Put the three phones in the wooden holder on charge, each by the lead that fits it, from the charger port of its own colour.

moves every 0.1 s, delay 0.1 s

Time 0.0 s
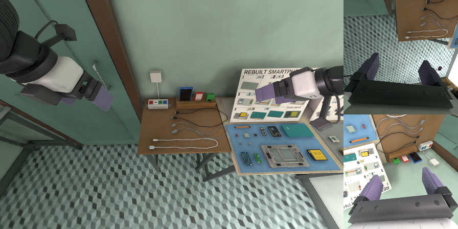C555 R576567317462584539408466483094e639574248 L446552300512598518597493478094e371535261

hold
B499500504
B495500515
B490500529
B486500543
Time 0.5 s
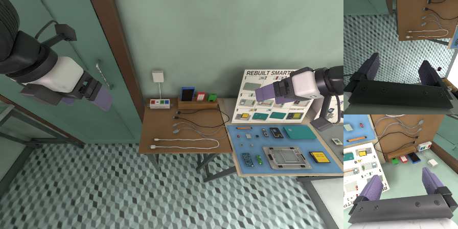C555 R574566317461584539408466482094e639574248 L445551299511598518597493479094e371535260

B482501555
B479502565
B477503571
B476504573
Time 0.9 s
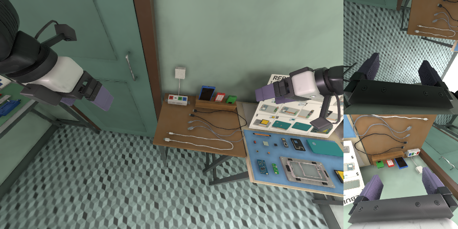C555 R576570316460584537408466479094e643577248 L447555295511598519598493482094e375539257

B477505573
B478506570
B481507563
B484507554
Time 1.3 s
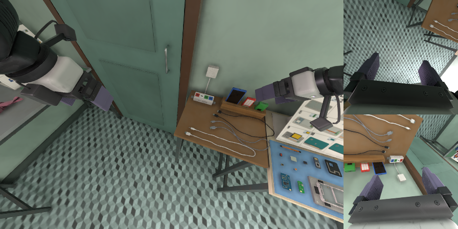C555 R576569316460584537408466479094e644576248 L447554294511598519598492482094e376537255

B488506543
B492504529
B496502514
hold
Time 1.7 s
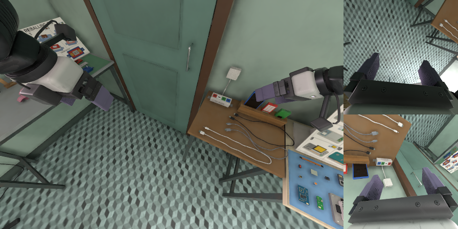C555 R579571319461584538408466481094e643578252 L449556301511598519598493480094e375539261

hold
hold
hold
hold
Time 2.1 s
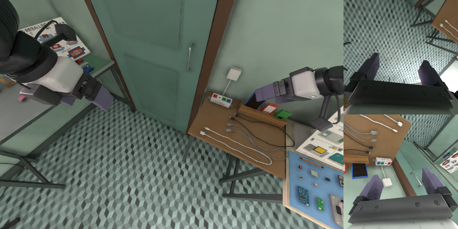C555 R579571319461584538408466482094e643578252 L450556301511598518597492479094e375539261

R501500501498504502500
R502501502496509505497
R503503503493516509500
R505504505491522512500
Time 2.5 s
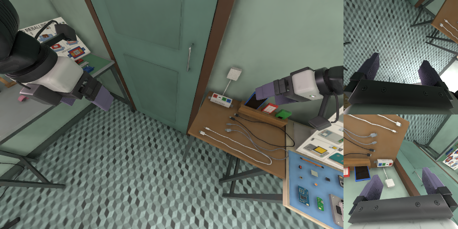C555 R580571320461584538408461492094e643578251 L450556301511598518597493479094e375539261

R507504507488528515500
R508504507486533518500
R508505507486534519495
R508506507486533519492
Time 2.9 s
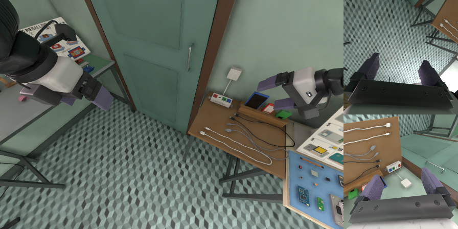C555 R583573322458581541427443538087e644579249 L450556301511598518597493479094e375539261

R507507508485533519500
R507507508484533519497
R507508508484533520500
R508509507484532520497
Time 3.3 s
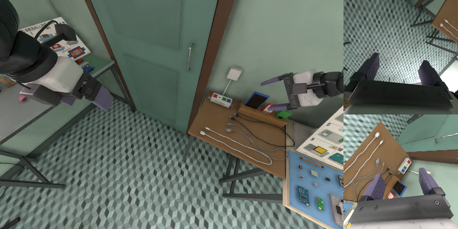C555 R586576326456579544473442577080e645580247 L450556301511598518597493479094e375539261

R508510507484532521500
R508510507484532521500e504498491
R508510508484532521500
R508510508484531521495
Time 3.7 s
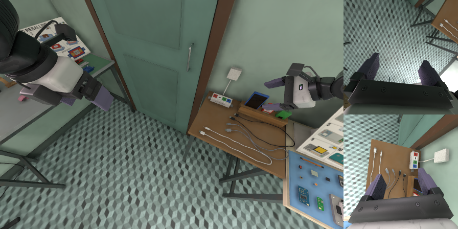C555 R589580329454575547529463588077e647580243 L450556301511598518597493479094e375539261

R507512507483530522500
R507512507483530522497
R508512507483530522500
R508513508482530522497
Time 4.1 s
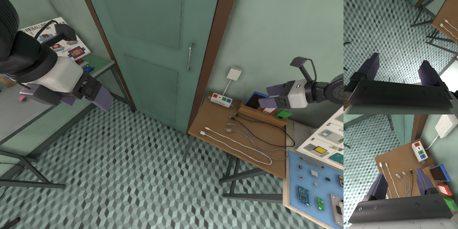C555 R592585332452572550572501569069e648581241 L450556301511598518597493479094e375539261

R507513508482530523500
R507513507482529523500
R508513507482528523500
R508514507483527523495
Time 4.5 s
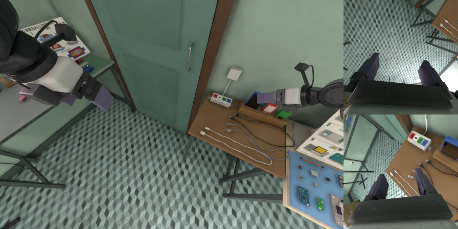C555 R596591335450569552587542527066e648582239 L450556301511598518597493479094e375539261

R507514507483527523500
R508515507482528524497
R508515507481528524500
R508515507481527525497
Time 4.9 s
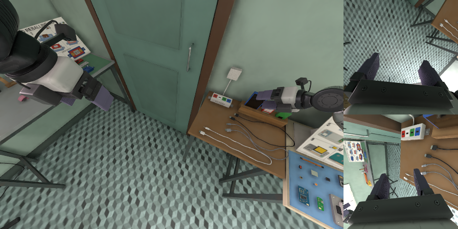C555 R599597339448566555567571479058e648584238 L450556301511598518597493479094e375539261

R507515508481527525500
R507516508480526525500e500500500
R507516508480526525500e500501499
R508516507481526525495
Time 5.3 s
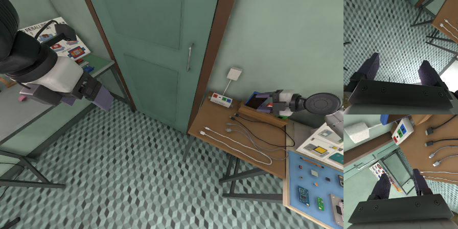C555 R603604342446562557515574434055e648585237 L450556301511598518597493479094e375539261

R508518507480525526500
R508517507480525526497
R507517507480525526500
R507517508480524526500
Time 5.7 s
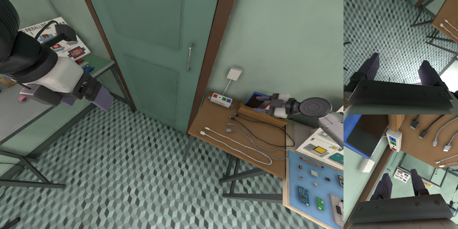C555 R606611345445559559469551420047e648587238 L450556301511598518597493479094e375539261

R507519508481522525500
R506520508482521524496
R503523508486517519500
R499526508490512513500
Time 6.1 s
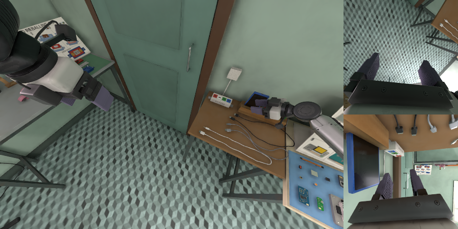C555 R608619349444555561432511428043e647590239 L450556301511598518597493479094e375539261

R495527508495506506500
R494524508498502502500
R496519506
R497512503
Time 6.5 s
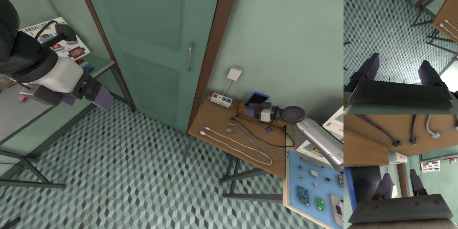C555 R606631352444555562426499433043e643597243 L450556301511598518598493479094e375539261

R499505501
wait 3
R500500500
hold
hold
R498504501
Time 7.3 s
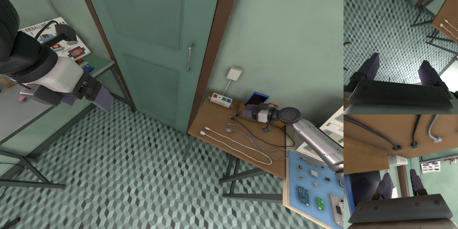C555 R606633352444555562426500433043e643598243 L450556301511598518597493479094e375539261

R497510503500500500495
R494517505
R492522506501499500492e493510508
R492523506
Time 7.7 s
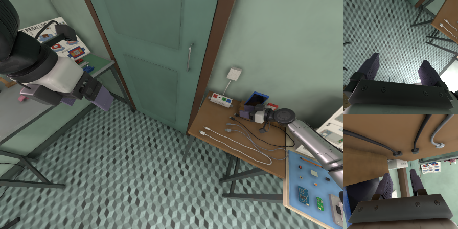C555 R604638354444555562426500433043e641600245 L450556301511598518597493479094e375539261

R494521506
R496516504
R498512502
R500507500
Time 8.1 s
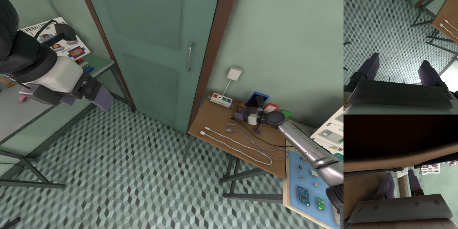C555 R602646356443554562427500432035e638604248 L450556301511598518597493479094e375539261

R500504500
hold
hold
R500501500500500500465
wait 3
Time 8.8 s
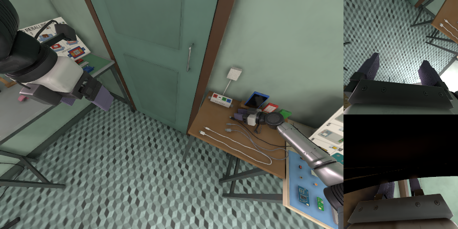C555 R602647356443554562427500432035e638605248 L450556301511598518597493479094e375539261

hold
R501501501500500500500
hold
hold
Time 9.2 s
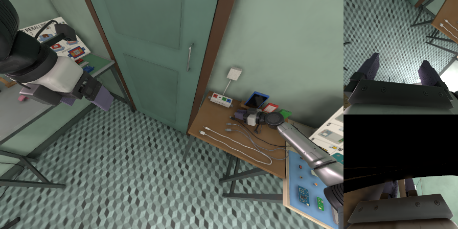C555 R602647356443554562427500432019e638605248 L450556301511598518597493479094e375539261

hold
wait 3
R500498500500499498500
R500494500500497496500
R502487499501494492500
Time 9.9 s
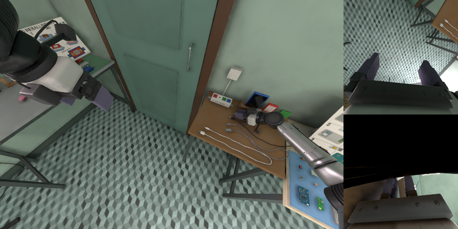C555 R602647356443555561427501431019e638605248 L450556301511598518597493479094e375539261

R505482497501490488500
R512478493502485482500
R520477488503481477500
R527478484503477473500
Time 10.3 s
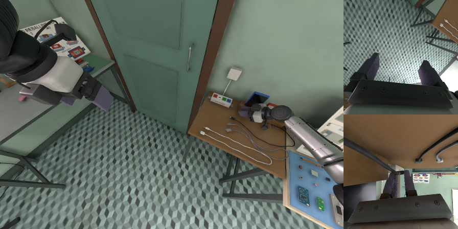C555 R605639354446566553443518420019e640600249 L450556301511598518597493479094e375539261

R532481482503475470500
R534482482503475469500
R535482482503475469500
R536481481503475469500
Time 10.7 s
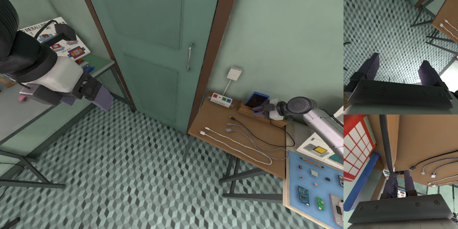C555 R619630346463584540487538409019e643591247 L450556301511598518597493479094e375539261

R536481481503475469500
R537481482504475469500
R536481484504475469500
R535482486503476470500
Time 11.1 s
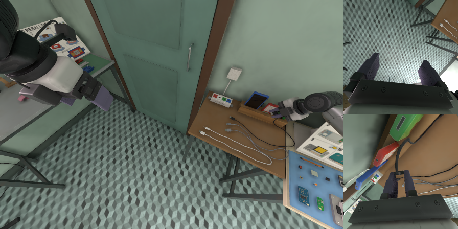C555 R635622338490593537539537416019e647583241 L450556301511598518597492479094e375539261

R533483489503476471500
R530489497503478473500
R526496505503481476500
R519502512502485481500
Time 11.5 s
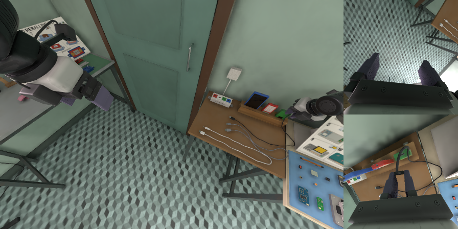C555 R648616335516589542577516438019e650579235 L450556301512598518597492479094e375539261

R513505515502488485500e498500506
R508505513501492490500
R505503508501496494500
R502502504
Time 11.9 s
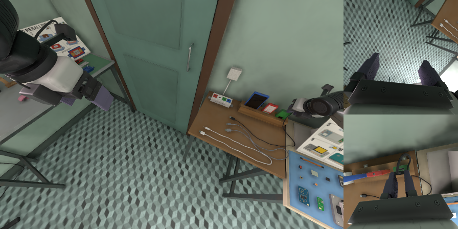C555 R654618341526584547587501451019e649579237 L450556301511598518597493479094e375539261

R500501501
hold
hold
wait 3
R501505500500499500500
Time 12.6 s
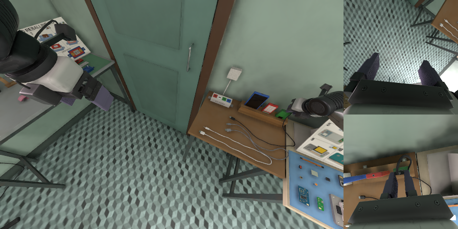C555 R654618341527584547587500451019e649580238 L450556301511598518597493479094e375539261

R502509501
R502510501
R500508501
R500507500
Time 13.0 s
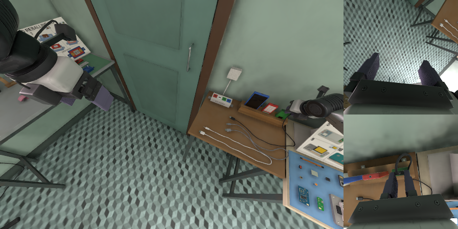C555 R654621342526584548588500452019e649581238 L450556301511598518597493479094e375539261

R500506499
R500506499
R499506499
R499505499
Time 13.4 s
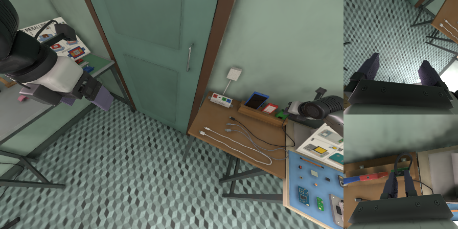C555 R654623342526583548588500452019e649581238 L450556301511598518597492479094e375539261

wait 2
R499506499
R499507499
R499509499
R499510499
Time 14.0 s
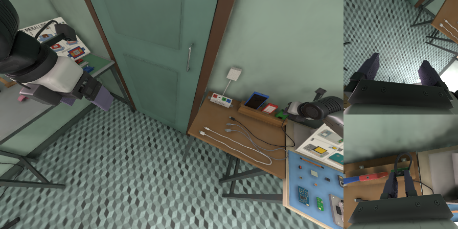C555 R654624342527583549588500452019e649581238 L450556301511598518597492479094e375539261

R499511498
hold
R499506499
R499505499
R499502499
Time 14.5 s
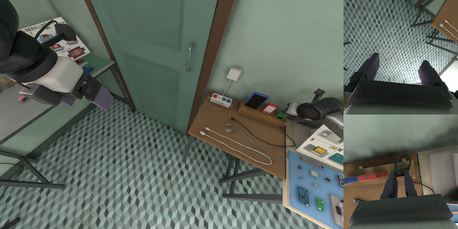C555 R654625342527583549588500452019e649582238 L450556301512598518597492479094e375539261

R500501499
R500500500
hold
hold
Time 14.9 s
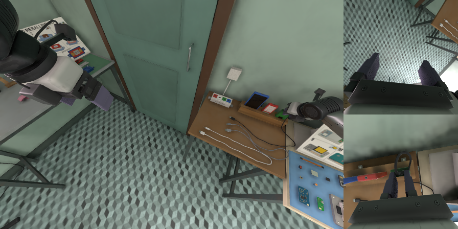C555 R654625342527584548588500452019e649582238 L450556301511598518597493479094e375539261

R499501500500500500510
R499501500500500500507
hold
hold
hold
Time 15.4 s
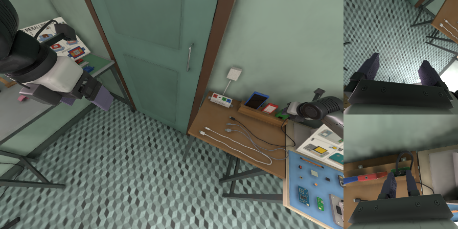C555 R654625342527584548588500452026e648582238 L450556301511598518597493479094e375539261

R501500500
hold
hold
hold
R499499498500500501500
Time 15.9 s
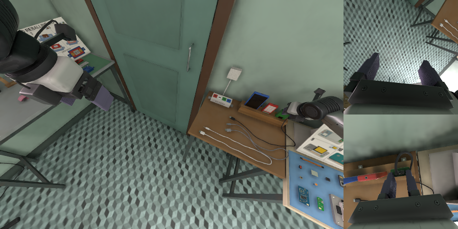C555 R654625342527584548588500452026e649582238 L450556301511598518597493479094e375539261

R497496495
R495492491500502502500
R491490489499503504500
R486492489498506509500
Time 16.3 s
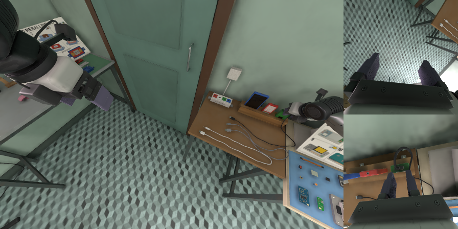C555 R653622339525585547587502450026e649581236 L450556301511598518597493479094e375539261

R480495492497510515503
R473502497495515522500
R467508502494519528500
R465511505493521532500
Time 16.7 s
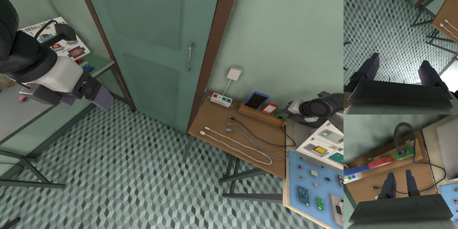C555 R643622336510592539574520435026e649580236 L450556301511598518597492479094e375539261

R464512506493522533500
R463511507493523533500
R462511507493523534504
R463510508493523534500
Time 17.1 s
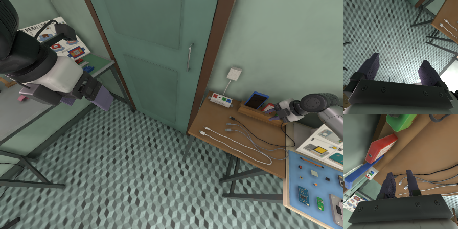C555 R627626339476592532533539414032e646585242 L450556301511598518597493479094e375539261

R464510508493523534500e496512504
R464510509493523534500e497510502
R465510509493522534500e497513499
R467510508494522533500e497518497
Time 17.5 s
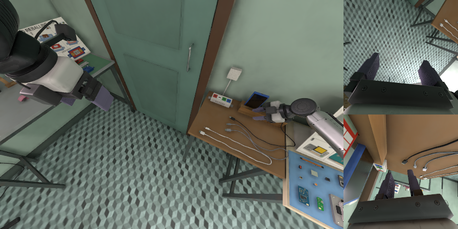C555 R610631343441571538476529407033e644591245 L450556301511598518597493479094e375539261

R471511508494521530503
R478514506495518526500
R486515505496515522500
R493513502497510515500
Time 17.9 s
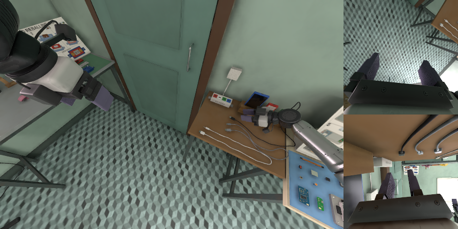C555 R600636346430551550447508416036e643598243 L450556301511598518597493479094e375539261

R497510501498506508500
hold
R501501500500501501500
hold
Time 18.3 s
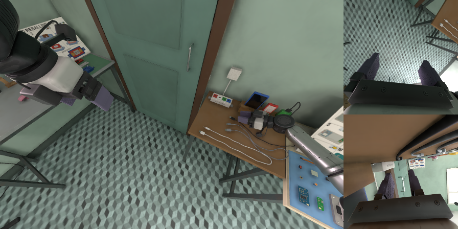C555 R599639346429544554440500420036e642602242 L450556301511598518597493479094e375539261

R500500500
hold
hold
hold
R497503502500499500497
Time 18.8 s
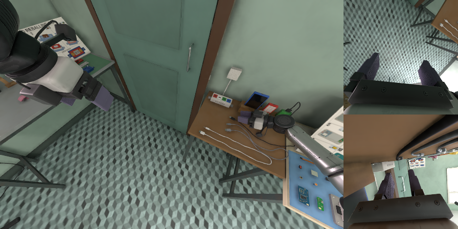C555 R599639346429544554439500420036e642602242 L450556301511598518597493479094e375539261

R493507504500498500493
R489512506501498500500
R488514506501498500496
R491513504500499500500
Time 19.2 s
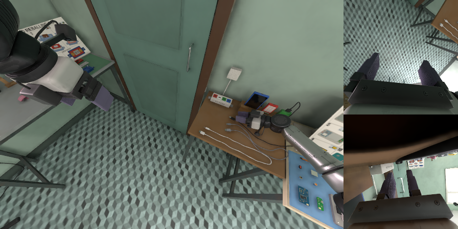C555 R596642348427544553441500419029e640605244 L450556301511598518597493479094e375539261

R496510502
R499507501
R500504500
hold
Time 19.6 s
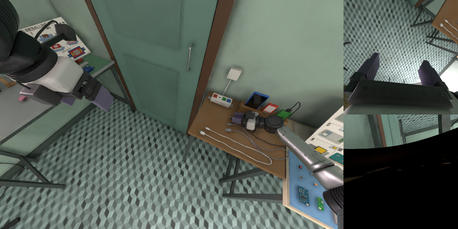C555 R594647349427544552442500419028e638608246 L450556301511598518597493479094e375539261

hold
R500501500500500500472
hold
hold
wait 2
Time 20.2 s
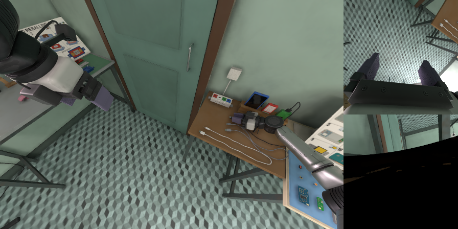C555 R594647349427543552442500418016e638608246 L450556301511598518597493479094e375539261

hold
hold
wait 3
R500498500500499498500
R500493500501497496500
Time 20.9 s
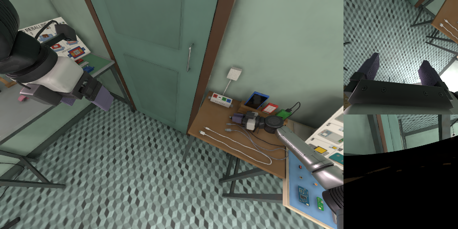C555 R594647349427544552442500418015e638608246 L450556301511598518597493479094e375539261

R499486501502493491500
R497482502503489486500
R494481506505484479500
R492484510506480473500
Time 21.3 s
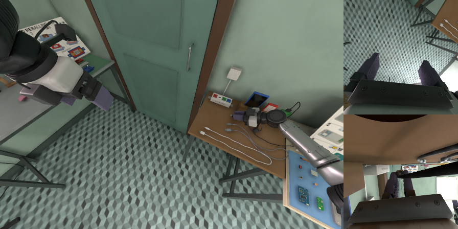C555 R593640350430557543458515411015e638602250 L450556301511598518597493479094e375539261

R489489514506477470500e487482533
R488493516507475468500e483482536
R488493517507475467500
R488493518507475467500
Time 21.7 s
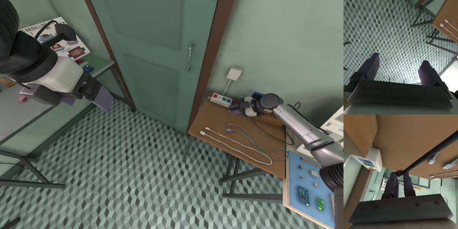C555 R589636356446579529498533406015e634596261 L450556301511598518598493479094e375539261

R488493518508475466500
R488492519508474466500
R490492520508474466500
R491492521508475467500
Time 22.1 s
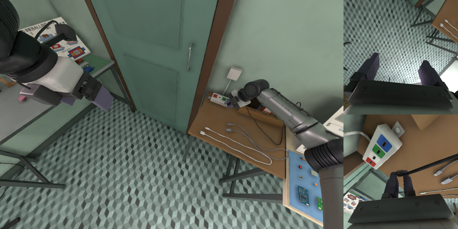C555 R583633365485595526555530422015e621588277 L450556301511598518598493479094e375539261

R495496522507478470500e477486522
R501500522506481474500
R507504522505484479500
R509507520504488484500
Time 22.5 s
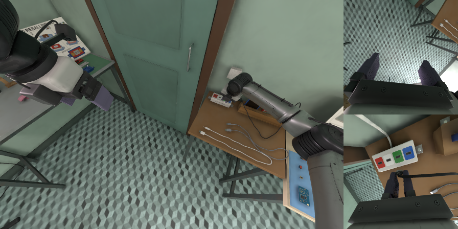C555 R583632373512593534581511442015e614584283 L450556301511598518598493479094e375539261

R508507515502492489500
R505504509501495494500
R503502504501498498500
hold
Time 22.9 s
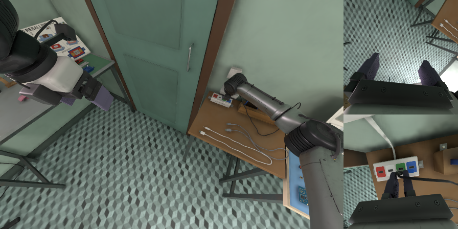C555 R586634379521590538588500452015e609584287 L450556301511598518597493479094e375539261

hold
R500500500500500500500
hold
R500500500
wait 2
R500504500
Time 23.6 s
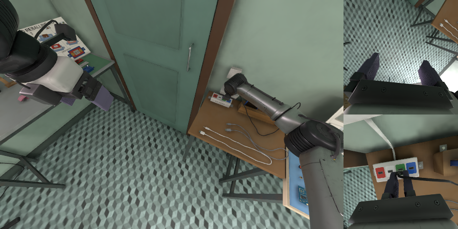C555 R586634379521590538588500452015e609584287 L450556301511598518597493479094e375539261

R500507500
R500508500
R500507500
R500507500
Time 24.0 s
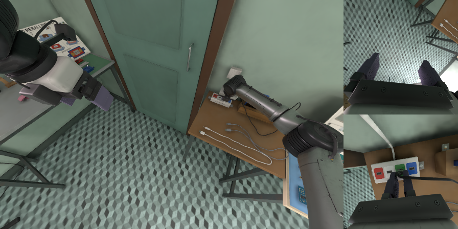C555 R586637379521590538588500452015e609586287 L450556301511598518597493479094e375539261

R500506500
R500505500
R500506499
hold
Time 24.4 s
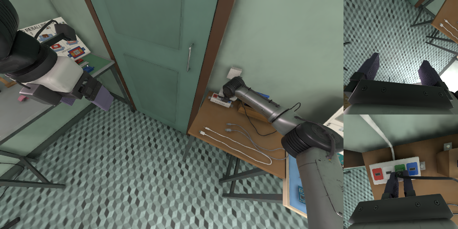C555 R586639379521590539588500452015e608587287 L450556301511598518597493479094e375539261

hold
R500507499
R500509499
R500510499
R500511499
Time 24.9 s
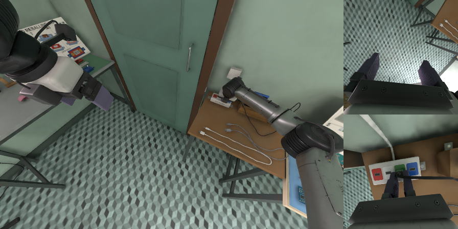C555 R586639379521589539588500452015e608587286 L450556301511598518597492479094e375539261

R500512499
hold
R500507499
R500505499
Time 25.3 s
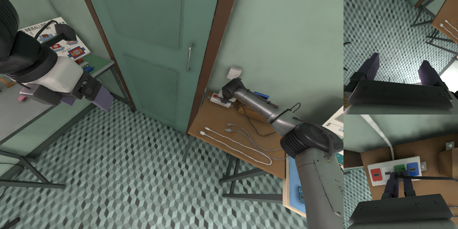C555 R586641379521589539588500452015e608588286 L450556301511598518597492479094e375539261

R500503499
R500501500
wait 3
R500500500500500500510
R500501500500500500505
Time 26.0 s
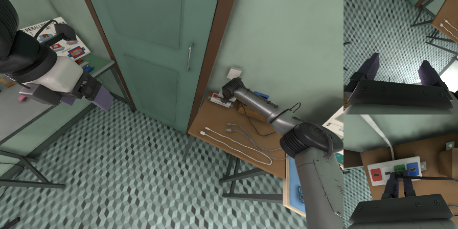C555 R586640379521590539588500452015e608588287 L450556301511598518597493479094e375539261

hold
hold
hold
hold
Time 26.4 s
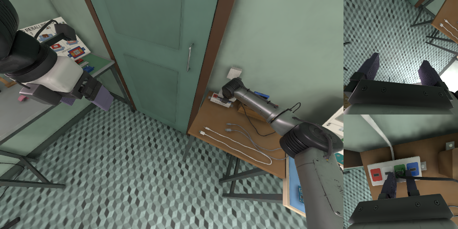C555 R586641379521590539588500452020e608588287 L450556301511598518597493479094e375539261

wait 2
R499498498
R498496495500501501500
R496492491499501502500
R494488486498502503500e511491494
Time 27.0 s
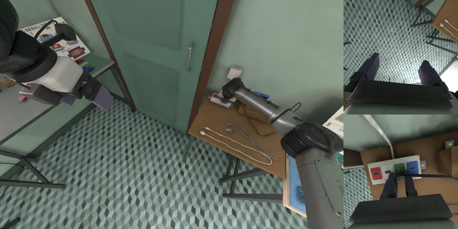C555 R585640378521590538587500451020e609588286 L450556301511598518597493479094e375539261

R493484479496505507500
R495481471493509512504
R498481465490514518500
R500481461487518524506
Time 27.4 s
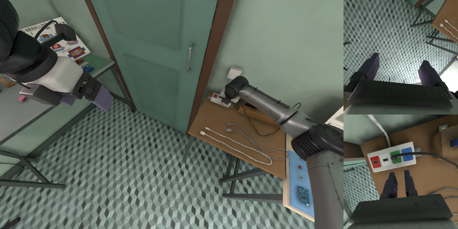C555 R583632367512595530582508443020e618584281 L450556301511598518597493479094e375539261

R503484460484520528500
R505488462483522529503
R507493466483522530500e524504475
R509497470483522530500
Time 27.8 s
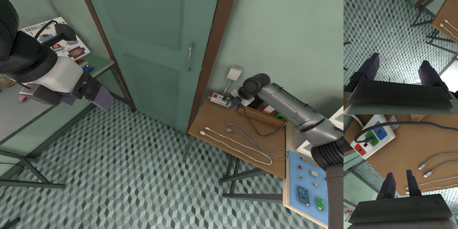C555 R584626351479597509554520418029e629585271 L450556301512598518597492479094e375539261

R511503475484522530500
R511509480484521529503
R509516486485519526500
R507521492488517523500
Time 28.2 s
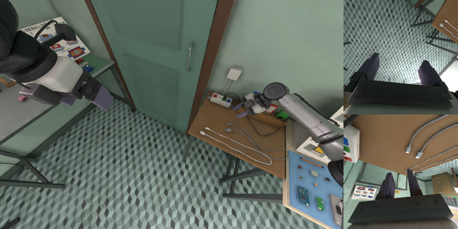C555 R589628341441581501518514403032e635591260 L450556301512598518597492479094e375539261

R504524496490514518500
R501523498492510514500
R499518500495507509500
R499511501498504505500
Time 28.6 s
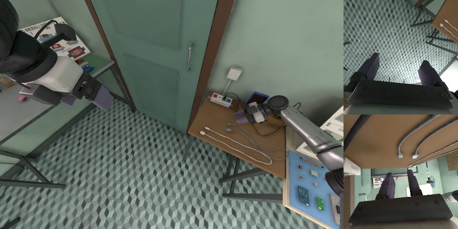C555 R590637339424565503498503400032e636596258 L450556301511598518597492479094e375539261

R500505501499502502500
R500502500
R500500500500500500500
hold
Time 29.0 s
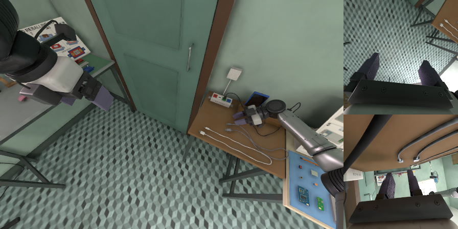C555 R590640340421562505494500400032e635599257 L450556301511598518597493479094e375539261

hold
R497503499500499500497
R492507499500499500493
R487511498500498500500
R485513498500498500493
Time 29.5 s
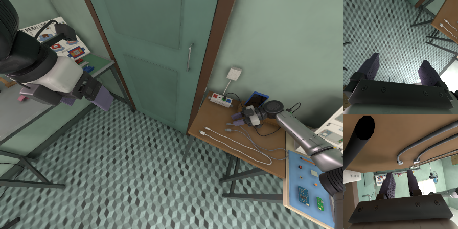C555 R588642339421562504495500400026e635599257 L450556301511598518597493479094e375539261

R488513499
R494511499500499500500
R499507499
R500504500
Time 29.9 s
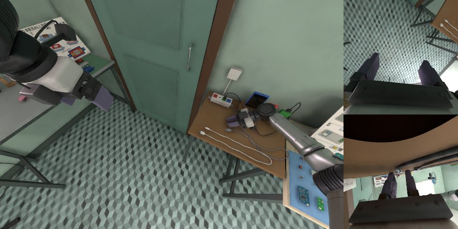C555 R584647339421562502498500400023e633602259 L450556301511598518597493479094e375539261

hold
hold
R500501500500500500476
hold
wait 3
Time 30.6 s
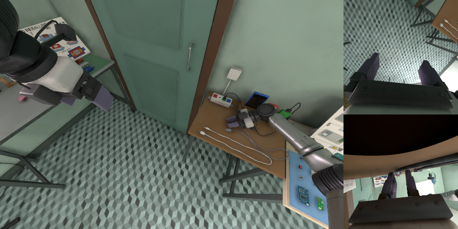C555 R584647339421561502498500400023e632603259 L450556301511598518597493479094e375539261

hold
hold
hold
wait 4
R499498500501500499500e502495500
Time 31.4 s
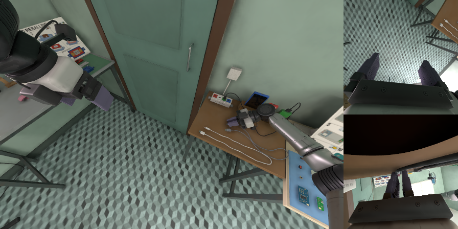C555 R584647339421561502498500400011e632603259 L450556301511598518597493479094e375539261

R500494500502498497500
R502486501504496493500
R505480502506494489500
R510474503509491485500
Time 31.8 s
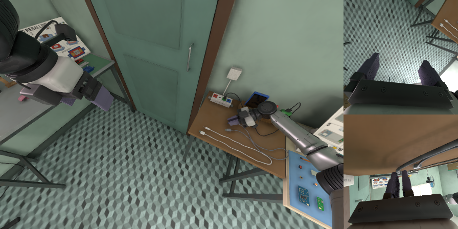C555 R584643339426567502502505400011e634600259 L450556301511598518597493479094e375539261

R515471505511488480500
R522469508514485475500
R527467510516483471500
R529466511517482469500
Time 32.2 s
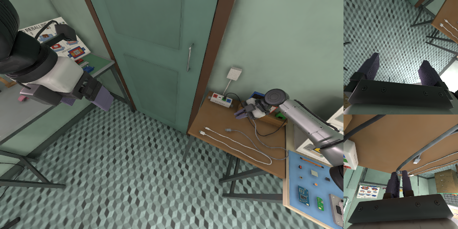C555 R592631341450587504525519405011e636591260 L450556301511598518597493479094e375539261

R529466511517481469500
R529465512518481469500
R530464513518482469500e505478497
R529466514517483470500
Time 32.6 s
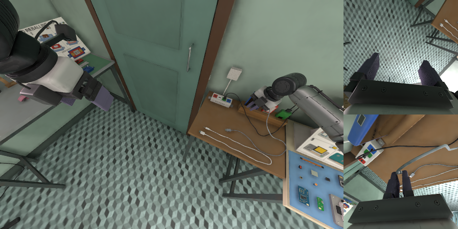C555 R604616346490597521559522423011e637581261 L450556301511598518597493479094e375539261

R527471515516483471500
R523480517514485475500
R519489518512488480500
R515497519509491484500
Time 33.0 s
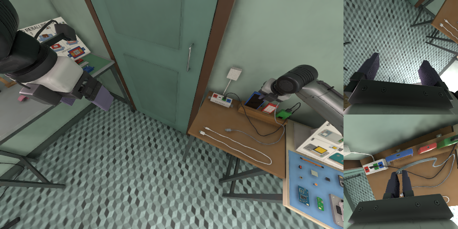C555 R615605353520588543582509443011e639575259 L450556301511598518597492479094e375539261

R512503518507493488500
R507506514505496493500
R504504508503498496500
R502502504501499498500
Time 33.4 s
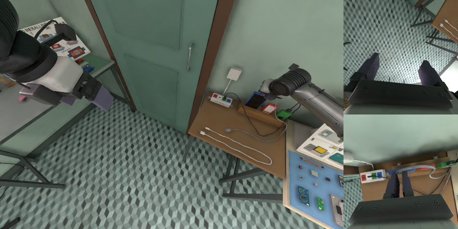C555 R620606360529579553587501451011e638576260 L450556301511598518597493479094e375539261

hold
hold
hold
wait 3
R501503500
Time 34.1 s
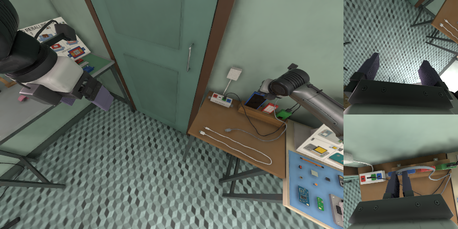C555 R620606361530579554588500452011e638576261 L450556301511598518597493479094e375539261

R501507499
R500508499
R499507500
R500506501
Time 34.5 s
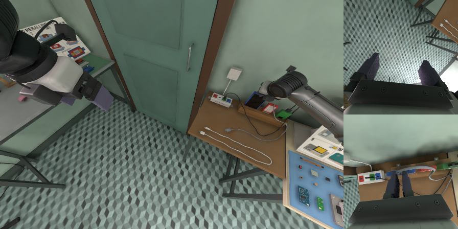C555 R620609360530579554588500452011e638577260 L450556301511598518597493479094e375539261

R500506500
R500505499
R500506499500500500500
hold
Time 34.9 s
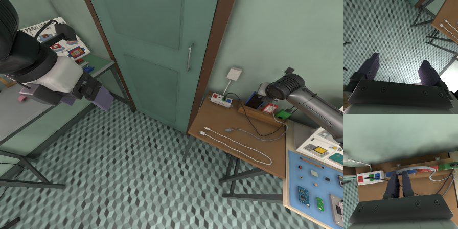C555 R620610361530578554588500452011e638578260 L450556301511598518597492479094e375539261

hold
R500506499
R500507499
R499509498
R499510498
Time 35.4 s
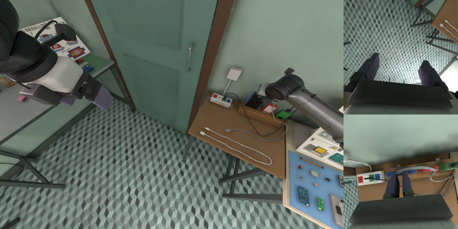C555 R620611361530578555588501452011e638578260 L450556301511598518597492479094e375539261

R499511498
R499511498
R500506499
R500504499
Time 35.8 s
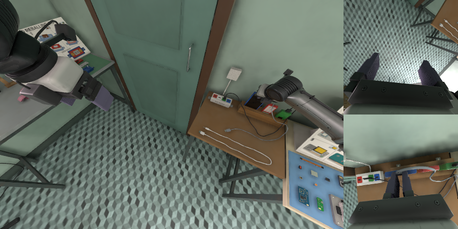C555 R620612360530578555588500452011e638579259 L450556301511598518597492479094e375539261

R500502499
R500501500
R500500500
hold
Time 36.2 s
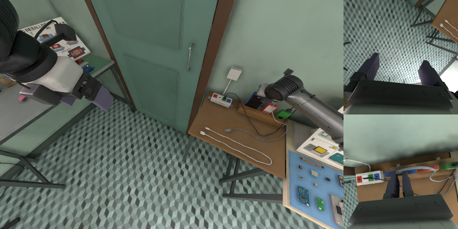C555 R620612361530578554588500452011e638579260 L450556301511598518597493479094e375539261

hold
R500500500500500500510
R500500500500500500507
hold
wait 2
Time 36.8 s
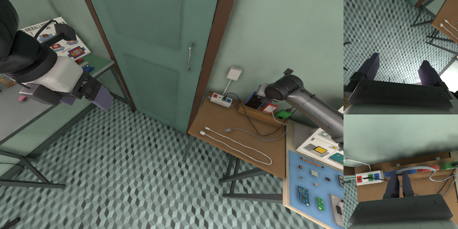C555 R620612361530579554588500452015e638579260 L450556301511598518597493479094e375539261

hold
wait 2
R499498498e501496499
R497496495499500501500e502493498
R494492489498501502500e504496494
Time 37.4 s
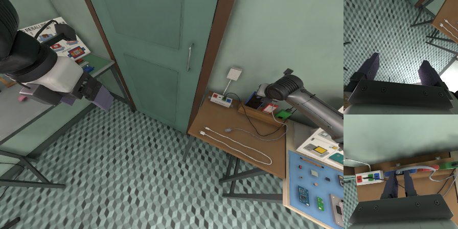C555 R620612360530579554588500452018e638578260 L450556301511598518597493479094e375539261

R491489484497502504503e504495495
R485490479493504510500
R480493475489507516506
R476499471484510523500
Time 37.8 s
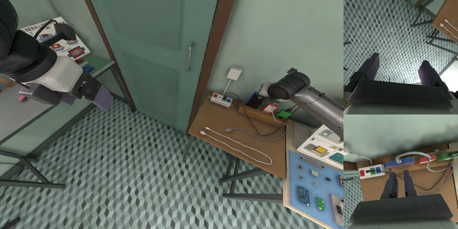C555 R616607354525584549586504449018e640575258 L450555301511598518597492479094e375539261

R473506470480512528509
R471512471477514532500
R470516474476515534509
R472521477476514534500
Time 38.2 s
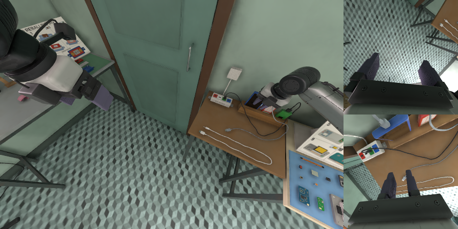C555 R605609341495597522571519432027e640576257 L450555301511598518597492479094e375539261

R474524481476514534503
R477527485477514533500
R480530489478514532500e497521499
R484533493479513530500
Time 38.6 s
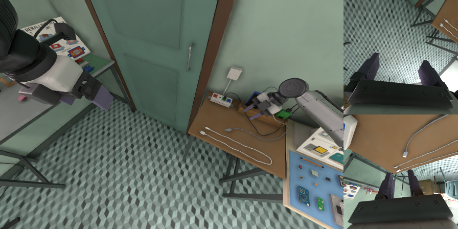C555 R594619333450586495544520413034e639583257 L450555301511598518597493479094e375539261

R488534496481512527500
R492533498484510523500
R496528499487508519503
R498521500491506513500
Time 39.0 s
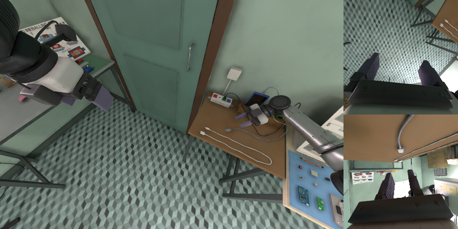C555 R588633331419556486522507403034e636595257 L450556301511598518597493479094e375539261

R499513500495503507500
R500505500498501503500
R500501500500500501503
R500500501
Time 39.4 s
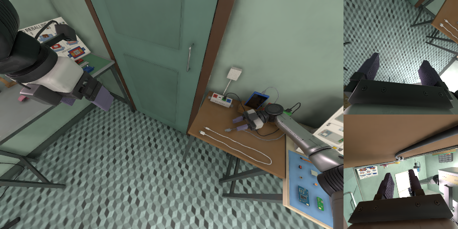C555 R588639331411544486516500401037e634600258 L450556301511598518597493479094e375539261

hold
R500500500
hold
hold
hold
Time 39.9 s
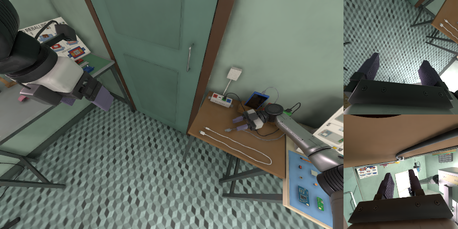C555 R588639331411544486516501401037e634600258 L450556301511598518597493479094e375539261

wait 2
R497503499500499500497
R493507497499498499500
R488511495499497499500
R487514495500496500494
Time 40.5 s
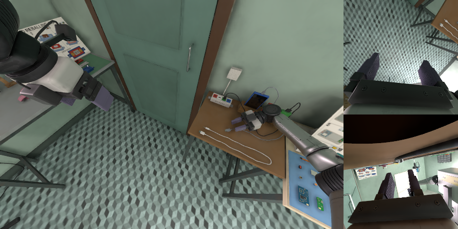C555 R586641330412544484518500402034e633601258 L450556301511598518597493479094e375539261

R490513496
R495510498500498500500
R499507500
R500504500
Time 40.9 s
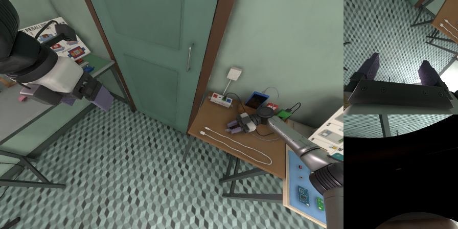C555 R582646329412544480522500402028e632604259 L450556301511598518597493479094e375539261

R500502500
hold
hold
R500501500500500500472
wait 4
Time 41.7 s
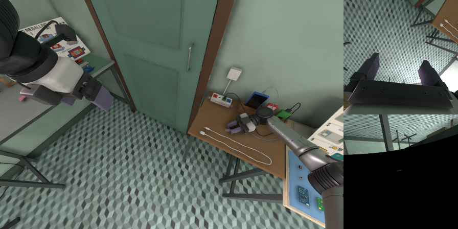C555 R582647329412544480522500402025e631604260 L450556301511598518597493479094e375539261

hold
hold
hold
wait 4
R500498499501500498500
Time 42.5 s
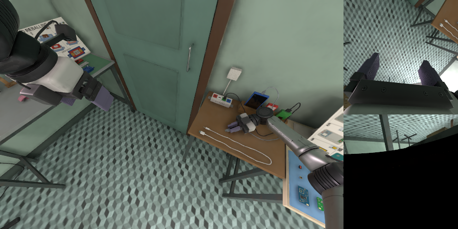C555 R582647329412544480522500402015e631604260 L450556301511598518597493479094e375539261

R500494500502499496500
R501486503505496493500
R501481507509494489500
R502481515513491482500e500478512
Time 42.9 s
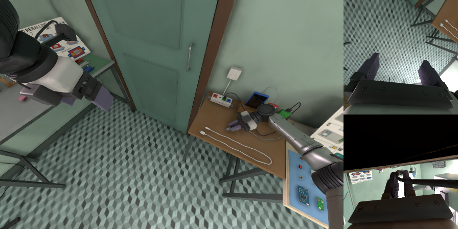C555 R583642330419554480527505404015e633600260 L450556301511598518597493479094e375539261

R503485522517488477500e495476519
R503488531521485472500
R504490537523484469500
R505490540523484468500
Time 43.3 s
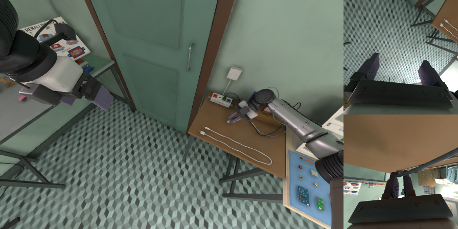C555 R584636342450586487551516415015e628590270 L450555301511598518597493479094e375539261

R505490541524484468500
R506490541524484468500
R506491541523484469500
R508494539521486472500e485487515
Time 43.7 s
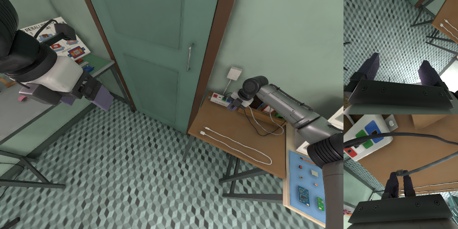C555 R586632358490599509573514433015e623584277 L450555301511598518597493479094e375539261

R509499535518488477500
R512504529514491482500
R512508523510493487500
R509507516506496492500
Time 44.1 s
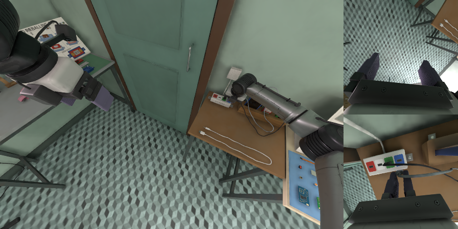C555 R591632372517593533586503448015e617581282 L450556301511598518598493479094e375539261

R505506510503498495500
R503503505502499498500
hold
hold
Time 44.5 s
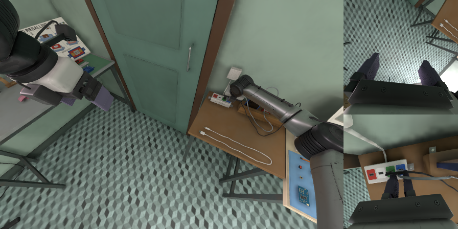C555 R593634376522590538587500451015e615583283 L450556301511598518597493479094e375539261

hold
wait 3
R500504500
R499507500
R499508500
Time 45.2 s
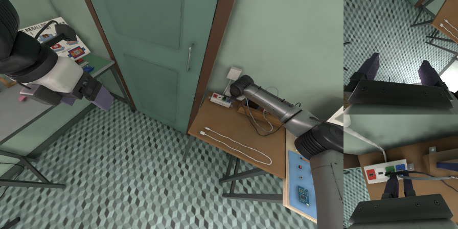C555 R593635376521590538587500451015e615583283 L450556301511598518597493479094e375539261

R500507500
R500507500
R500507500
R500506500
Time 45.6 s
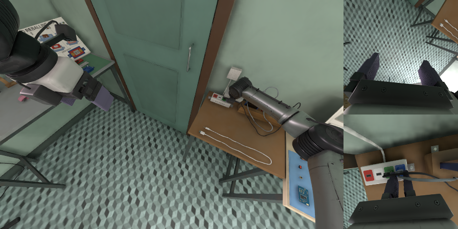C555 R592638376521590538587500451015e614584283 L450556301511598518597493479094e375539261

R500506499
hold
hold
hold
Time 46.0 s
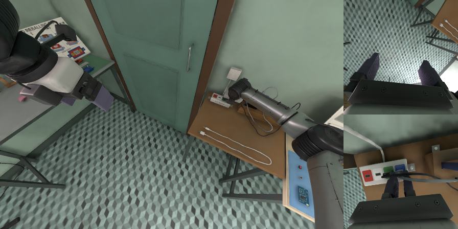C555 R592639375521590539587500451015e614585283 L450556301511598518597493479094e375539261

R500507500
R500509499
R500510499
R500512499
R500512499
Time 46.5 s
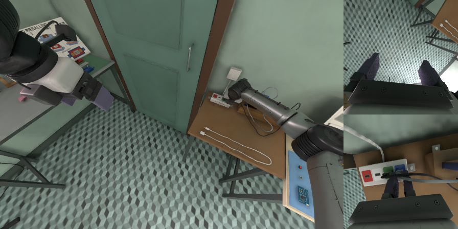C555 R592639375522590539587500451015e614585283 L450556301511598518597492479094e375539261

R500509499499500500500
R500508499
R500506499
R500504500
R500502500
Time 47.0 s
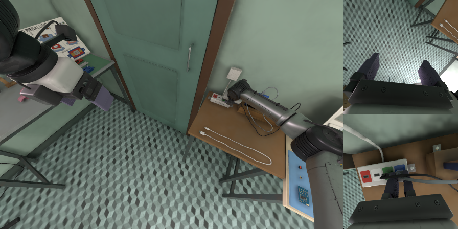C555 R592640375522589539587500451015e614586283 L450556301511598518597492479094e375539261

R500501500
hold
hold
R500501500500500500510
R500501500500500500505
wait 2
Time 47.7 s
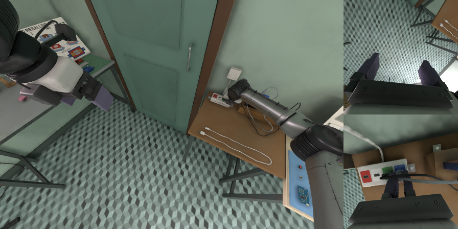C555 R592640376522590538587500451015e614586283 L450556301511598518597493479094e375539261

hold
hold
R500500500
hold
hold
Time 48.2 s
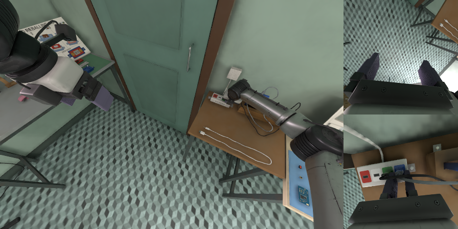C555 R592640376522590538587500451020e614586283 L450556301511598518597493479094e375539261

R499498498
R497495495
R494491489499502502500e508493495
R490487483498504505500e511492493
R484483475497509509500e514492490
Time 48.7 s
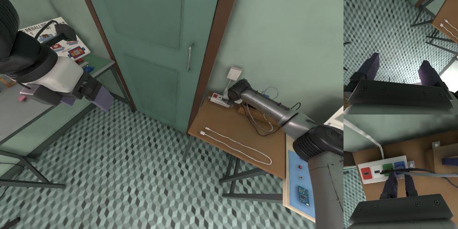C555 R591638373521590538587501450020e616585282 L450556301511598518597493479094e375539261

R478481468496514515503e516493488
R472481461494520522500
R469483457492524527505
R467486456490527530500
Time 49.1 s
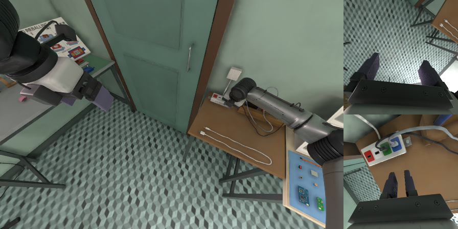C555 R582631360508595530574515434020e622582277 L450556301511598518597492479094e375539261

R467489458490529532500
R468494462490529532500
R471498466490529532503e519508476
R473503471491528532500
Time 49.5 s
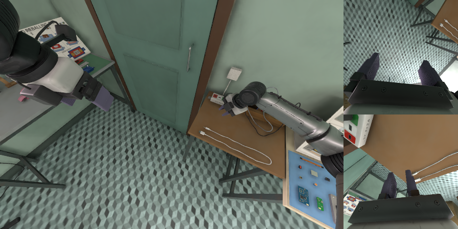C555 R568626342475594521531528409025e630586268 L450556301511598518597492479094e375539261

R477507476491528531500
R481514482491526529500
R486521488492524526500
R491525494494520522500
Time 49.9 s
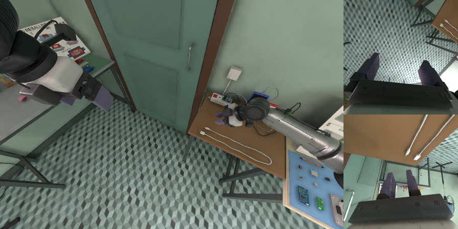C555 R558630331442577527475516404028e638592256 L450556301512598518597492479094e375539261

R496525498495516518500
R499520500497511513500
R500513500498506507500
R500506500499503503500
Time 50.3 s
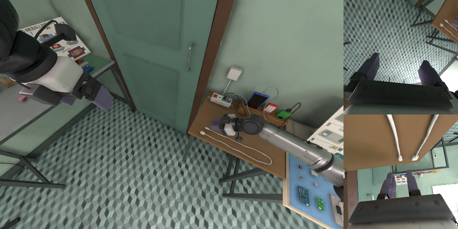C555 R556638330433565536455502411028e639597252 L450556301511598518597492479094e375539261

R500502501500501501500
hold
hold
hold
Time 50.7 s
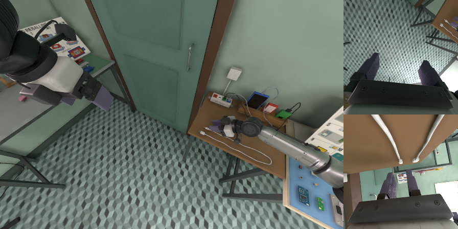C555 R556640330432563537452500412028e639598251 L450556301511598518597493479094e375539261

R496503501500501500500
R492507503500501500494
R488511505500502500500
R487513506500503500493
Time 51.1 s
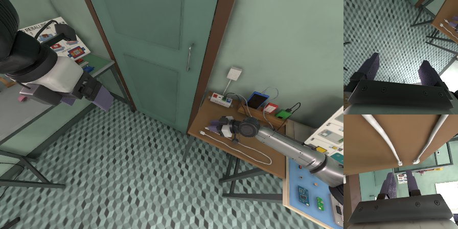C555 R554642331432563538451500413027e638599252 L450556301511598518597493479094e375539261

R490513504
R495511501
R499507500
R500504500
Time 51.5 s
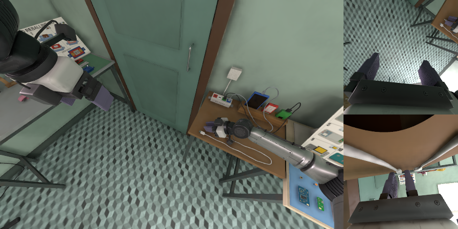C555 R550647333433563539450500414021e635602255 L450556301511598518597493479094e375539261

hold
hold
R500501500500500500479
hold
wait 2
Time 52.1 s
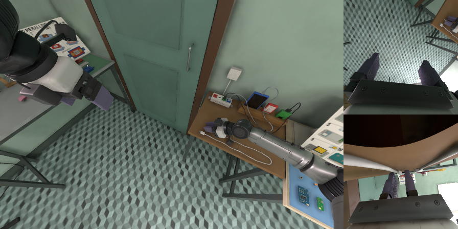C555 R550647333433563539449500414019e635603255 L450556301511598518597493479094e375539261

hold
hold
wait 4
R500498500500499498500
R501494500501498496500
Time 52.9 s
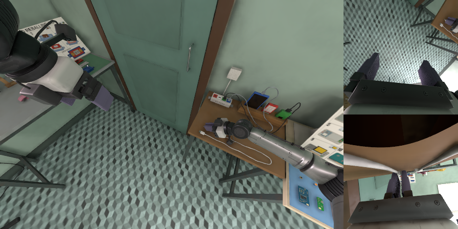C555 R550647333433563539449500414008e635603255 L450556301511598518597493479094e375539261

R504486500502495493500
R510480500503491488500
R523476502505487483500e507476503
R536476503506483478500
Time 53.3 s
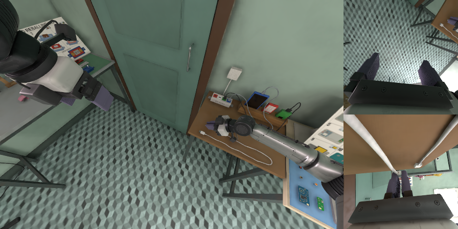C555 R552642333438569536457508410008e636599256 L450556301511598518597493479094e375539261

R550477504506481474500
R558479504507480473500
R563479505508479471500
R565479505508478470500
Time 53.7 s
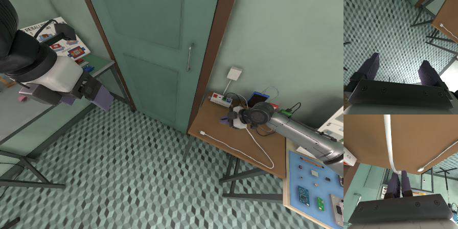C555 R572632334457585530488527405008e640588254 L450555301511598518597493479094e375539261

R565478506507478471500
R564478506507479471500e508482489
R565477507508479470500e508482488
R565477507508479470500
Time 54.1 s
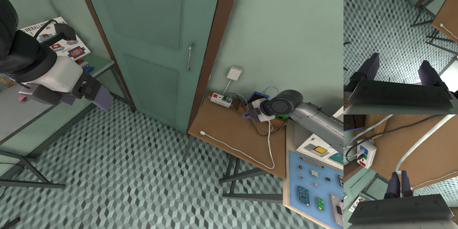C555 R603621337490594532538533413008e645578248 L450555301511598518597493479094e375539261

R562479508507479471500
R557481510507480472500
R548487514507482475500
R538493518507483477500
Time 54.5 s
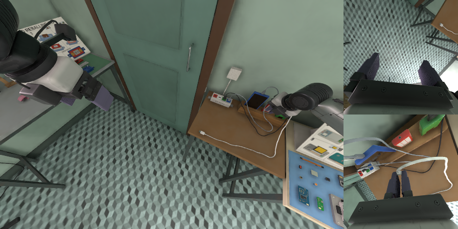C555 R626614340514590541569521431008e647576244 L450556301511598518597492479094e375539261

R525500521506486481500
R513505520504490485500
R506506516503493490500
R503505511502495494500
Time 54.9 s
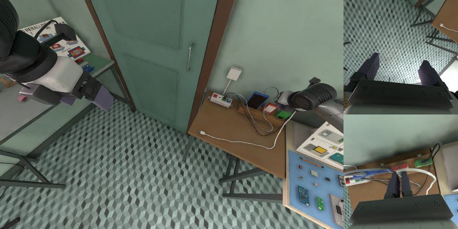C555 R638613348529580552585503448008e646576245 L450556301511598518597493479094e375539261

hold
R500501502
hold
hold
hold
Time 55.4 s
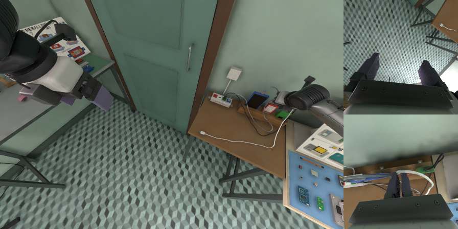C555 R638614351531578555588500452008e646577247 L450556301511598518597493479094e375539261

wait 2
R500503500
R500507500
R500508500
R500507500
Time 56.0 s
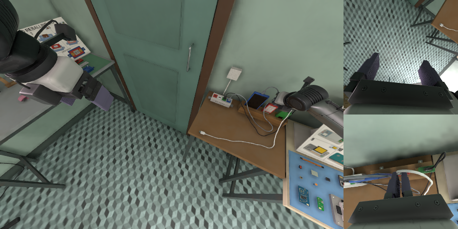C555 R638615351531578555588500452008e646578247 L450556301511598518597493479094e375539261

R500507500
R500506500
R500506500
R500505500
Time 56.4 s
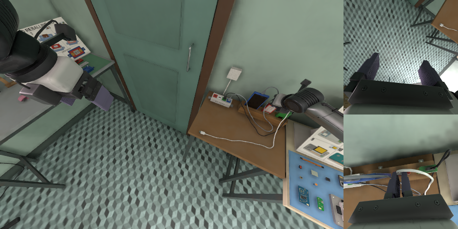C555 R638618351531578555587500452008e645579247 L450556301511598518597493479094e375539261

hold
hold
hold
R499504500
R499507500
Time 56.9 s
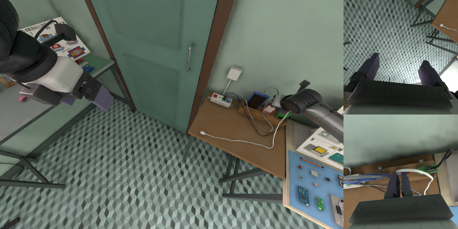C555 R638619351531577555587500451008e645579246 L450556301511598518597493479094e375539261

R499509499
R499508499
R499509499
R499510499
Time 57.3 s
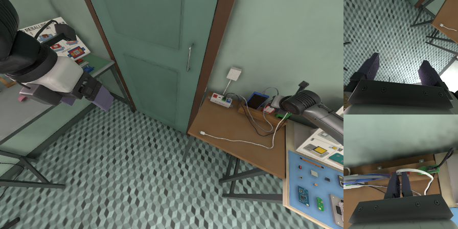C555 R638620351531577556587500451008e645579246 L450556301512598518597492479094e375539261

R499511498
R499511498e499499503
R499506499
R499504499
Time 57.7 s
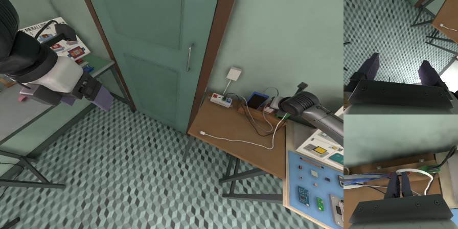C555 R638621351531577556587500452008e645579246 L450556301512598518597492479094e375539261

R499502500
R500500500
hold
hold
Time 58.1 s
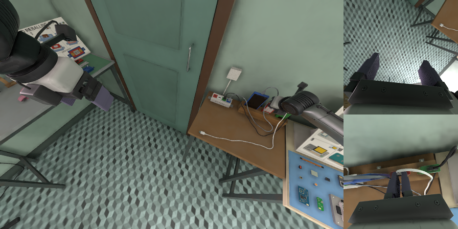C555 R639622351531577555587500452008e645579247 L450556301511598518597493479094e375539261

R499500500500500500510
R499500500500500500507
hold
R500500500
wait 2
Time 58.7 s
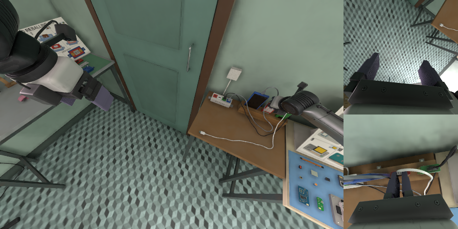C555 R638622351531578555588499452014e645579247 L450556301511598518597493479094e375539261

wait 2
R499498498
R497496495500501501500
R493492490499502502500
R488489486499502505503
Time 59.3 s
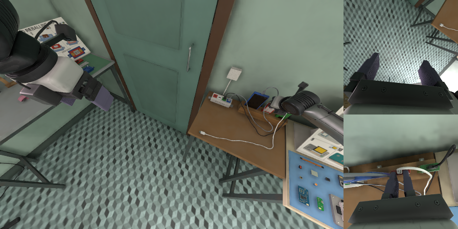C555 R638621350531578555587500451015e646579246 L450556301511598518597493479094e375539261

R477488481497505510500
R465489477495509516505
R451492476494514523500
R442496475492517528508
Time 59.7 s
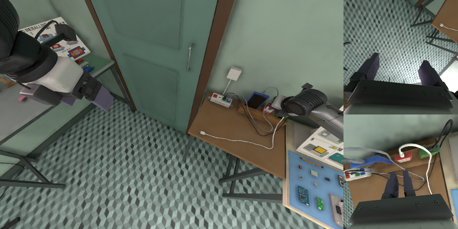C555 R628616342523584549582510444015e647577243 L450556301511598518597492479094e375539261

R436501475491518531500e498500505
R433504477491519533512e498501505
R432507479490520535500e497505506
R431509481490521536510e496509507
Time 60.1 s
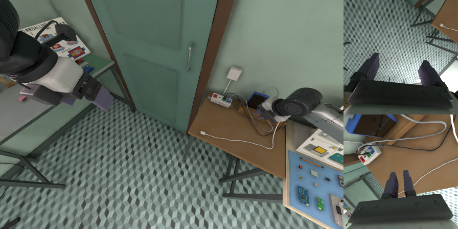C555 R602615332495593537555533423021e646577245 L450556301511598518597493479094e375539261

R432512484490521537500e496511506
R433514486490521537503
R436517489490521537500
R440521493490521537500
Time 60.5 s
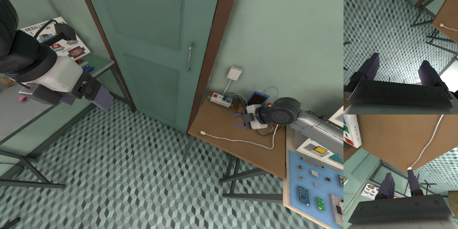C555 R574620324458585531508538408034e645581247 L450555301511598518597493479094e375539261

R450526496490520535500
R462529497491519533500
R477529498493516528500
R489527500494513523503
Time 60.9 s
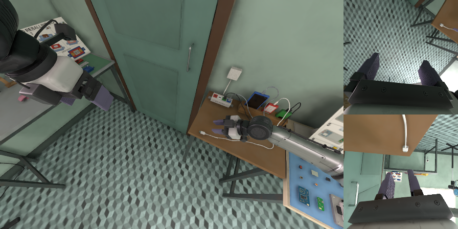C555 R551631322428558539462514408034e642594247 L450555301511598518597493479094e375539261

R496521501496510516500
R499513501498506509500
R500506501499503504500
hold
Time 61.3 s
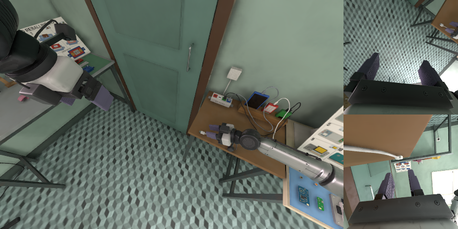C555 R549639322423545545450501413037e642599246 L450556301511598518597493479094e375539261

hold
hold
hold
R498503501500497500497
R494507503500495500492
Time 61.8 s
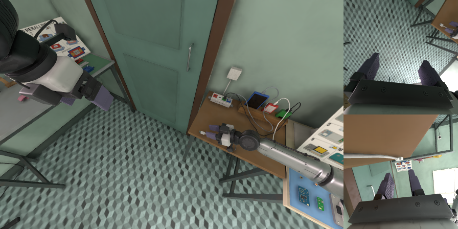C555 R549639322423545545450500414037e641600246 L450556301511598518597493479094e375539261

R490511505500493501500
R487513505501491501491
R490511504501493500500
R495508502500496500500
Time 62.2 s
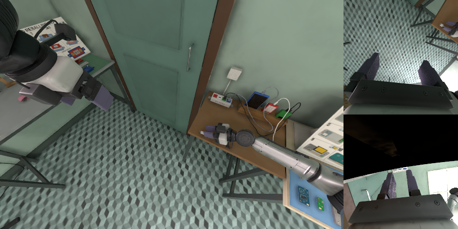C555 R546643324418544537458500409028e638605248 L450556301511598518598493479094e375539261

R499506501
R500506500
hold
R500502500
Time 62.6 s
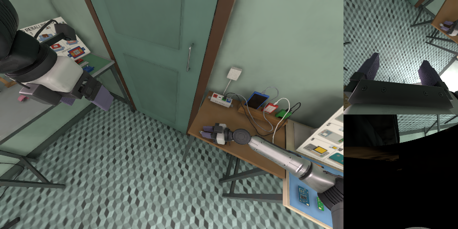C555 R544646325417544534462500408028e636608249 L450556301511598518597493479094e375539261

hold
R500501500500500500472
hold
hold
hold
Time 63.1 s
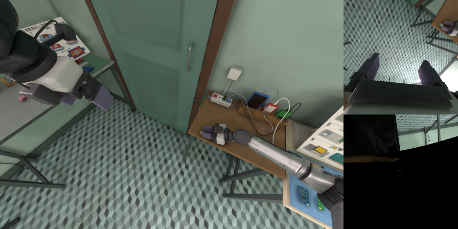C555 R544647325417543534462500408027e636609249 L450556301511598518597493479094e375539261

hold
hold
hold
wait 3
R500498500501499498500
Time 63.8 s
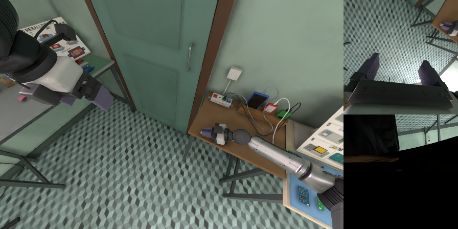C555 R544647325417543534462500408015e636608249 L450556301511598518597493479094e375539261

R500494500501497496500e502489506
R501486503503494492500
R504482508504491487500
R507483516506487481500
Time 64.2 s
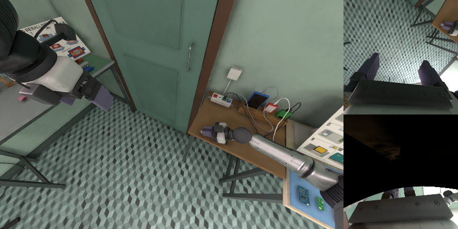C555 R545644325418548532466505406015e636605251 L450556301511598518597493479094e375539261

R510485525508484477500
R514488535510481472500
R518491543511478468500
R520493546511477467500
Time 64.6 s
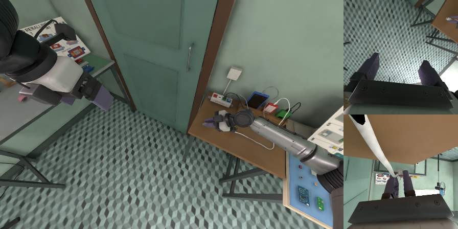C555 R549637335432570521493523403015e632597262 L450556301511598518598493479094e375539261

R521492548512477466500
R521492548512477466500e466475538
R521492548512477466500e465475534
R521492548512477467500e465477529
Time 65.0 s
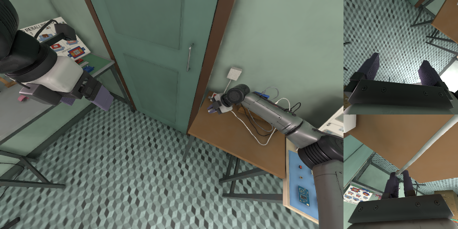C555 R558634355466593517540531414015e619588279 L450556301511598518598493479094e375539261

R520493547511478468500
R519496543510480471500
R517501537509483476500
R516505530508486481500
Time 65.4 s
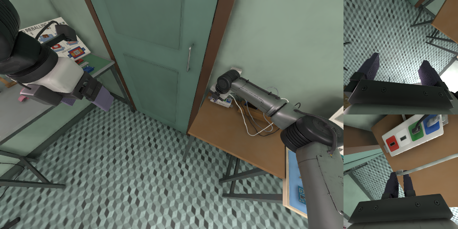C555 R567631377507596529578513439015e601581292 L450556301511598518598493479094e375539261

R513508523506490485500
R509507515504493490500
R505506509502496494500
R502504504501498497500
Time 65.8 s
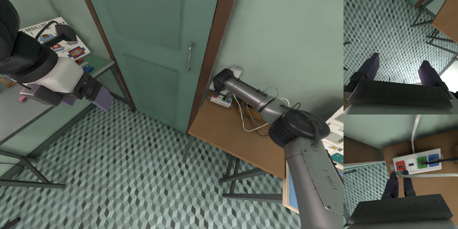C555 R572633385520591537587502450015e596581294 L450556301511598518598493479094e375539261

R500502501501499499500
R500501500
hold
hold
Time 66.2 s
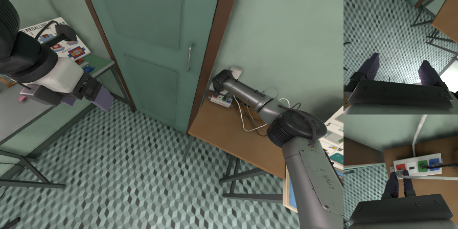C555 R573634386521590539588500452015e595581294 L450556301511598518597493479094e375539261

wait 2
R500504500
R500507500
R500508500
R500507500
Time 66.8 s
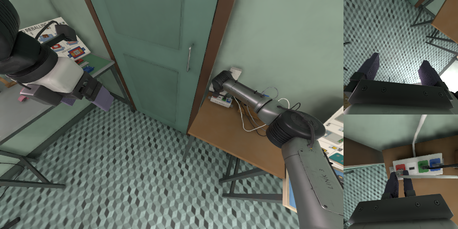C555 R573636386521590539588500452015e595582294 L450556301511598518597493479094e375539261

R500506500
R500506500
R500506500
R500506500
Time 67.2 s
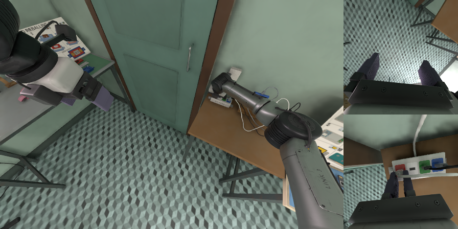C555 R573639386521590539588500452015e594584294 L450556301511598518597493479094e375539261

hold
hold
R500507500
R500509500
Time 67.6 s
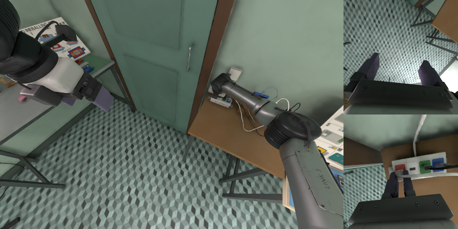C555 R573639386522589539588500452015e594584294 L450556301511598518597493479094e375539261

R500511499
R500511499
R500512499
R500510499
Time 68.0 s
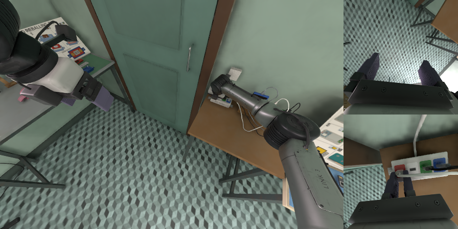C555 R573640386522589539588500452015e594585294 L450556301511598518597492479094e375539261

R500507499
R500505499
R500503500
R500501500
Re499496501
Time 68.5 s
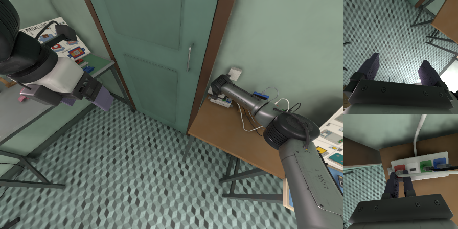C555 R573640386522589539588500452015e594585294 L450556301511598518597493479094e375539261

hold
hold
hold
R500501500500500500510
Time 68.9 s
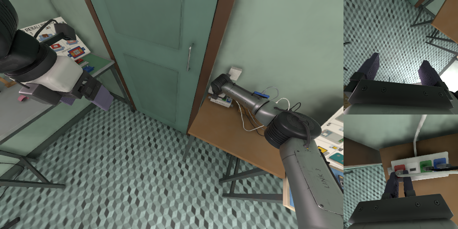C555 R573640386521590539588500452015e594583294 L450555301511598518597493479094e375539261

R500501500499500500505
hold
hold
hold
hold
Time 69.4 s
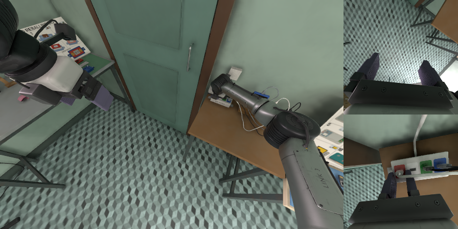C555 R573640386521590538588500452021e594584295 L450555301511598518597493479094e375539261

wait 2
R499498498
R498496496
R496493492
R494489488500500500504
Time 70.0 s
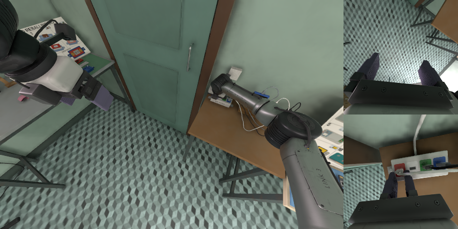C555 R572639386521590538588500452020e595583294 L450555301511598518597493479094e375539261

R491484482
R487481477500500500512
R483478471
R481475466500500501521
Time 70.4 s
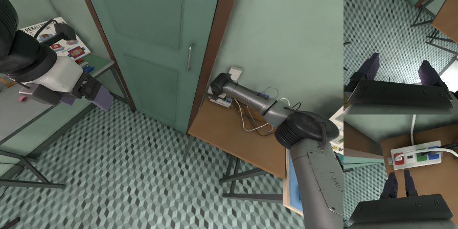C555 R568633378521590539588500452020e601580292 L450555301511598518597492479094e375539261

R480473463
R480473462500500500509e514483493
R481476466
R484480472
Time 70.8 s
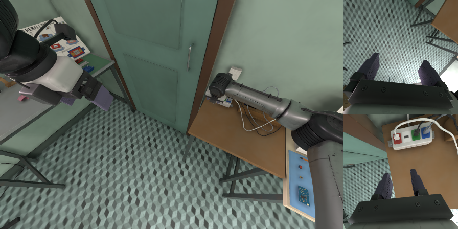C555 R560622363521590539588501452047e609574288 L450556301512598518597492479094e375539261

R489487481
R493492489
R497496495
R499498498499500500503
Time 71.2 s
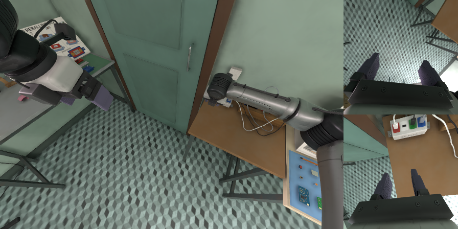C555 R555616354521590539588500452047e611571287 L450555301511598518597492479094e375539261

hold
hold
hold
hold
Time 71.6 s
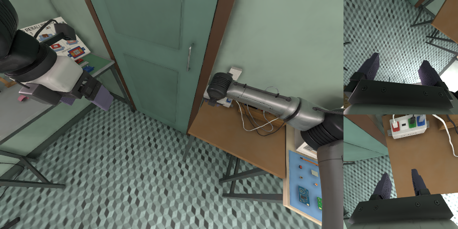C555 R555615353521590538588500452050e611570287 L450555301511598518597493479094e375539261

hold
hold
hold
hold
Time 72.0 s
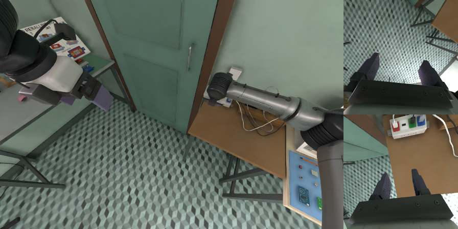C555 R555615354521590538588500452050e611570287 L450555301511598518597493479094e375539261

hold
hold
hold
hold
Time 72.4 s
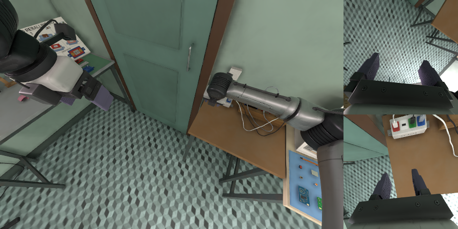C555 R555615354521590538588500452050e611570287 L450555301511598518597493479094e375539261

done
